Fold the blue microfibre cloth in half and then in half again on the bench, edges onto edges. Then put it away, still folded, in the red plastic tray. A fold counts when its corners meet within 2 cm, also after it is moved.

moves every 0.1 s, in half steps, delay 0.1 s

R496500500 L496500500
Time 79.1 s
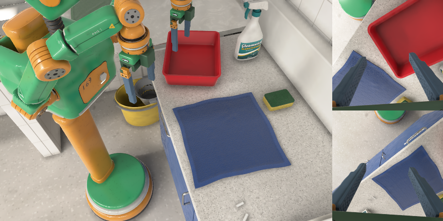C552 R476633371500600500551500586080e431594360 L504655446500600499550500586080e470607483

hold
L494502501502504502500
L487506505504510504500
L481510508505518509500e500498498
L474514513507524513500e500496498
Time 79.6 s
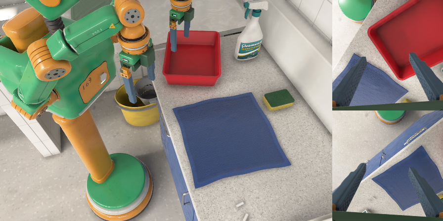C552 R476633371500600500551500586080e431594360 L503657447497600502556500583080e470607483

L468518517508532517500e500496496
L460520520510538521500e500498496
L453522525509544525500e500498496
L447524531507550531500e500496498
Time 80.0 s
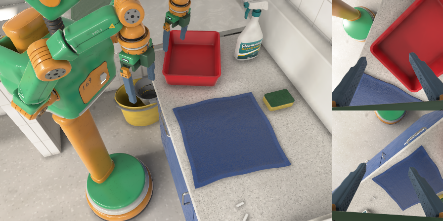C552 R476633371500600500551500586080e431594360 L495661451484598511576505565080e470606482

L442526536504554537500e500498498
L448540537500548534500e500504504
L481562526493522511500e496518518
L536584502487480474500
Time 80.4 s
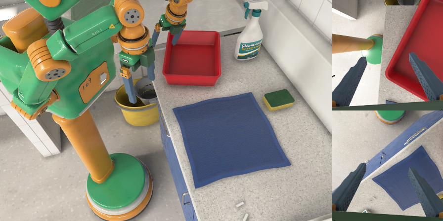C552 R476633371500600500551500586080e431594360 L487670458470594517589521540080e469608484

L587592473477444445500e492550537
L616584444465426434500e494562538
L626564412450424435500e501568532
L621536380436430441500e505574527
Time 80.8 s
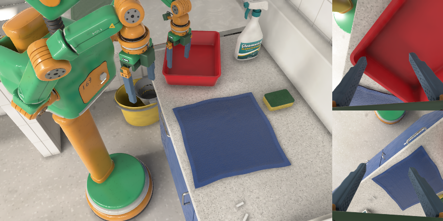C552 R476633372500600500551500586080e431594360 L508688448507599489567504574080e469620491

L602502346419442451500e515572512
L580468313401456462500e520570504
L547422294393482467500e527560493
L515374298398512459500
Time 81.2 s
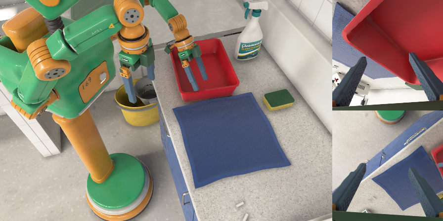C552 R477633371500600500551500586080e431594360 L525682413542568440547540578080e473635492

L481346333417536445500
L453338369437550429500e526530481
L422348396450558420500e526522479
L386368412458566419500e527520473
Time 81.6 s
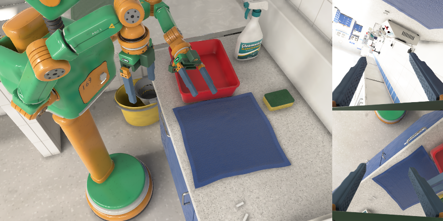C552 R476633371500600500551500586080e430593359 L517652384533513407585538536080e479642488

L356400431468572420500
L334436451478576421500
L324476474486576422500e528510467
L328516494496574423500e526512466
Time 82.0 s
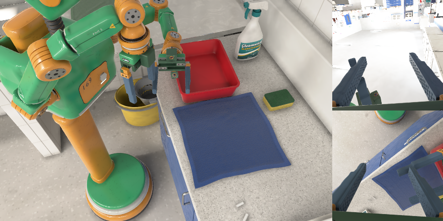C552 R476633371500600500551500586080e431594360 L485638374482491402598487484080e485644482

L344554512506572424500e526508464
L369584527516570421500e526506466
L401608540523566418500
L443624550527560412500
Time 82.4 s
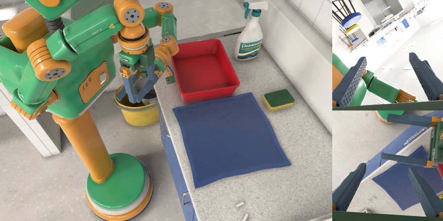C552 R476633371500600500551500586080e431594360 L458654379441521422559445441080e489645476

L484630559532556409500
L526622561535546409500
L562606559537538409500
L589584553537530413500
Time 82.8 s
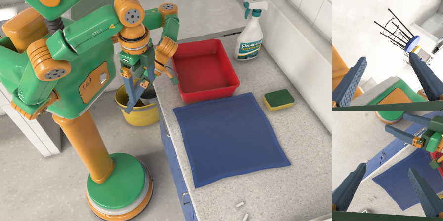C552 R476633371500600500551500586080e431594360 L462679391450573453495444417080e493641469

L606558547534520419500
L610534542532512425500
L607514535527506434500
L598498528524502442500
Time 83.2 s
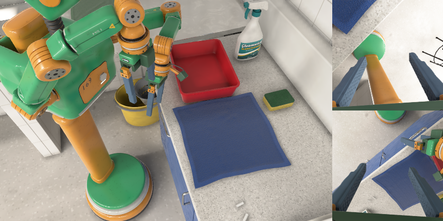C552 R476633371500600500551500586080e431594360 L484688400492597476463475410080e496636464

L584486523519500450500
L567482517514498459500
L549482513509498469500
L531486509506498479500
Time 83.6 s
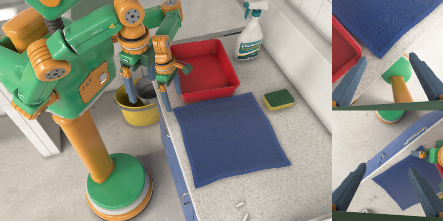C552 R476633371500600500551500586080e431594360 L499685404520597487459496409080e496633461

L516492504503498488500
hold
hold
hold
hold
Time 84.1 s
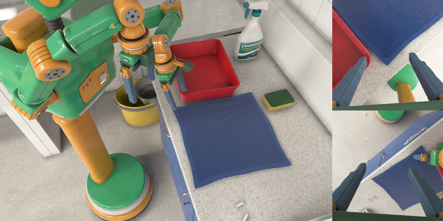C552 R476633371500600500551500586080e431594360 L501684404525596489460500408080e496632460

hold
L494498499
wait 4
R501504494498498498500
R510510485494494495500
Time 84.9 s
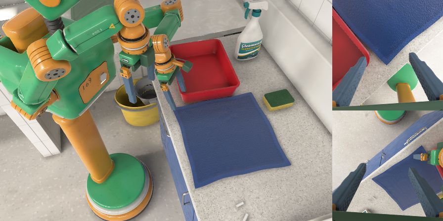C552 R476633371500600500551500586080e431594360 L501684404525596489460500408080e496632460

R519516472491490493500
R530522461485484490500
R540526448479478490500
R549530437473470489500
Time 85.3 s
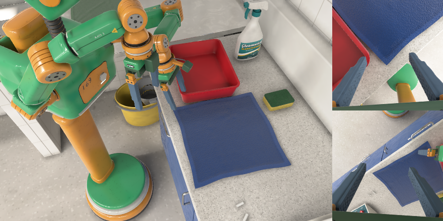C552 R482637365506600492543505590080e432595358 L501684404525596489460500408080e496632460

R558532426467462487500
R567534416459452486500
R573532411453444487500e517524474
R581530412445434490500e521530472
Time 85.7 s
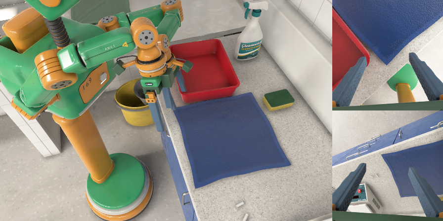C552 R495644349518594471516526595080e435599354 L501684404525596489460500408080e496632460

R589526419438422496500e519532472
R596522431430410499500e519532474
R597518452423402504500e517536472
R601518480417394508500e517540472 L496500500
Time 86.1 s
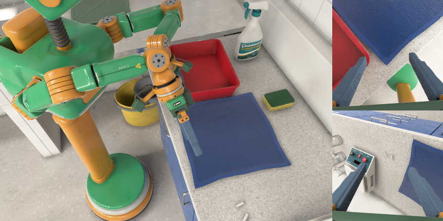C552 R514650333543576450467564569080e439606348 L501684404525596489460500408080e496632460

R599522514412386511500e517542472
R591530550408380513500e513546469
R582528585409378505500e511548469
R569512614418382492500e505548468
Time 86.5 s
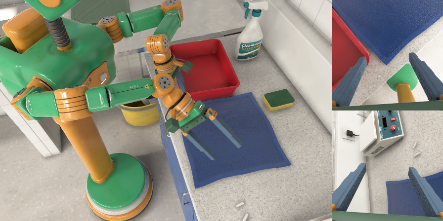C552 R534655338576551459438575479080e442615343 L501684404525596489460500408080e496632460

R553478626440394474500e499542468
R536442620466408460500
R513426604480418458500
R489434583482426464500
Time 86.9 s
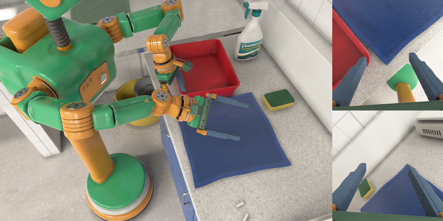C552 R545649362596526507489562423080e442623336 L501684404525596489460500408080e496632460

R471460563477434473500
R457492542469440485500
R450522519462448494500e488526477
R448550495457458504500e486532476
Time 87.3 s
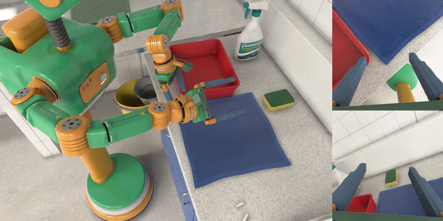C552 R540644374587518546534545418080e438627331 L501684404525596489460500408080e496632460

R449576469454470513500e488530479
R451586449454478519500e484528480
R453590433455484524500e486526484
R454590419457492526500e487522487
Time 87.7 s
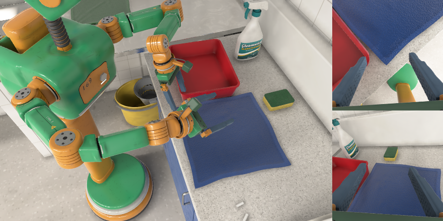C552 R530659367574542553548523415080e435633326 L501684404525596489460500408080e496632460

R455584413459498528500e491516491
R457574413463504526500e491512491
R458562417467506525500e493508493
R461550426473506523500e492510495
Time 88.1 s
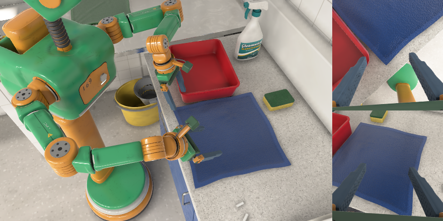C552 R521676349563567539546508412080e432636323 L501684404525596489460500408080e496632460

R466538438478508520500e496508498
R473528453482508514500e498508496
R481518470489504509500e500506498
R489508485495502506500e502502502
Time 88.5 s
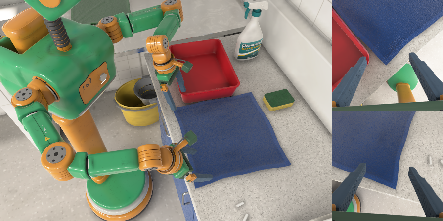C552 R515683337556579526542500409080e431638322 L501684404525596489460500408080e496632460

Re504500504
hold
hold
hold
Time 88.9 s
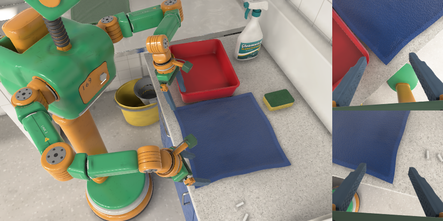C552 R515684336555580525541500409080e431637323 L501684404525596489460500408080e496632460

hold
R494498501
R494498503
hold
hold
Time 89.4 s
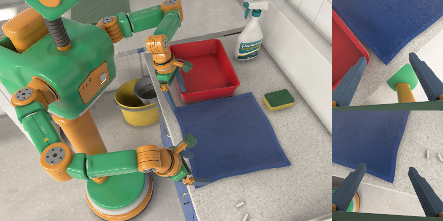C552 R514684336555580525541500409080e430637322 L501684404525596489460500408080e496632460

L500500502500500500495
L509500507500498500500
L521502512500494500483
L540504520502490502500
L555506528502488502488
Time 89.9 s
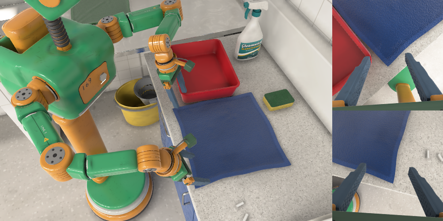C552 R514684336555580525541500409080e430637322 L504684406525596489462500407063e496633463

L567508535500486500500
L569508535500484500488
L567508535502484500500
L561510534502486500495
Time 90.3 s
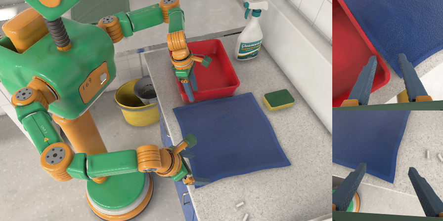C552 R514684337555580525541500409080e430637322 L518686412523597492472499404039e494634467

R496500500 L547516531502488498500
L531524527500492498500
L512526523500496498500
L498522524
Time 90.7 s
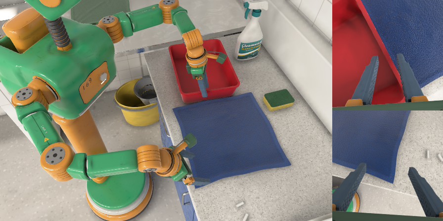C552 R514684336555580525541500409080e430637322 L527690418523597495479500402034e493636469

L489512527
L489504531
L491500533
L491500533
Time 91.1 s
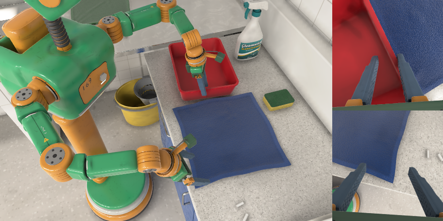C552 R514684336555580525541500409080e430637322 L526693424524597495479500402034e490637475

L489500531
L489500529
L492500523
L494500516500500502500
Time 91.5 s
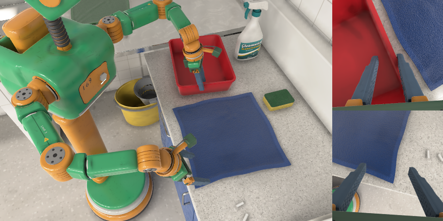C552 R514684337555580525541500409080e430637322 L524693430524597495479500402034e487637480

hold
L498500504
hold
hold
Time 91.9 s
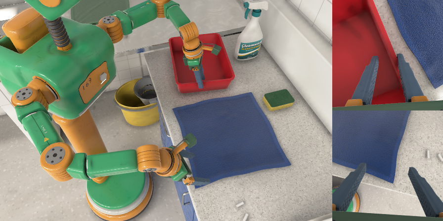C552 R514684336555580525541500409080e430637322 L524693432523597495480500402034e487637480

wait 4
L498500502
hold
hold
L498488498
L498474496
L497456490
R496500500500500500489 L494446481500502498500
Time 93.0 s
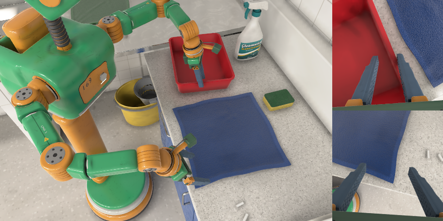C552 R514684337555580525541500409080e430637322 L524689431523597495480500402034e487636479

L477456467500506498500
R496500500500500500478 L457476451500510498500
L440494438500514498500
R496498500500500498486 L429504428498518498500e522490460
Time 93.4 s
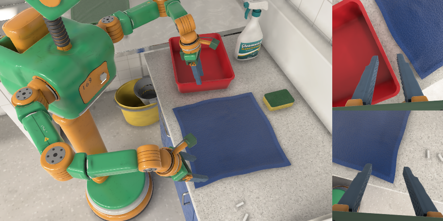C552 R514684337554580525541500409054e430637322 L519682423525597494475500403034e491634474

L423510426498518498500
R494498497500500500494 L427510428498518498500
L442508442498514500500
L458506459498510502500
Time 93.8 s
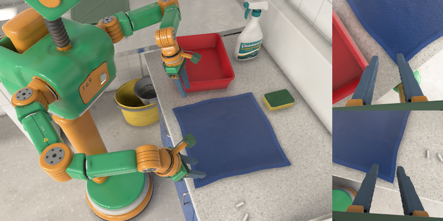C552 R514684336555580525541500409034e430637322 L504683409526596490463501407034e496632463

L476504481
hold
hold
hold
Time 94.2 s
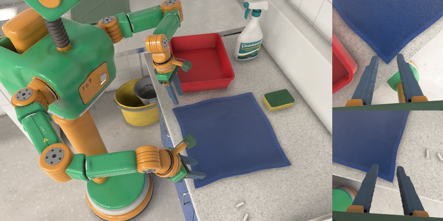C552 R514684336555580525541500409034e430637322 L500684405525596489460500408034e496632461

L498500500
R498510502e502508502 L498510500e500508498
R498526502e502524502 L498526500e500522498
R498542502e502538502 L498542500e500538498
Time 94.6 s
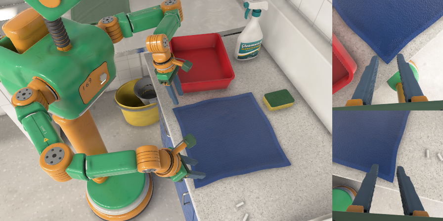C552 R514685336555580525541500409034e430639322 L500686405525596489460500408034e496634461

R498548500e502548500 L498548500e500546498
R498544500e502548500 L498544500e500546498
R496536502e502542500 L498534502e500542498
R496518502e502524500 L498518502e500524498
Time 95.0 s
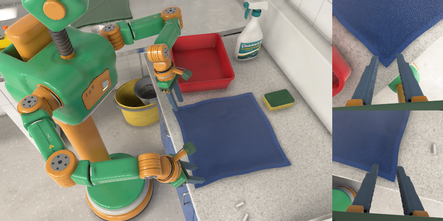C552 R514695336555580525541500409034e430649322 L500695405525596489460500408034e496644461

hold
hold
hold
hold
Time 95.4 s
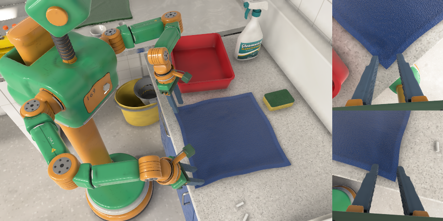C552 R514696336555580525541500409034e430650322 L500696405525596489460500408034e496644461

R498508502 L498508500
R498514502 L498516502500502500500
R500520500 L498522502
R500522500 L498524502
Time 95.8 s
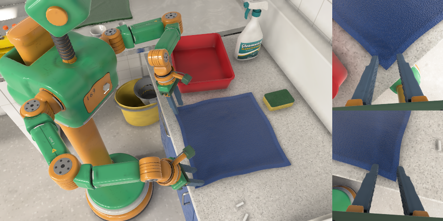C552 R514699336555580525541500409034e430651322 L500699405525596489459500409034e496646461

R498522502 L498524502
R496518502 L498520502
R496512500 L498514502
R498508500 L498508500
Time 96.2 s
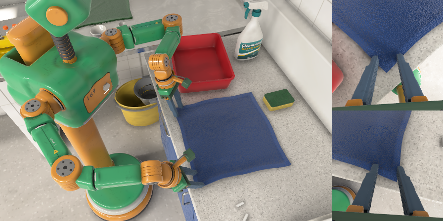C552 R514703336555580525541500409034e430653322 L501703405525596489460500409034e496648462

hold
R498502502 L498504500502500500500
hold
R498502500
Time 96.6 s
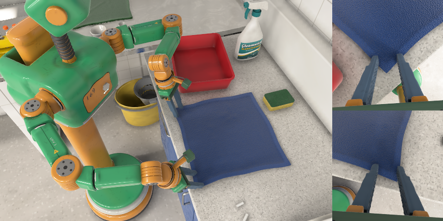C552 R514703336555580525541500409034e430653322 L500703405525596489460500409034e496648461

hold
R498506500
R498508500
R498508500
hold
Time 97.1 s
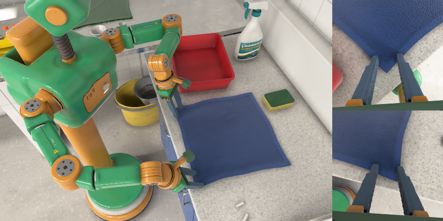C552 R514703336555580525541500409034e430653322 L500703405525596489460500409034e497648461

hold
R498508502500500500490 L500506500500500500490
R500508504500500500490 L500506498500500500490
R500506504500500502490 L502506498500500500490
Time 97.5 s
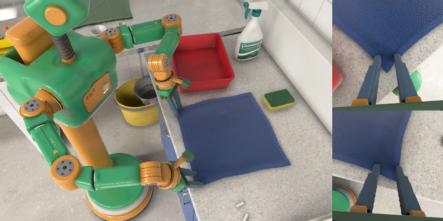C552 R514703337556579525541500409025e430654322 L500704405526596489460500409024e496648461

R502508504500500502490 L504506498502500502490
R504508504500500502490 L504506498502500502494
R504506504498500502492 L504506498500500500493
R504508504498500502493 L504506498
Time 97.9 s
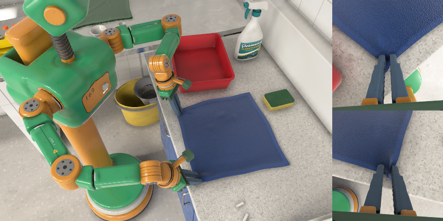C552 R514703337555580525541500409006e431653323 L501704404525596489459500409006e497648460

R502508504 L504506498
hold
R502508502500500500500
hold
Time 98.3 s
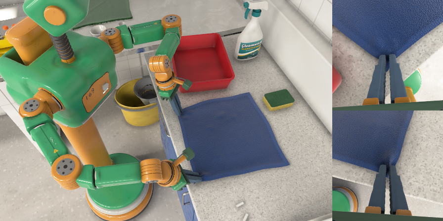C552 R514703338555580525541500409006e431653323 L501704404525596489459500409006e497648460

hold
R502500500 L502498500
R502492500 L502490500
R502476502 L502472502500500500495
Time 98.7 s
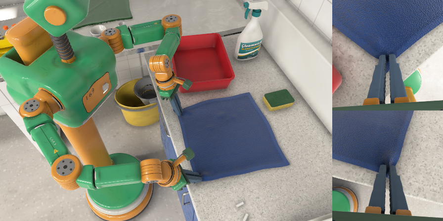C552 R515703338555580525541500409005e431653323 L502703404525596489460500409005e497648460

R496454504 L498452502
R492432503 L492432501
R492438501 L492438501
R496468502 L496466500
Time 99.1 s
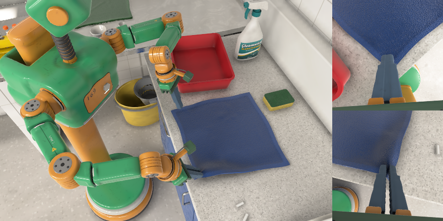C552 R514692338555580525541500409005e430647322 L501691404526596489459500409000e496642460

L500492500
hold
R498500500
hold
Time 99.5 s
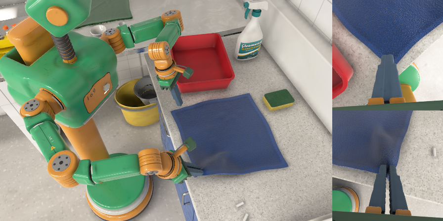C552 R515691338555580525541500409005e431647323 L502690404525596489459500409000e496642460

hold
hold
R498500502
L498502500500500500510
L494508497500500500509
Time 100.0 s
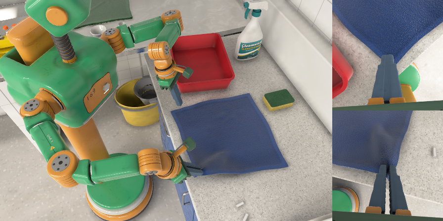C552 R515691338555580525541500409005e431647323 L502690404525596489459500409000e496642460

L490516497500500500516
L484524494
L484526494500500500522
L486522495
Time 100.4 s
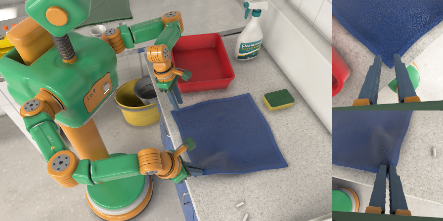C552 R515691338555580525541500409005e431647323 L500694403525596489460500409033e497644458

L490516495
hold
hold
L498500502
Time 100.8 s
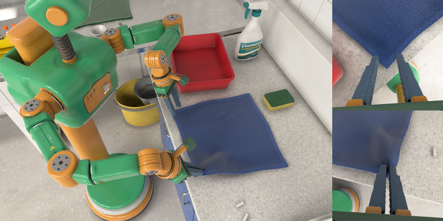C552 R515691338555580525541500409005e431647323 L498697402525596489459500409034e497645457

hold
L498502502
L498510500
L498518498
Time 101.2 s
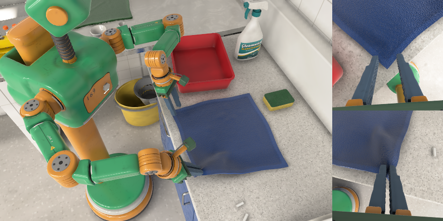C552 R515691338555580525541500409005e431647323 L498698402525596489459500409034e497645457

L498522498
L498522500
L498522502
L498518502
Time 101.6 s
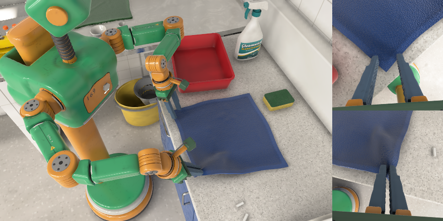C552 R515691338555580525541500409005e431647323 L498702402525596489460500409034e497648457

L498512500
L498508500
hold
hold
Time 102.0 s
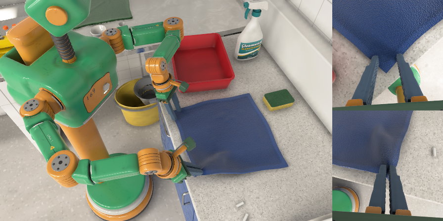C552 R514691338555580525541500409005e431647323 L499704402526596489460500409034e497648457

L500506500500500500492
L500506498500500500490
L502506498500500500490
L502506498500500500490
L504506496500500500490
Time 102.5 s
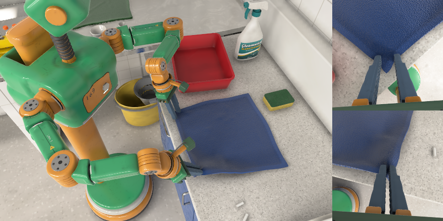C552 R514691338555580525541500409005e431647323 L499704402526596489460500409015e497649457

L504506496500500500493
L504506496500500500493
hold
L502506498
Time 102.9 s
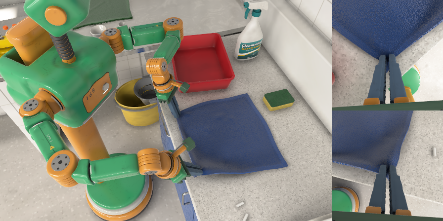C552 R514691338555580525541500409005e431647323 L499704401526596489460500409005e498649457

hold
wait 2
L500498500
R498498500 L500490502
R496496500 L502478504
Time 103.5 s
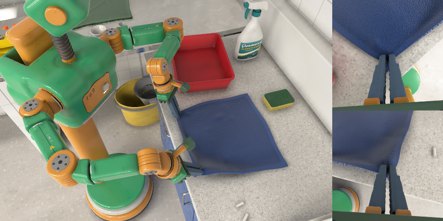C552 R515691338555580525541500409005e431647323 L500703401525596489460500408004e498648457

R494494501 L499464508500500500495
R492492501 L497454510
R490490501 L497448510
R492478499 L497440508500498500500
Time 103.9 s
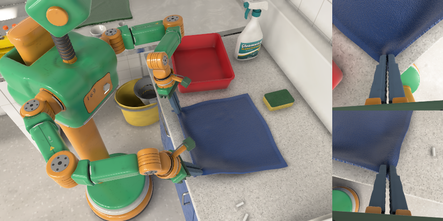C552 R514690338555580525541500409005e430646322 L500695402525596489459500409003e497644458

R492466499 L497432506
R492444499 L496424504e492456495
R494426501 L496414504e486440497
R494412501 L494406501e478428496
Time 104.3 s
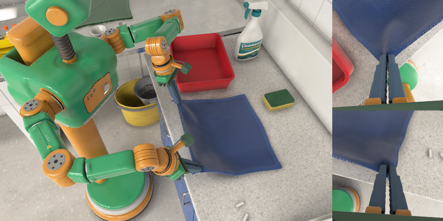C552 R513681337555580525541500409005e430641323 L500681403525596489460500408003e495635458

R492406501 L494402501e472426495
R492402501498500496500 L492400501500498500500e464426494
R492400501497502492500 L492400501e458428494
R490400501497504488500 L490398501e453430489
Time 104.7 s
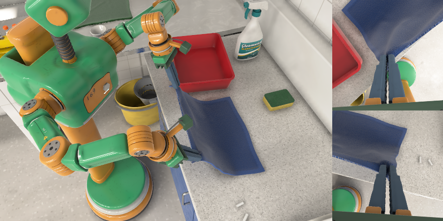C552 R512661338556579524541499409005e431632326 L499660404525596489460500408003e488619457

R490400501497506486500 L488398501500498498500e450434483
R488402501498506484500 L486398501e448440477
R486404501498506484500 L484402500498498498500e449450471
R482414500497506486500 L480412500498498498500e449458467
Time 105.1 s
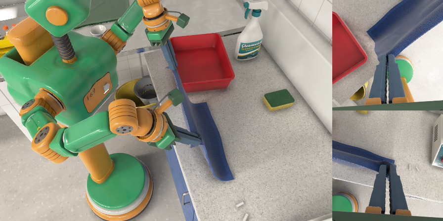C552 R510640338565573521537493407005e428623329 L496639404525596489460500408003e477607453

R482428500497504488500 L478428500500498498500e443460468
R484450500 L480448500e446466476
R486470501498500496500 L486468501500498498500e459478486
R492486501 L492484501
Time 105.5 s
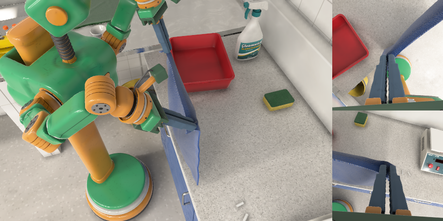C552 R506626337570569518534490407005e426618332 L492626403525596489461500408003e467600448

hold
hold
hold
hold
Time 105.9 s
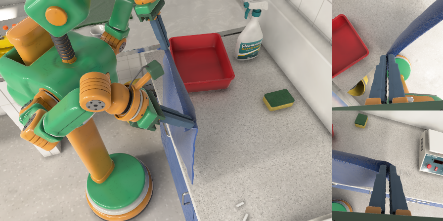C552 R506625337570569518534489407005e426618332 L492625403525596489461500408003e466600448

R496500502
L498500504
L498500504
L498500504
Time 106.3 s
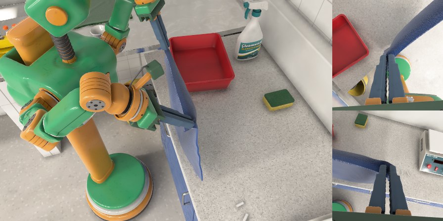C552 R506625338571568518534489407005e426618332 L492625403526596489461500408003e466600448

hold
hold
hold
hold
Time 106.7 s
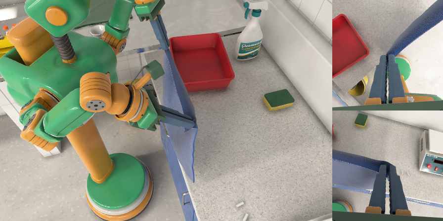C552 R506625338570569518534489407005e426618332 L492625403526596489461500408003e466600448

hold
hold
hold
hold
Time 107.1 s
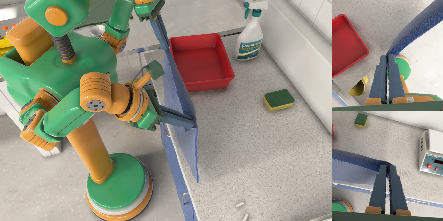C552 R506625338571569518534489407005e426618332 L492625403526596489461500408003e466600448

hold
hold
hold
hold
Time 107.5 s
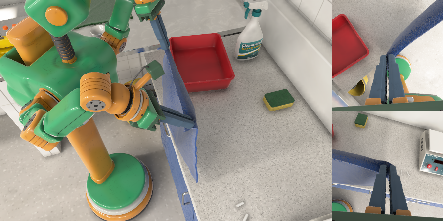C552 R506625338571569518534489407005e426618332 L492625403526596489461500408003e466600448

hold
hold
hold
hold
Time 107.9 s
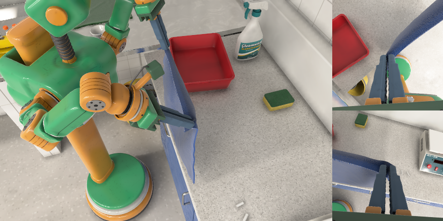C552 R506625338571569518534489407005e426618332 L492625403526596489461500408003e466600448

hold
hold
hold
hold
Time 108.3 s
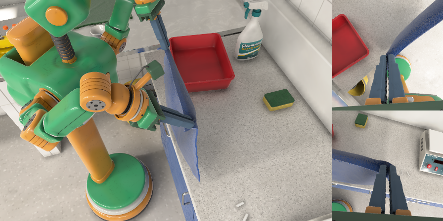C552 R506625338571569518534489407005e426618332 L492625403526596489461500408003e466600448

hold
hold
R500500502 L498502502
R506506503 L506506505
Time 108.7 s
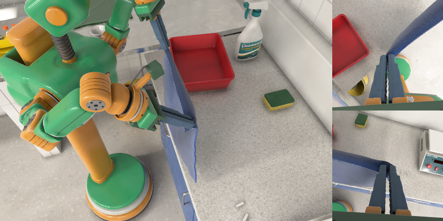C552 R506625338571569518534489407005e426618332 L492625403526596489461500408003e466600448

R514512505500502498500 L514512505
R527522507 L527522509
R537526510500502496500 L539528510
R547526513499502494500 L547528513
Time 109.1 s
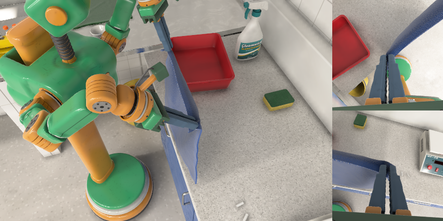C552 R510629338571568518534489406005e429620332 L496628404525596489462500408003e470602450

R551522513499504490500 L551522515
R551522513499504488500 L550520517
R551522513499506486500 L552522517
R553532513498508484500 L555534516
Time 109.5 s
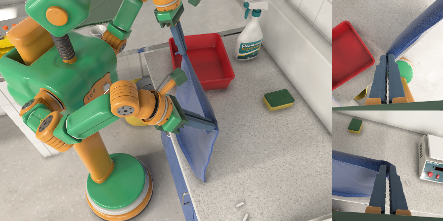C552 R521634341576563516531487406005e433624334 L507633407525596489462499408003e475605452

R557546514496508481500 L557548516
R559558514496508481500 L559558516
R561564514496508479500 L561564516
R561566514498510478500 L560566518
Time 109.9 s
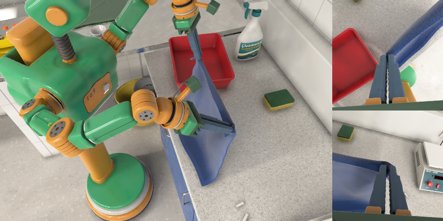C552 R534644344584554510523481405005e437631333 L519644410525596489462499408003e481611456

R559568514498510478500 L560568518502500498500
R557568516496510479500 L558568518
R555566514496510479500 L557566516
R541562510497506486500 L543562512e518524500
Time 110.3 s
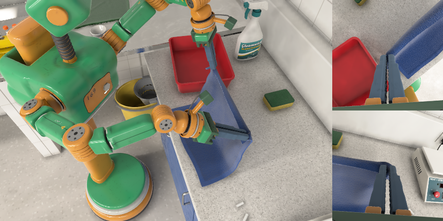C552 R547658347591542503514476404005e443640337 L532658413525596489462500408003e487618457

R521558506 L523558506
R488548495501498510500 L490548499
R461542488504492522500 L461542492500500500500e506518523
R443538486505488531500 L445538486e504518522
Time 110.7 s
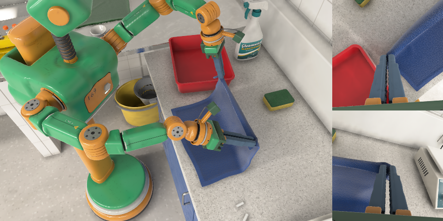C552 R551670348591542503515476404005e444644338 L536670414526596490462500407003e488621461

R439538486505486533500 L441536486
R441536486503486532500 L441536486
R441536488505486533500 L443538486
R441536488504486535500 L443538486
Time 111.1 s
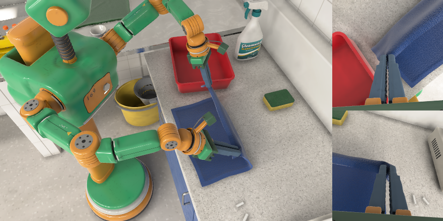C552 R540678345578561513528484405005e441645333 L525677411526596490462500407003e488623465

R443534488505486533500 L443534488
R455528491504490524500 L455526491
R466518495502492518500 L469518493
R480508498 L482508496
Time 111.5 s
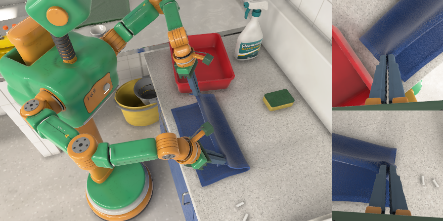C552 R530684343564574521538493408005e441645333 L515684409526596490462500407003e488624465

R490502501 L492502499
hold
hold
hold
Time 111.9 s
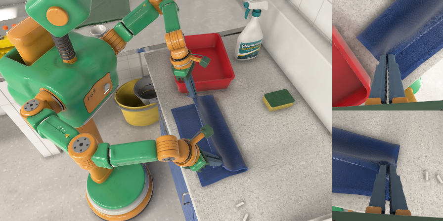C552 R529685343561576522539495408005e441645333 L514685409526596490462500407003e488624465

hold
hold
R496500498 L498498498
hold
R494500499
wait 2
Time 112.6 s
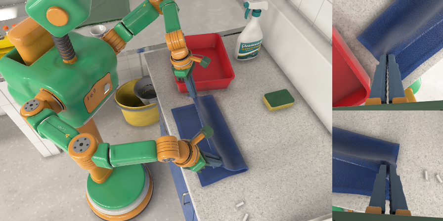C552 R529685342561576522539495408005e441645333 L514684408525596490462500407003e488623465

hold
hold
R490506499500498502500 L486506497
R482512496502496504500 L477514494500498500500
R475522493502492504500 L463524490500494500500
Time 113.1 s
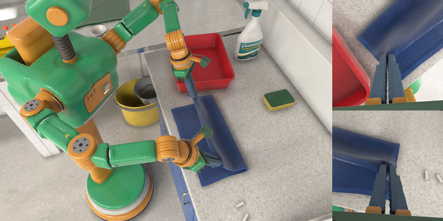C552 R528686342560577522540495409005e441645332 L513685408526596490462500407003e488623464

R469530491501490506500 L453530487500492500500
R467534491503488506500 L451532485500492500500
R469532491503490506500 L455532487500494502500
R475532493502494504500 L469532493
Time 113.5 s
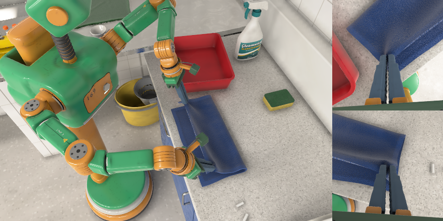C552 R522692340555579528547499412005e438649329 L504691405527596491467500405003e489622460

R482530496 L480530496
R490524501498498502500 L488524499
R494516501500498502533 L492518501500500500536e503498488
R494508501500500500500 Le501496492
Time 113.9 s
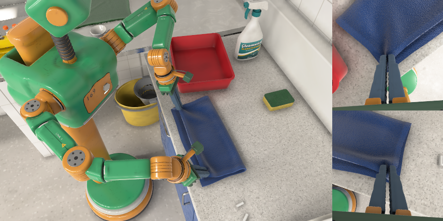C552 R520698340553580529549500413005e437651328 L501697404526596491468500405004e490623458

L498502500
hold
L498498500
R498490502 L498490502
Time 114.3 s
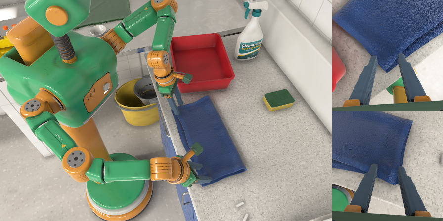C552 R519699339553580529548500413038e437651328 L501698404526596491468500405039e490623457

R498480502 L498480500
R496468502 L505470488498500496500
R496464500502502498500 L517464476499500492500
R498468498504506498500 L535468453496502483500
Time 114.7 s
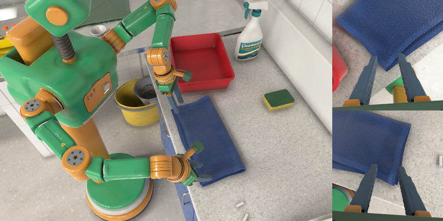C552 R520694339553579529548500412038e437649327 L502693403528596491468500405039e489621456

R498478496506508497500 L551476433495504475503
R501486494507510495500 L563484418493506469500
R501490494507510495500 L568488410493508467500
R500490496507510495500 L568488408491508467500e498506423
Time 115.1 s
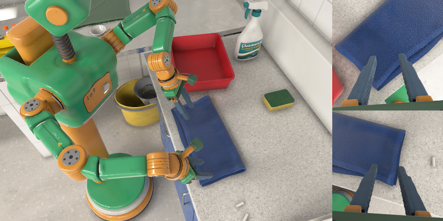C552 R520690338557577529543502410038e435648326 L513689388543589487466503406042e490620443

R500490496507510495500 L568488408489508467503e494512425
R498490498507510495500 L568488408490508465500
R498490496509510495500 L568486408490508465500
R500490496509510495500 L570486409490508465500
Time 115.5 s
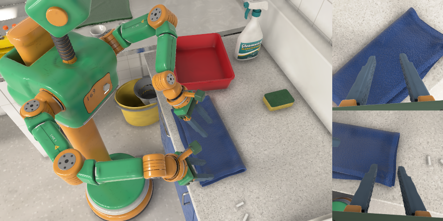C552 R521688337562573528536505407038e432648324 L527687369560577480462506408045e488624428

R502492496506510497500 L568486408492508465503
R502492498506510497500 L564486410491508467500
R500492498507508495500 L557488419491508469500
R498494500504506496500 L544490440493508475500e487562452
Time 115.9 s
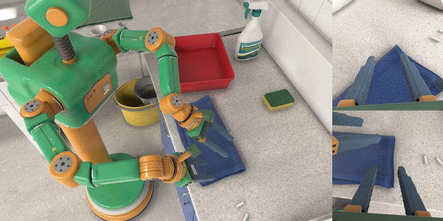C552 R521686336566570527530509405038e430649322 L541686350574561474460509409048e485635413

R498496502502504498500 L526492460494506483500e491552471
R498496504 L514496483e495532487
R498498504 Le499516494
hold
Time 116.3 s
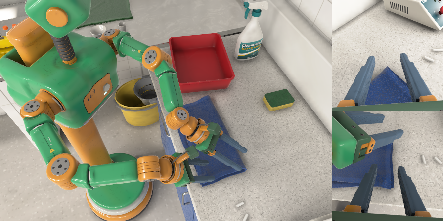C552 R521685335568569527527510404038e430648322 L546685343579554470459510409048e484641409

L498500504500500498500
hold
hold
hold
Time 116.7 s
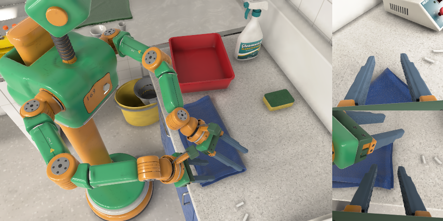C552 R521685335568569527528511404038e430649322 L546685343579553470459511409048e483641409

hold
R499498506 L499500508
L499500510
R499500506
hold
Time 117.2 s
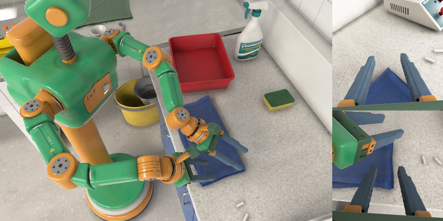C552 R522685336568569527528511404038e430648322 L546685344580553470459511409048e484641410

hold
hold
R496512502500502504500 L493514507502500504500
R496528502497502506500 L489530509503500506500
R496548502497500508500 L487548511503500508500
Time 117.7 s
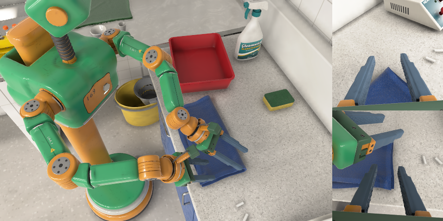C552 R522687336567570526527511404038e431649323 L546687344579555471459511410048e484642410

R496560502497500508500 L489558511503502508500
R496556502 L491556509
R496544504 L495544506
R496532504 L496532504
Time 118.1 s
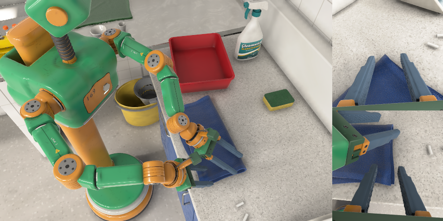C552 R521698336564573526526511404038e432654323 L544698345576558471458511410048e485647409

R496524502e502510504 L496524504e498530496
R498516502 L498516504
R500510504 L499512506
R498506504
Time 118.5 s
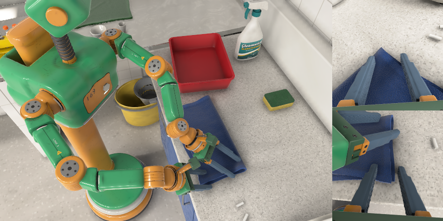C552 R521703336564573526526511404038e432655324 L544703345576558471458511410048e485651409

L498502504
hold
hold
L498502502
L498506502
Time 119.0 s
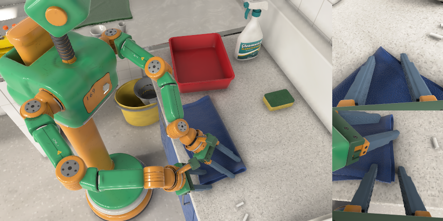C552 R521703336564572525526511404038e432655324 L544703345576558471458511410048e484651409

hold
L500502504
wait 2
L500504504
L500508504
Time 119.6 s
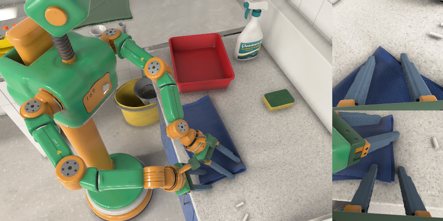C552 R521703336564572525526510404038e432655324 L544704345576558471458510410048e484652409

hold
R500504502
hold
hold
R500506504500500502491 L501508508502500502490
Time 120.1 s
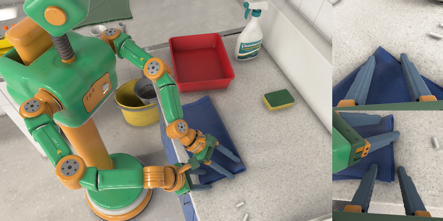C552 R521703336564572525526510404038e432656324 L544704345576557471458510410047e484652409

R497506508500500502481 L503508512502500502490
R497506510 L506506517504498502490
R497508510498500502490 L508506519504498502490
R497508512 L510506521502498500490
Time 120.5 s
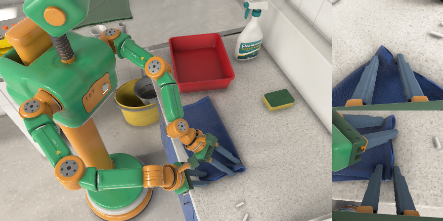C552 R520703337564572526526511404010e432655324 L544704347576558471458510410028e486651410

R497510512498500502495 L508506519500500500490
R497510512500500502495 L506506517500500502490
R497510510 L509508515502500502491
R497510508 L507508511502498502493
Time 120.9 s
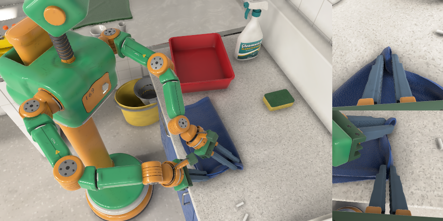C552 R520703339565572525526510404005e431655323 L545704349576558470457510410011e487650413

L507508509502498502495
R496510504499498506490 L507508509502498502495
R496510502
R496510500498500504500
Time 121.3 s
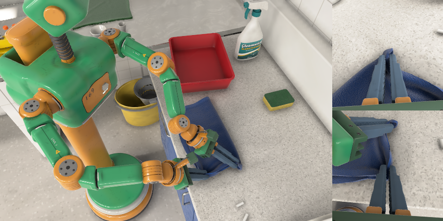C552 R520703340565572526527511404004e432655324 L545704349576558471457510410007e487650413

hold
hold
R496502504 L507498511
R493492507 L504488517
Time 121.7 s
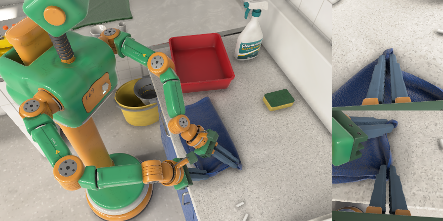C552 R520702340565572525526510404004e431655323 L545703349576559471457510410007e488649413

R490476515502500504500 L504468524502498500500
R485458525504502500500 L497450532502496498500
R480440536504502496500 L489436545504496498500
R475434548507502495500 L486432557504496496500
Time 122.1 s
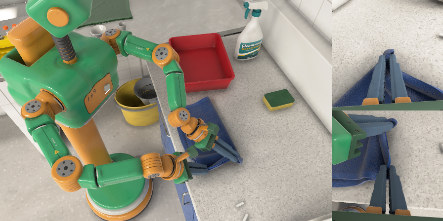C552 R519695344565571526526512404004e429650322 L544695354576559472458511410007e491641419

R474434562509504495500 L485434569506496497500
R473440572511504495500 L484440579508494499500
R470450581514504497500 L481450587512492499500e500448556
R467462589518504500500 L478462592516492500500e497454552
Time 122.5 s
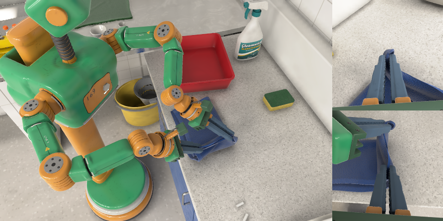C552 R515683358569566530524518405004e427644320 L540682368577560476460516410007e493630431

R464482593522504502500 L478482594522490502500
R464502595523504506500 L478502592526490505500
R467524589523502508500 L479524584525488507500
R470538579519500510500 L482538577523488508500
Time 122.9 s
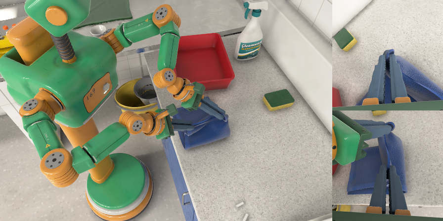C552 R509682377569562537520533408004e430644322 L534682386576565489463528411007e492625440

R473548566517498512500 L483548569523488508500
R476550556515498512500 L484550559521490508500
R482540540511500509500e515520512 L487540545515492508500
R485526527507500507500 L493528531512494505500
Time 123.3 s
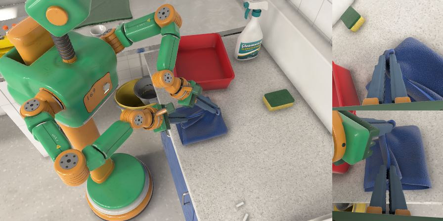C552 R506692389564563544518543412004e434650325 L531691397572570502466537413007e493627442

R488514515 L496514518
hold
hold
hold
R494498499 L499496508
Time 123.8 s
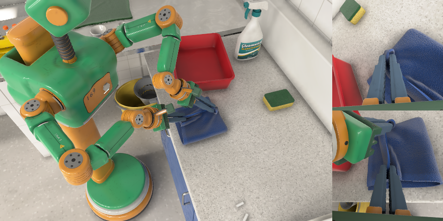C552 R505693391563563545518545412004e435651326 L531693399571571505467539414007e494628442

R494496503502500500500 L496496516504498498500
R491506509506500503500 L494506521506496501500
R491516513506500505500 L494518523508496503500
R491522511504500504500 L496522520506496503500
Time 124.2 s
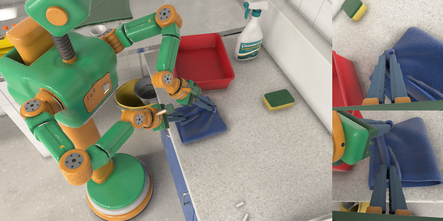C552 R505695393563562547517547414004e435653326 L529694402570571508468541415007e494628443

R491518509502498504516 L499516514504496502513e508518503
R493506507 L503504510502498500500
R493492511500500500523 L507490515500500498524
R489484531504502500500 L500478534504500498500
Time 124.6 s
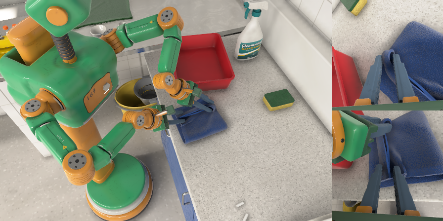C552 R504696394561563548517548414036e436654327 L530695405569572509468541415036e495630445

R483482550508502501491 L490476555510498499491
R480490560510502501500 L479486564512496501500
R480500556510502501491 L476498562510494501491
R486512541506500501500 L479510544508494503500
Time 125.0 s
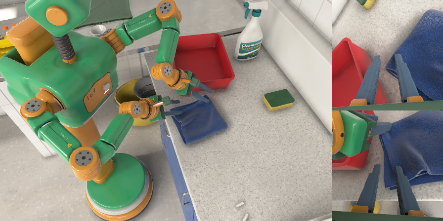C552 R501694406562561550515553417019e439657331 L528692417569571515470547417019e494628453

R489520525502498500496 L483522528506496503496e509526515
R493526513 L486528515
R493522509 L491524511
R493488505500502498500 L494492503500500500500
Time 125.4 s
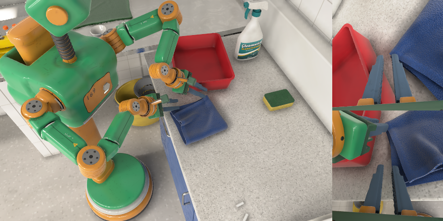C552 R500699410561560551516554417015e441661334 L525697421568572518471548417015e495632455

R494452499500502496508e503470494 L496460500498502498508
R497440494501504494500e501460490 L501446494499502494500
R501448490503504494512 L503450490499504494507
R503454488503504494500 L505454488499504494500
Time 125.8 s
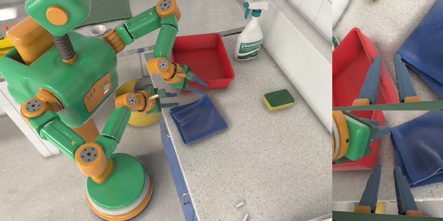C552 R499689409564558550516554417030e441655332 L526688420570570515470548417030e493628458

R503458490 L505458490499502494500
R501472494500502496500 L503472494
R498488498
hold
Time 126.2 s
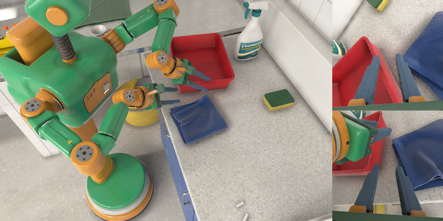C552 R500683408567556549516554417030e440652332 L527682419572568514471548417030e492626458

hold
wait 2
R496500498 L496498496
R496500496 L497498494
hold
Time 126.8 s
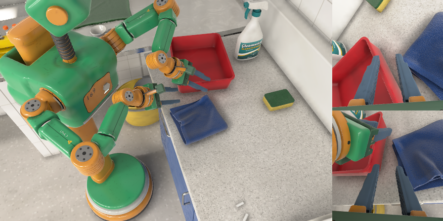C552 R500683407567556549516554417030e440653331 L527682418572568514471548417030e492626458

hold
hold
R501504492494496503500
R506508483487490505495
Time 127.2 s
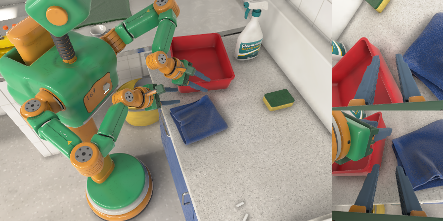C552 R500683407566557549516553417030e440652331 L527682418572568514471548417030e492626457

R511510471481486508500
R514512463477482510500
R516512459475480511500
R518514460473478511495
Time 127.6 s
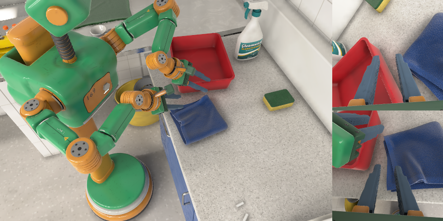C552 R504686400555569547523541412025e440645331 L527682418572568514471548417030e492626457

R516514461473478511500
R516514461473478509497
R516514459473478509500
R516514459471480511497
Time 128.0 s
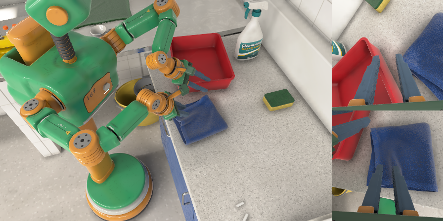C552 R508689391542581540535526410017e443643336 L527682418572568514471548417030e492626457

R514516461473480509500
R513522467475482507500
R508532477483488506500
R503540486490494503500
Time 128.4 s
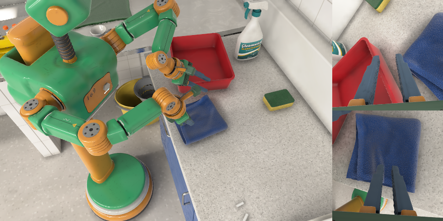C552 R511694385532590531544514412014e447643343 L527682418572568514471548417030e492626457

R499540494
R496532498
R496522500
R498512500
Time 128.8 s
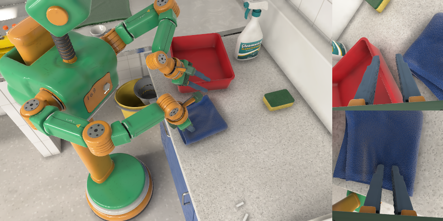C552 R511700384531590529545513412014e448646343 L527682418572568514471548417030e492626457

R498506500500500500500
hold
hold
R498506498
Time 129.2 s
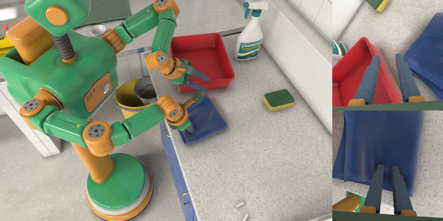C552 R511701384531591529545513412014e448647343 L527682418572568514471548417030e492626457

hold
R496506500
hold
hold
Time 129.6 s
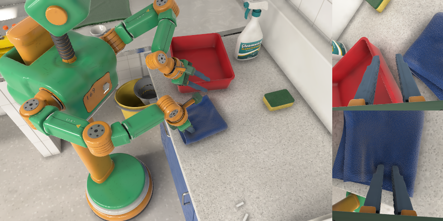C552 R511701384531590529545513412014e448647343 L527682418572568514471548417030e492626457

hold
R496504504496500500510
R493506507492500497521
R491506509492500495500
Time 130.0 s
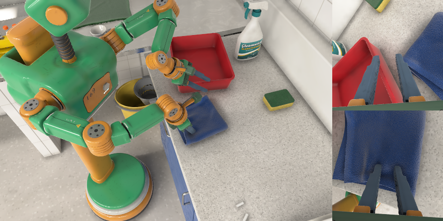C552 R511701385532591527546510412035e448646343 L527682418572568514471548417030e492626457

R491506509494500497511
R491506513496500500500
R491506511496500500512
R489506513 L498500500
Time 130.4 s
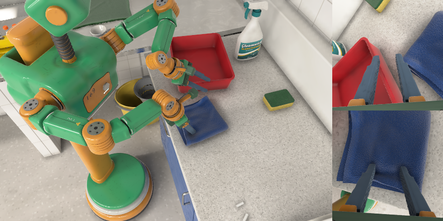C552 R510701387535591523546505411057e448645344 L527682418572568514471548417030e492626457

R491506511498500500511
R491506513
R491504511
R489490507
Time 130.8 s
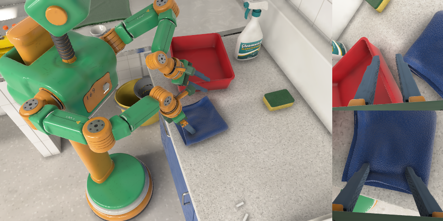C552 R509701389535591522546503411068e448644344 L527682418572568514471548417030e492626457

R488474501500500502490
R487454487500500500490
R487440473502500500490
R485442466502500500476
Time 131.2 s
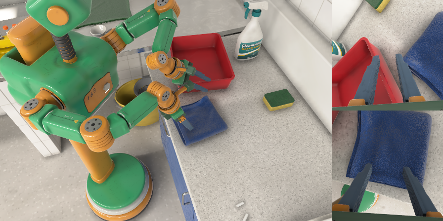C552 R507693387535591522546504411053e446640342 L527683418572568514471548417030e492626457

R489454469502500502500
R494474481
R497490494
hold
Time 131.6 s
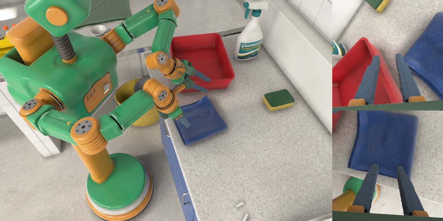C552 R506686383534591523546505411034e444637340 L527682418572568514471548417030e492626457

hold
hold
hold
R497498492500500496500 L494498497494496499500
R496496483503500494500e488496483 L490498495490490501504
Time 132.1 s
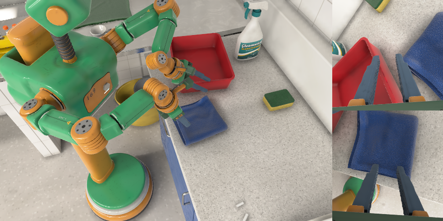C552 R506686383534591523546505411034e444637339 L527682418572568514471548417030e492626458

R495494469503500490500 L483498492482480500500
R496490457503502488503 L477498488474472501500
R495488447505502486500 L475498485470468501500
R496488445506502484500 L473498485468466503505e500492484
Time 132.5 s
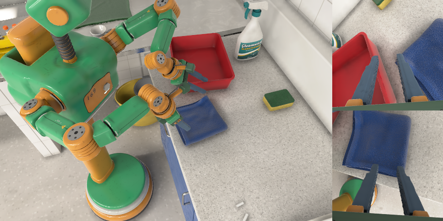C552 R506685376541588524545504411037e438637331 L524682416569571515484534407034e492626455

R496488443504502484500 L473498485466464502500
R496488445504502484500 L473498485466464500503
R496486445506502484500 L473498485466464500500
R496486445506502484500 L473498485466464502500
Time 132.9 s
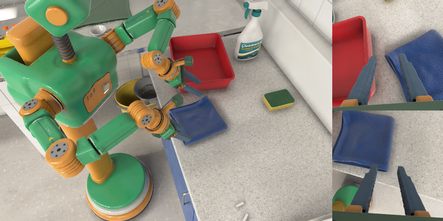C552 R505682364551581527545502410037e429640322 L518682413564575514509511401042e492625453

R497488447504502484500 L475498485468466503500
R497490453503502486500 L477498488470468501503
R498492466503502490500 L483498492478476502500
R498494478503502494500 L486500495486484501500
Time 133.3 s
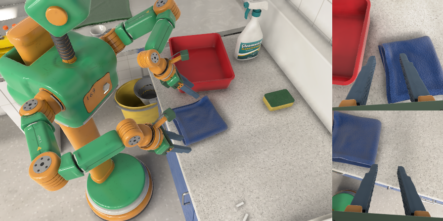C552 R505680353560575529544500410037e421643318 L514681410560579511532489406045e492625452

R499496490500502496500 L492502499492492501500
hold
hold
hold
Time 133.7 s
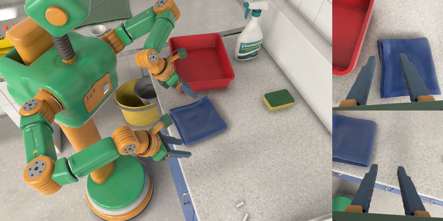C552 R505679351562573529543500410037e420643317 L513681410559580510537485409045e492625452

hold
hold
R498500502
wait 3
L498514500
L498530500500502498500
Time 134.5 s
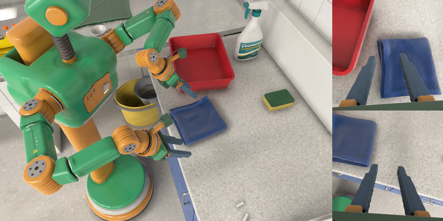C552 R505679351561573529543500410037e420643317 L513682410559580510537485408045e493625451

L498550498
L498564498500502500500
L496566498500502500500e512528481
L496558500e510524483
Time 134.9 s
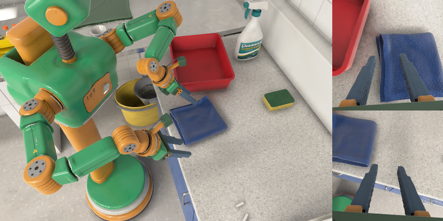C552 R505679351561573529543500410037e420643317 L513693409559580510536485408045e495631448

L498544500500502500500
L498530500
L498520502
L498512502
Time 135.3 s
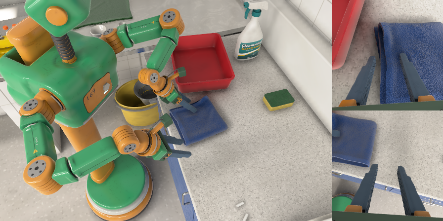C552 R505679351562573529543500410037e420643317 L513701409560580510535485408045e496634446

hold
L498504502
R500500502
L498502502
hold
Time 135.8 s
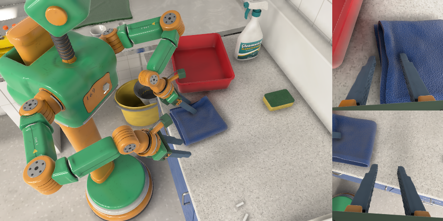C552 R505679351562573529543500410037e421643317 L513702409560579509535484408045e497635446

L498506502
L498508502
hold
hold
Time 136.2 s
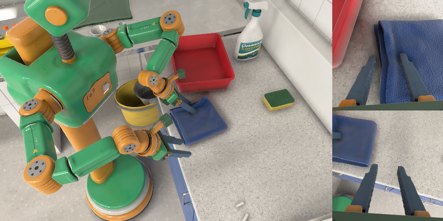C552 R505679352562573529543500410037e421643317 L513703409560579509535484408045e497635446

L500506498502500502489
L501506494502500502478
L503506492
L502508496502502502490
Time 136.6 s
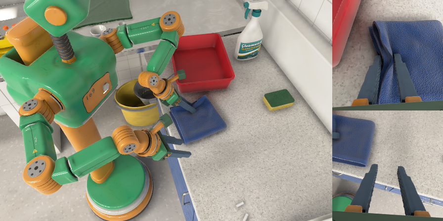C552 R504679351562573529543500410037e421643317 L513702407561579509535484408023e497635445

L503508494500502502490
L503510494502500502492
L503510492502500502492
L505510490500500502494
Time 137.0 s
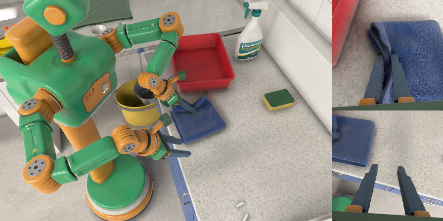C552 R504679352562573529543500410037e421643317 L513702406561579510535484408012e497635443

L505510492500500504494
L502512496500502504494
hold
hold
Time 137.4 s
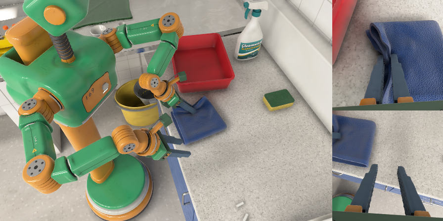C552 R504679352562573529543500410037e421643317 L514702405561579509535484408011e497635443

L502510498
L502506496
L503498494
L505484490500500502500
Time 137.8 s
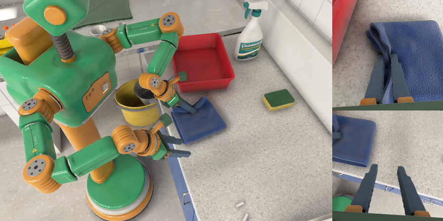C552 R504679352562573529543500410037e421643317 L514701405560579509535484408011e496635443

L508462485
L508440479
L509422475500500498500
L511412469e479456486
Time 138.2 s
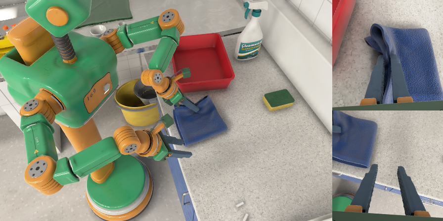C552 R505679351561573529543500410037e421643317 L516691400559580509535485408011e495630442

L514402463
L516396465500500496500
L513394471
L510394477500502496500
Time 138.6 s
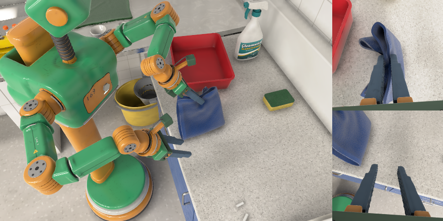C552 R505679351561573529543500410037e421643317 L519670393560580510535485408011e490621438

L506394484500504496500e465454486
L503406490e465458488
L503430494498502498500e473470491
R498500502 L502460496498502498500e481482494
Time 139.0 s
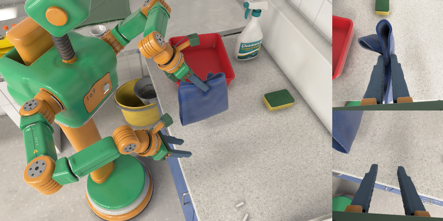C552 R505679351562573529543500410037e421643317 L520652390560579508533485407010e483613436

L502482500
hold
hold
hold
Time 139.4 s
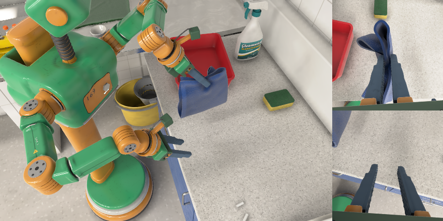C552 R505679351561573529543500410037e421643317 L521649390561579508532484407010e482611436

hold
hold
hold
L500502504
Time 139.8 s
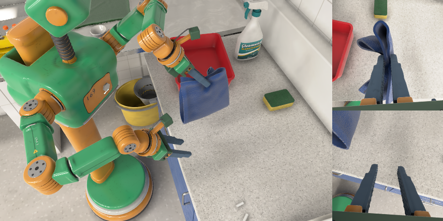C552 R505679351562573529543500410037e421643317 L521649390561579508532484407010e482611436

hold
hold
hold
hold
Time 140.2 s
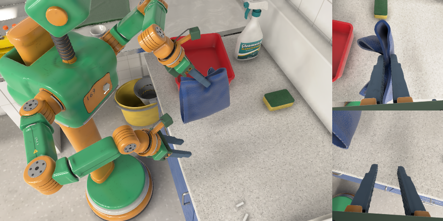C552 R505679351561573529543500410037e421643317 L521650390561579508532484407010e482612436

hold
hold
hold
hold
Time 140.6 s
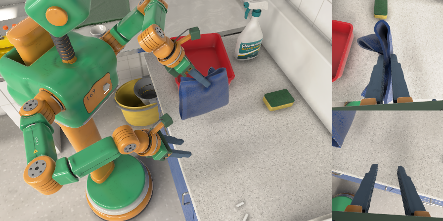C552 R505679351562573529543500410037e421643317 L521650390561579508532484407010e482612436

hold
hold
hold
hold
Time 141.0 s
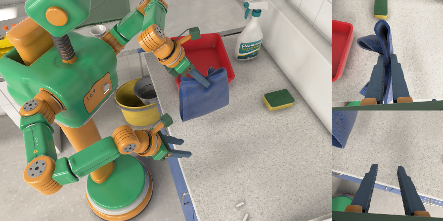C552 R505679351561573529543500410037e421643317 L521650390561579508532484407010e482612436

hold
hold
hold
hold
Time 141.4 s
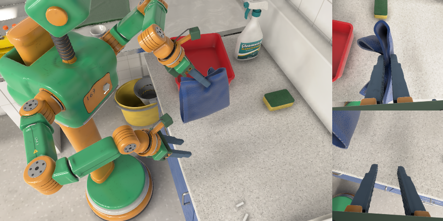C552 R505679351561573529543500410037e421643317 L521650390561579508532484407010e482612436

hold
hold
hold
hold
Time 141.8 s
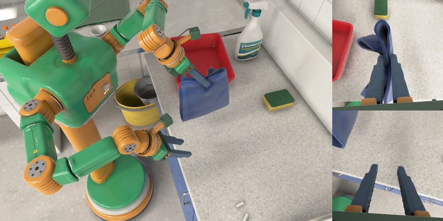C552 R505679351561573529543500410037e421643317 L521650390561579508532484407010e482612436

hold
hold
hold
hold
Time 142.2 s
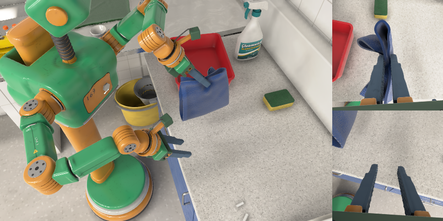C552 R505679351562573529543500410037e421643317 L521650390561579508532484407010e482612436

hold
hold
hold
hold
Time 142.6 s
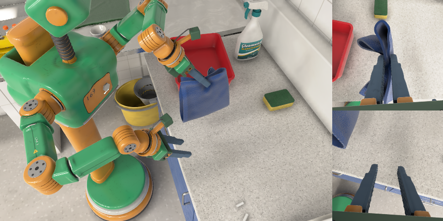C552 R505679351562573529543500410037e421643317 L521650390561579508532484407010e482612436

hold
hold
hold
hold
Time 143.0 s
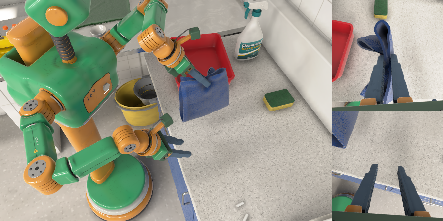C552 R505679351561573529543500410037e421643317 L521650390561579508532484407010e482612436

hold
hold
hold
hold
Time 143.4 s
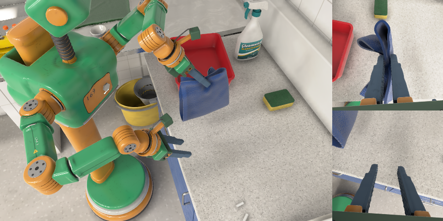C552 R505679351562573529543500410037e421643317 L521650390561579508532484407010e482612436

hold
hold
hold
hold
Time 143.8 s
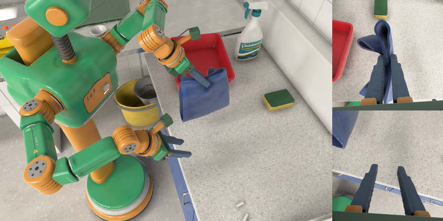C552 R505679351562573529543500410037e421643317 L521650390561579508532484407010e482612436

hold
hold
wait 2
L498498518500504500500
L500498538500508500500
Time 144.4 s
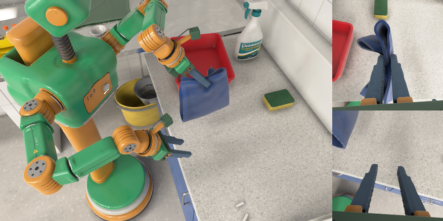C552 R505679351562573529543500410037e421643317 L521650391561579508532484407010e482611438

L503498569500512500500
L504498595502516502500
L507500611502520502500
L506502617502520502500
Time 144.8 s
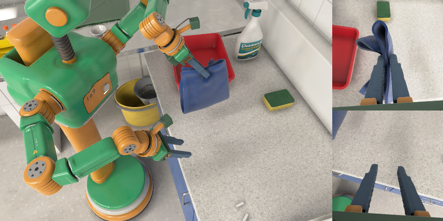C552 R505679351562573529543500410037e420643317 L522649406562578501522483404010e484615459

L506506617502518502500
L506512613504516502500
L506524597502514500500
L504538579502512500500
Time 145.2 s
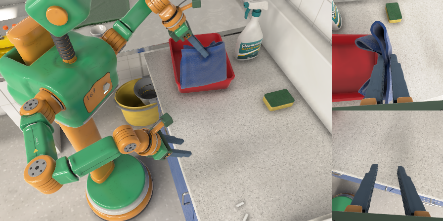C552 R505679352561573529543500410037e421643317 L524651429561579492509483402010e481629481

L501556550500508500500
L497572526498504500500
L495578514496502500500
L494576516494502499500
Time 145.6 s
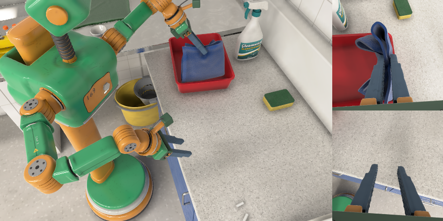C552 R505679352561573529543500410037e421643317 L525663439562578488505482402010e476643489

L493568527494502499500
L490560539496500500500
L491552549496500500500e448572519
L490548553496500500500e442574512
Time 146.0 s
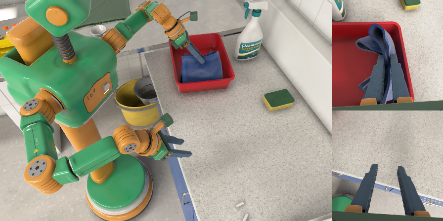C552 R505679352561573529543500410037e421643317 L524677446562577485504478403010e466658495

L491544551e443566506
L492542554498500500500e442556500
L492540554e442550496
L492538554496500500500
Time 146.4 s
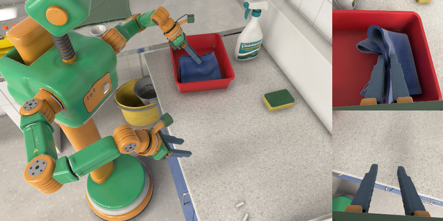C552 R505679352561573529543500410037e421643317 L523686457563576483504475403010e454671495

L491534551
L493530548
L494524542500498500500
L494520536498498500500
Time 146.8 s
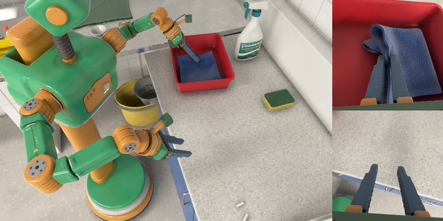C552 R505679352561573529543500410037e421643317 L522694468563576482504474404010e444677494

L495514526
L496508518
hold
hold
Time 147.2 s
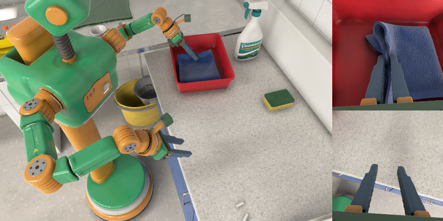C552 R505679352561573529543500410037e421643317 L522696473563576482505473404010e441678493

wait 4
L496498498
hold
hold
hold
L498496500500500500521
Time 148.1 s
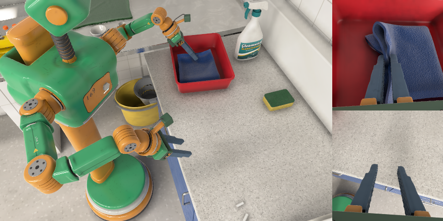C552 R505679352561573529543500410037e421643317 L521696473563576482505473404010e442678493

L498496500500500500540
L498494500500502500532e504506498
L496492498500502500511
L498480498
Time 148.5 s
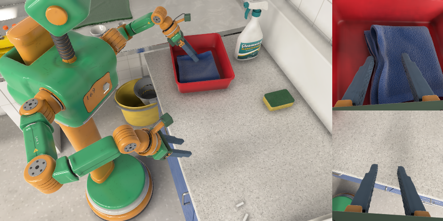C552 R505679352561573529543500410037e421643317 L521695473562576482504473404052e443678493

L498464500502500500504
L498442504
L497424508504498500514
L496412518506498501500
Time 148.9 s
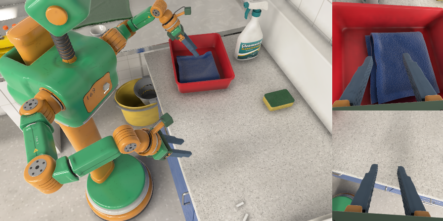C552 R505679352561573529543500410037e421643317 L521684474562577483505475403070e448672496

L495408528506500501508
L495422530504500500500e529450511
L496442522504500498500e517456508
L497468512e506478505
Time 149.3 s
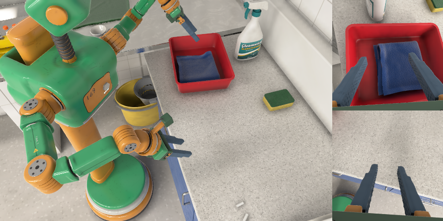C552 R505679352561573529543500410037e421643317 L521668479562577486504478402078e454662498

hold
hold
L498500500500500500500
hold
hold
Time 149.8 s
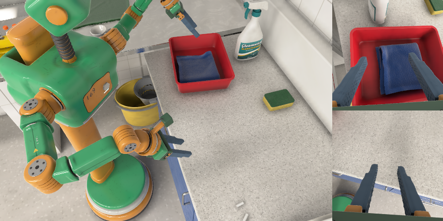C552 R505679352561573529543500410037e421643317 L521667479562577486504479402078e455661498

hold
hold
hold
hold
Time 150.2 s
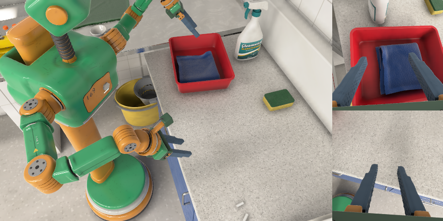C552 R505679352561573529543500410037e421643317 L521667479562577486504479402078e455661498

hold
hold
hold
hold
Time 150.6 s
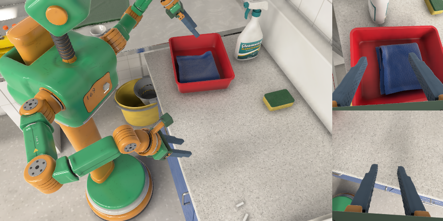C552 R505679352561573529543500410037e421643317 L521667479562577486504479402078e455661498

done
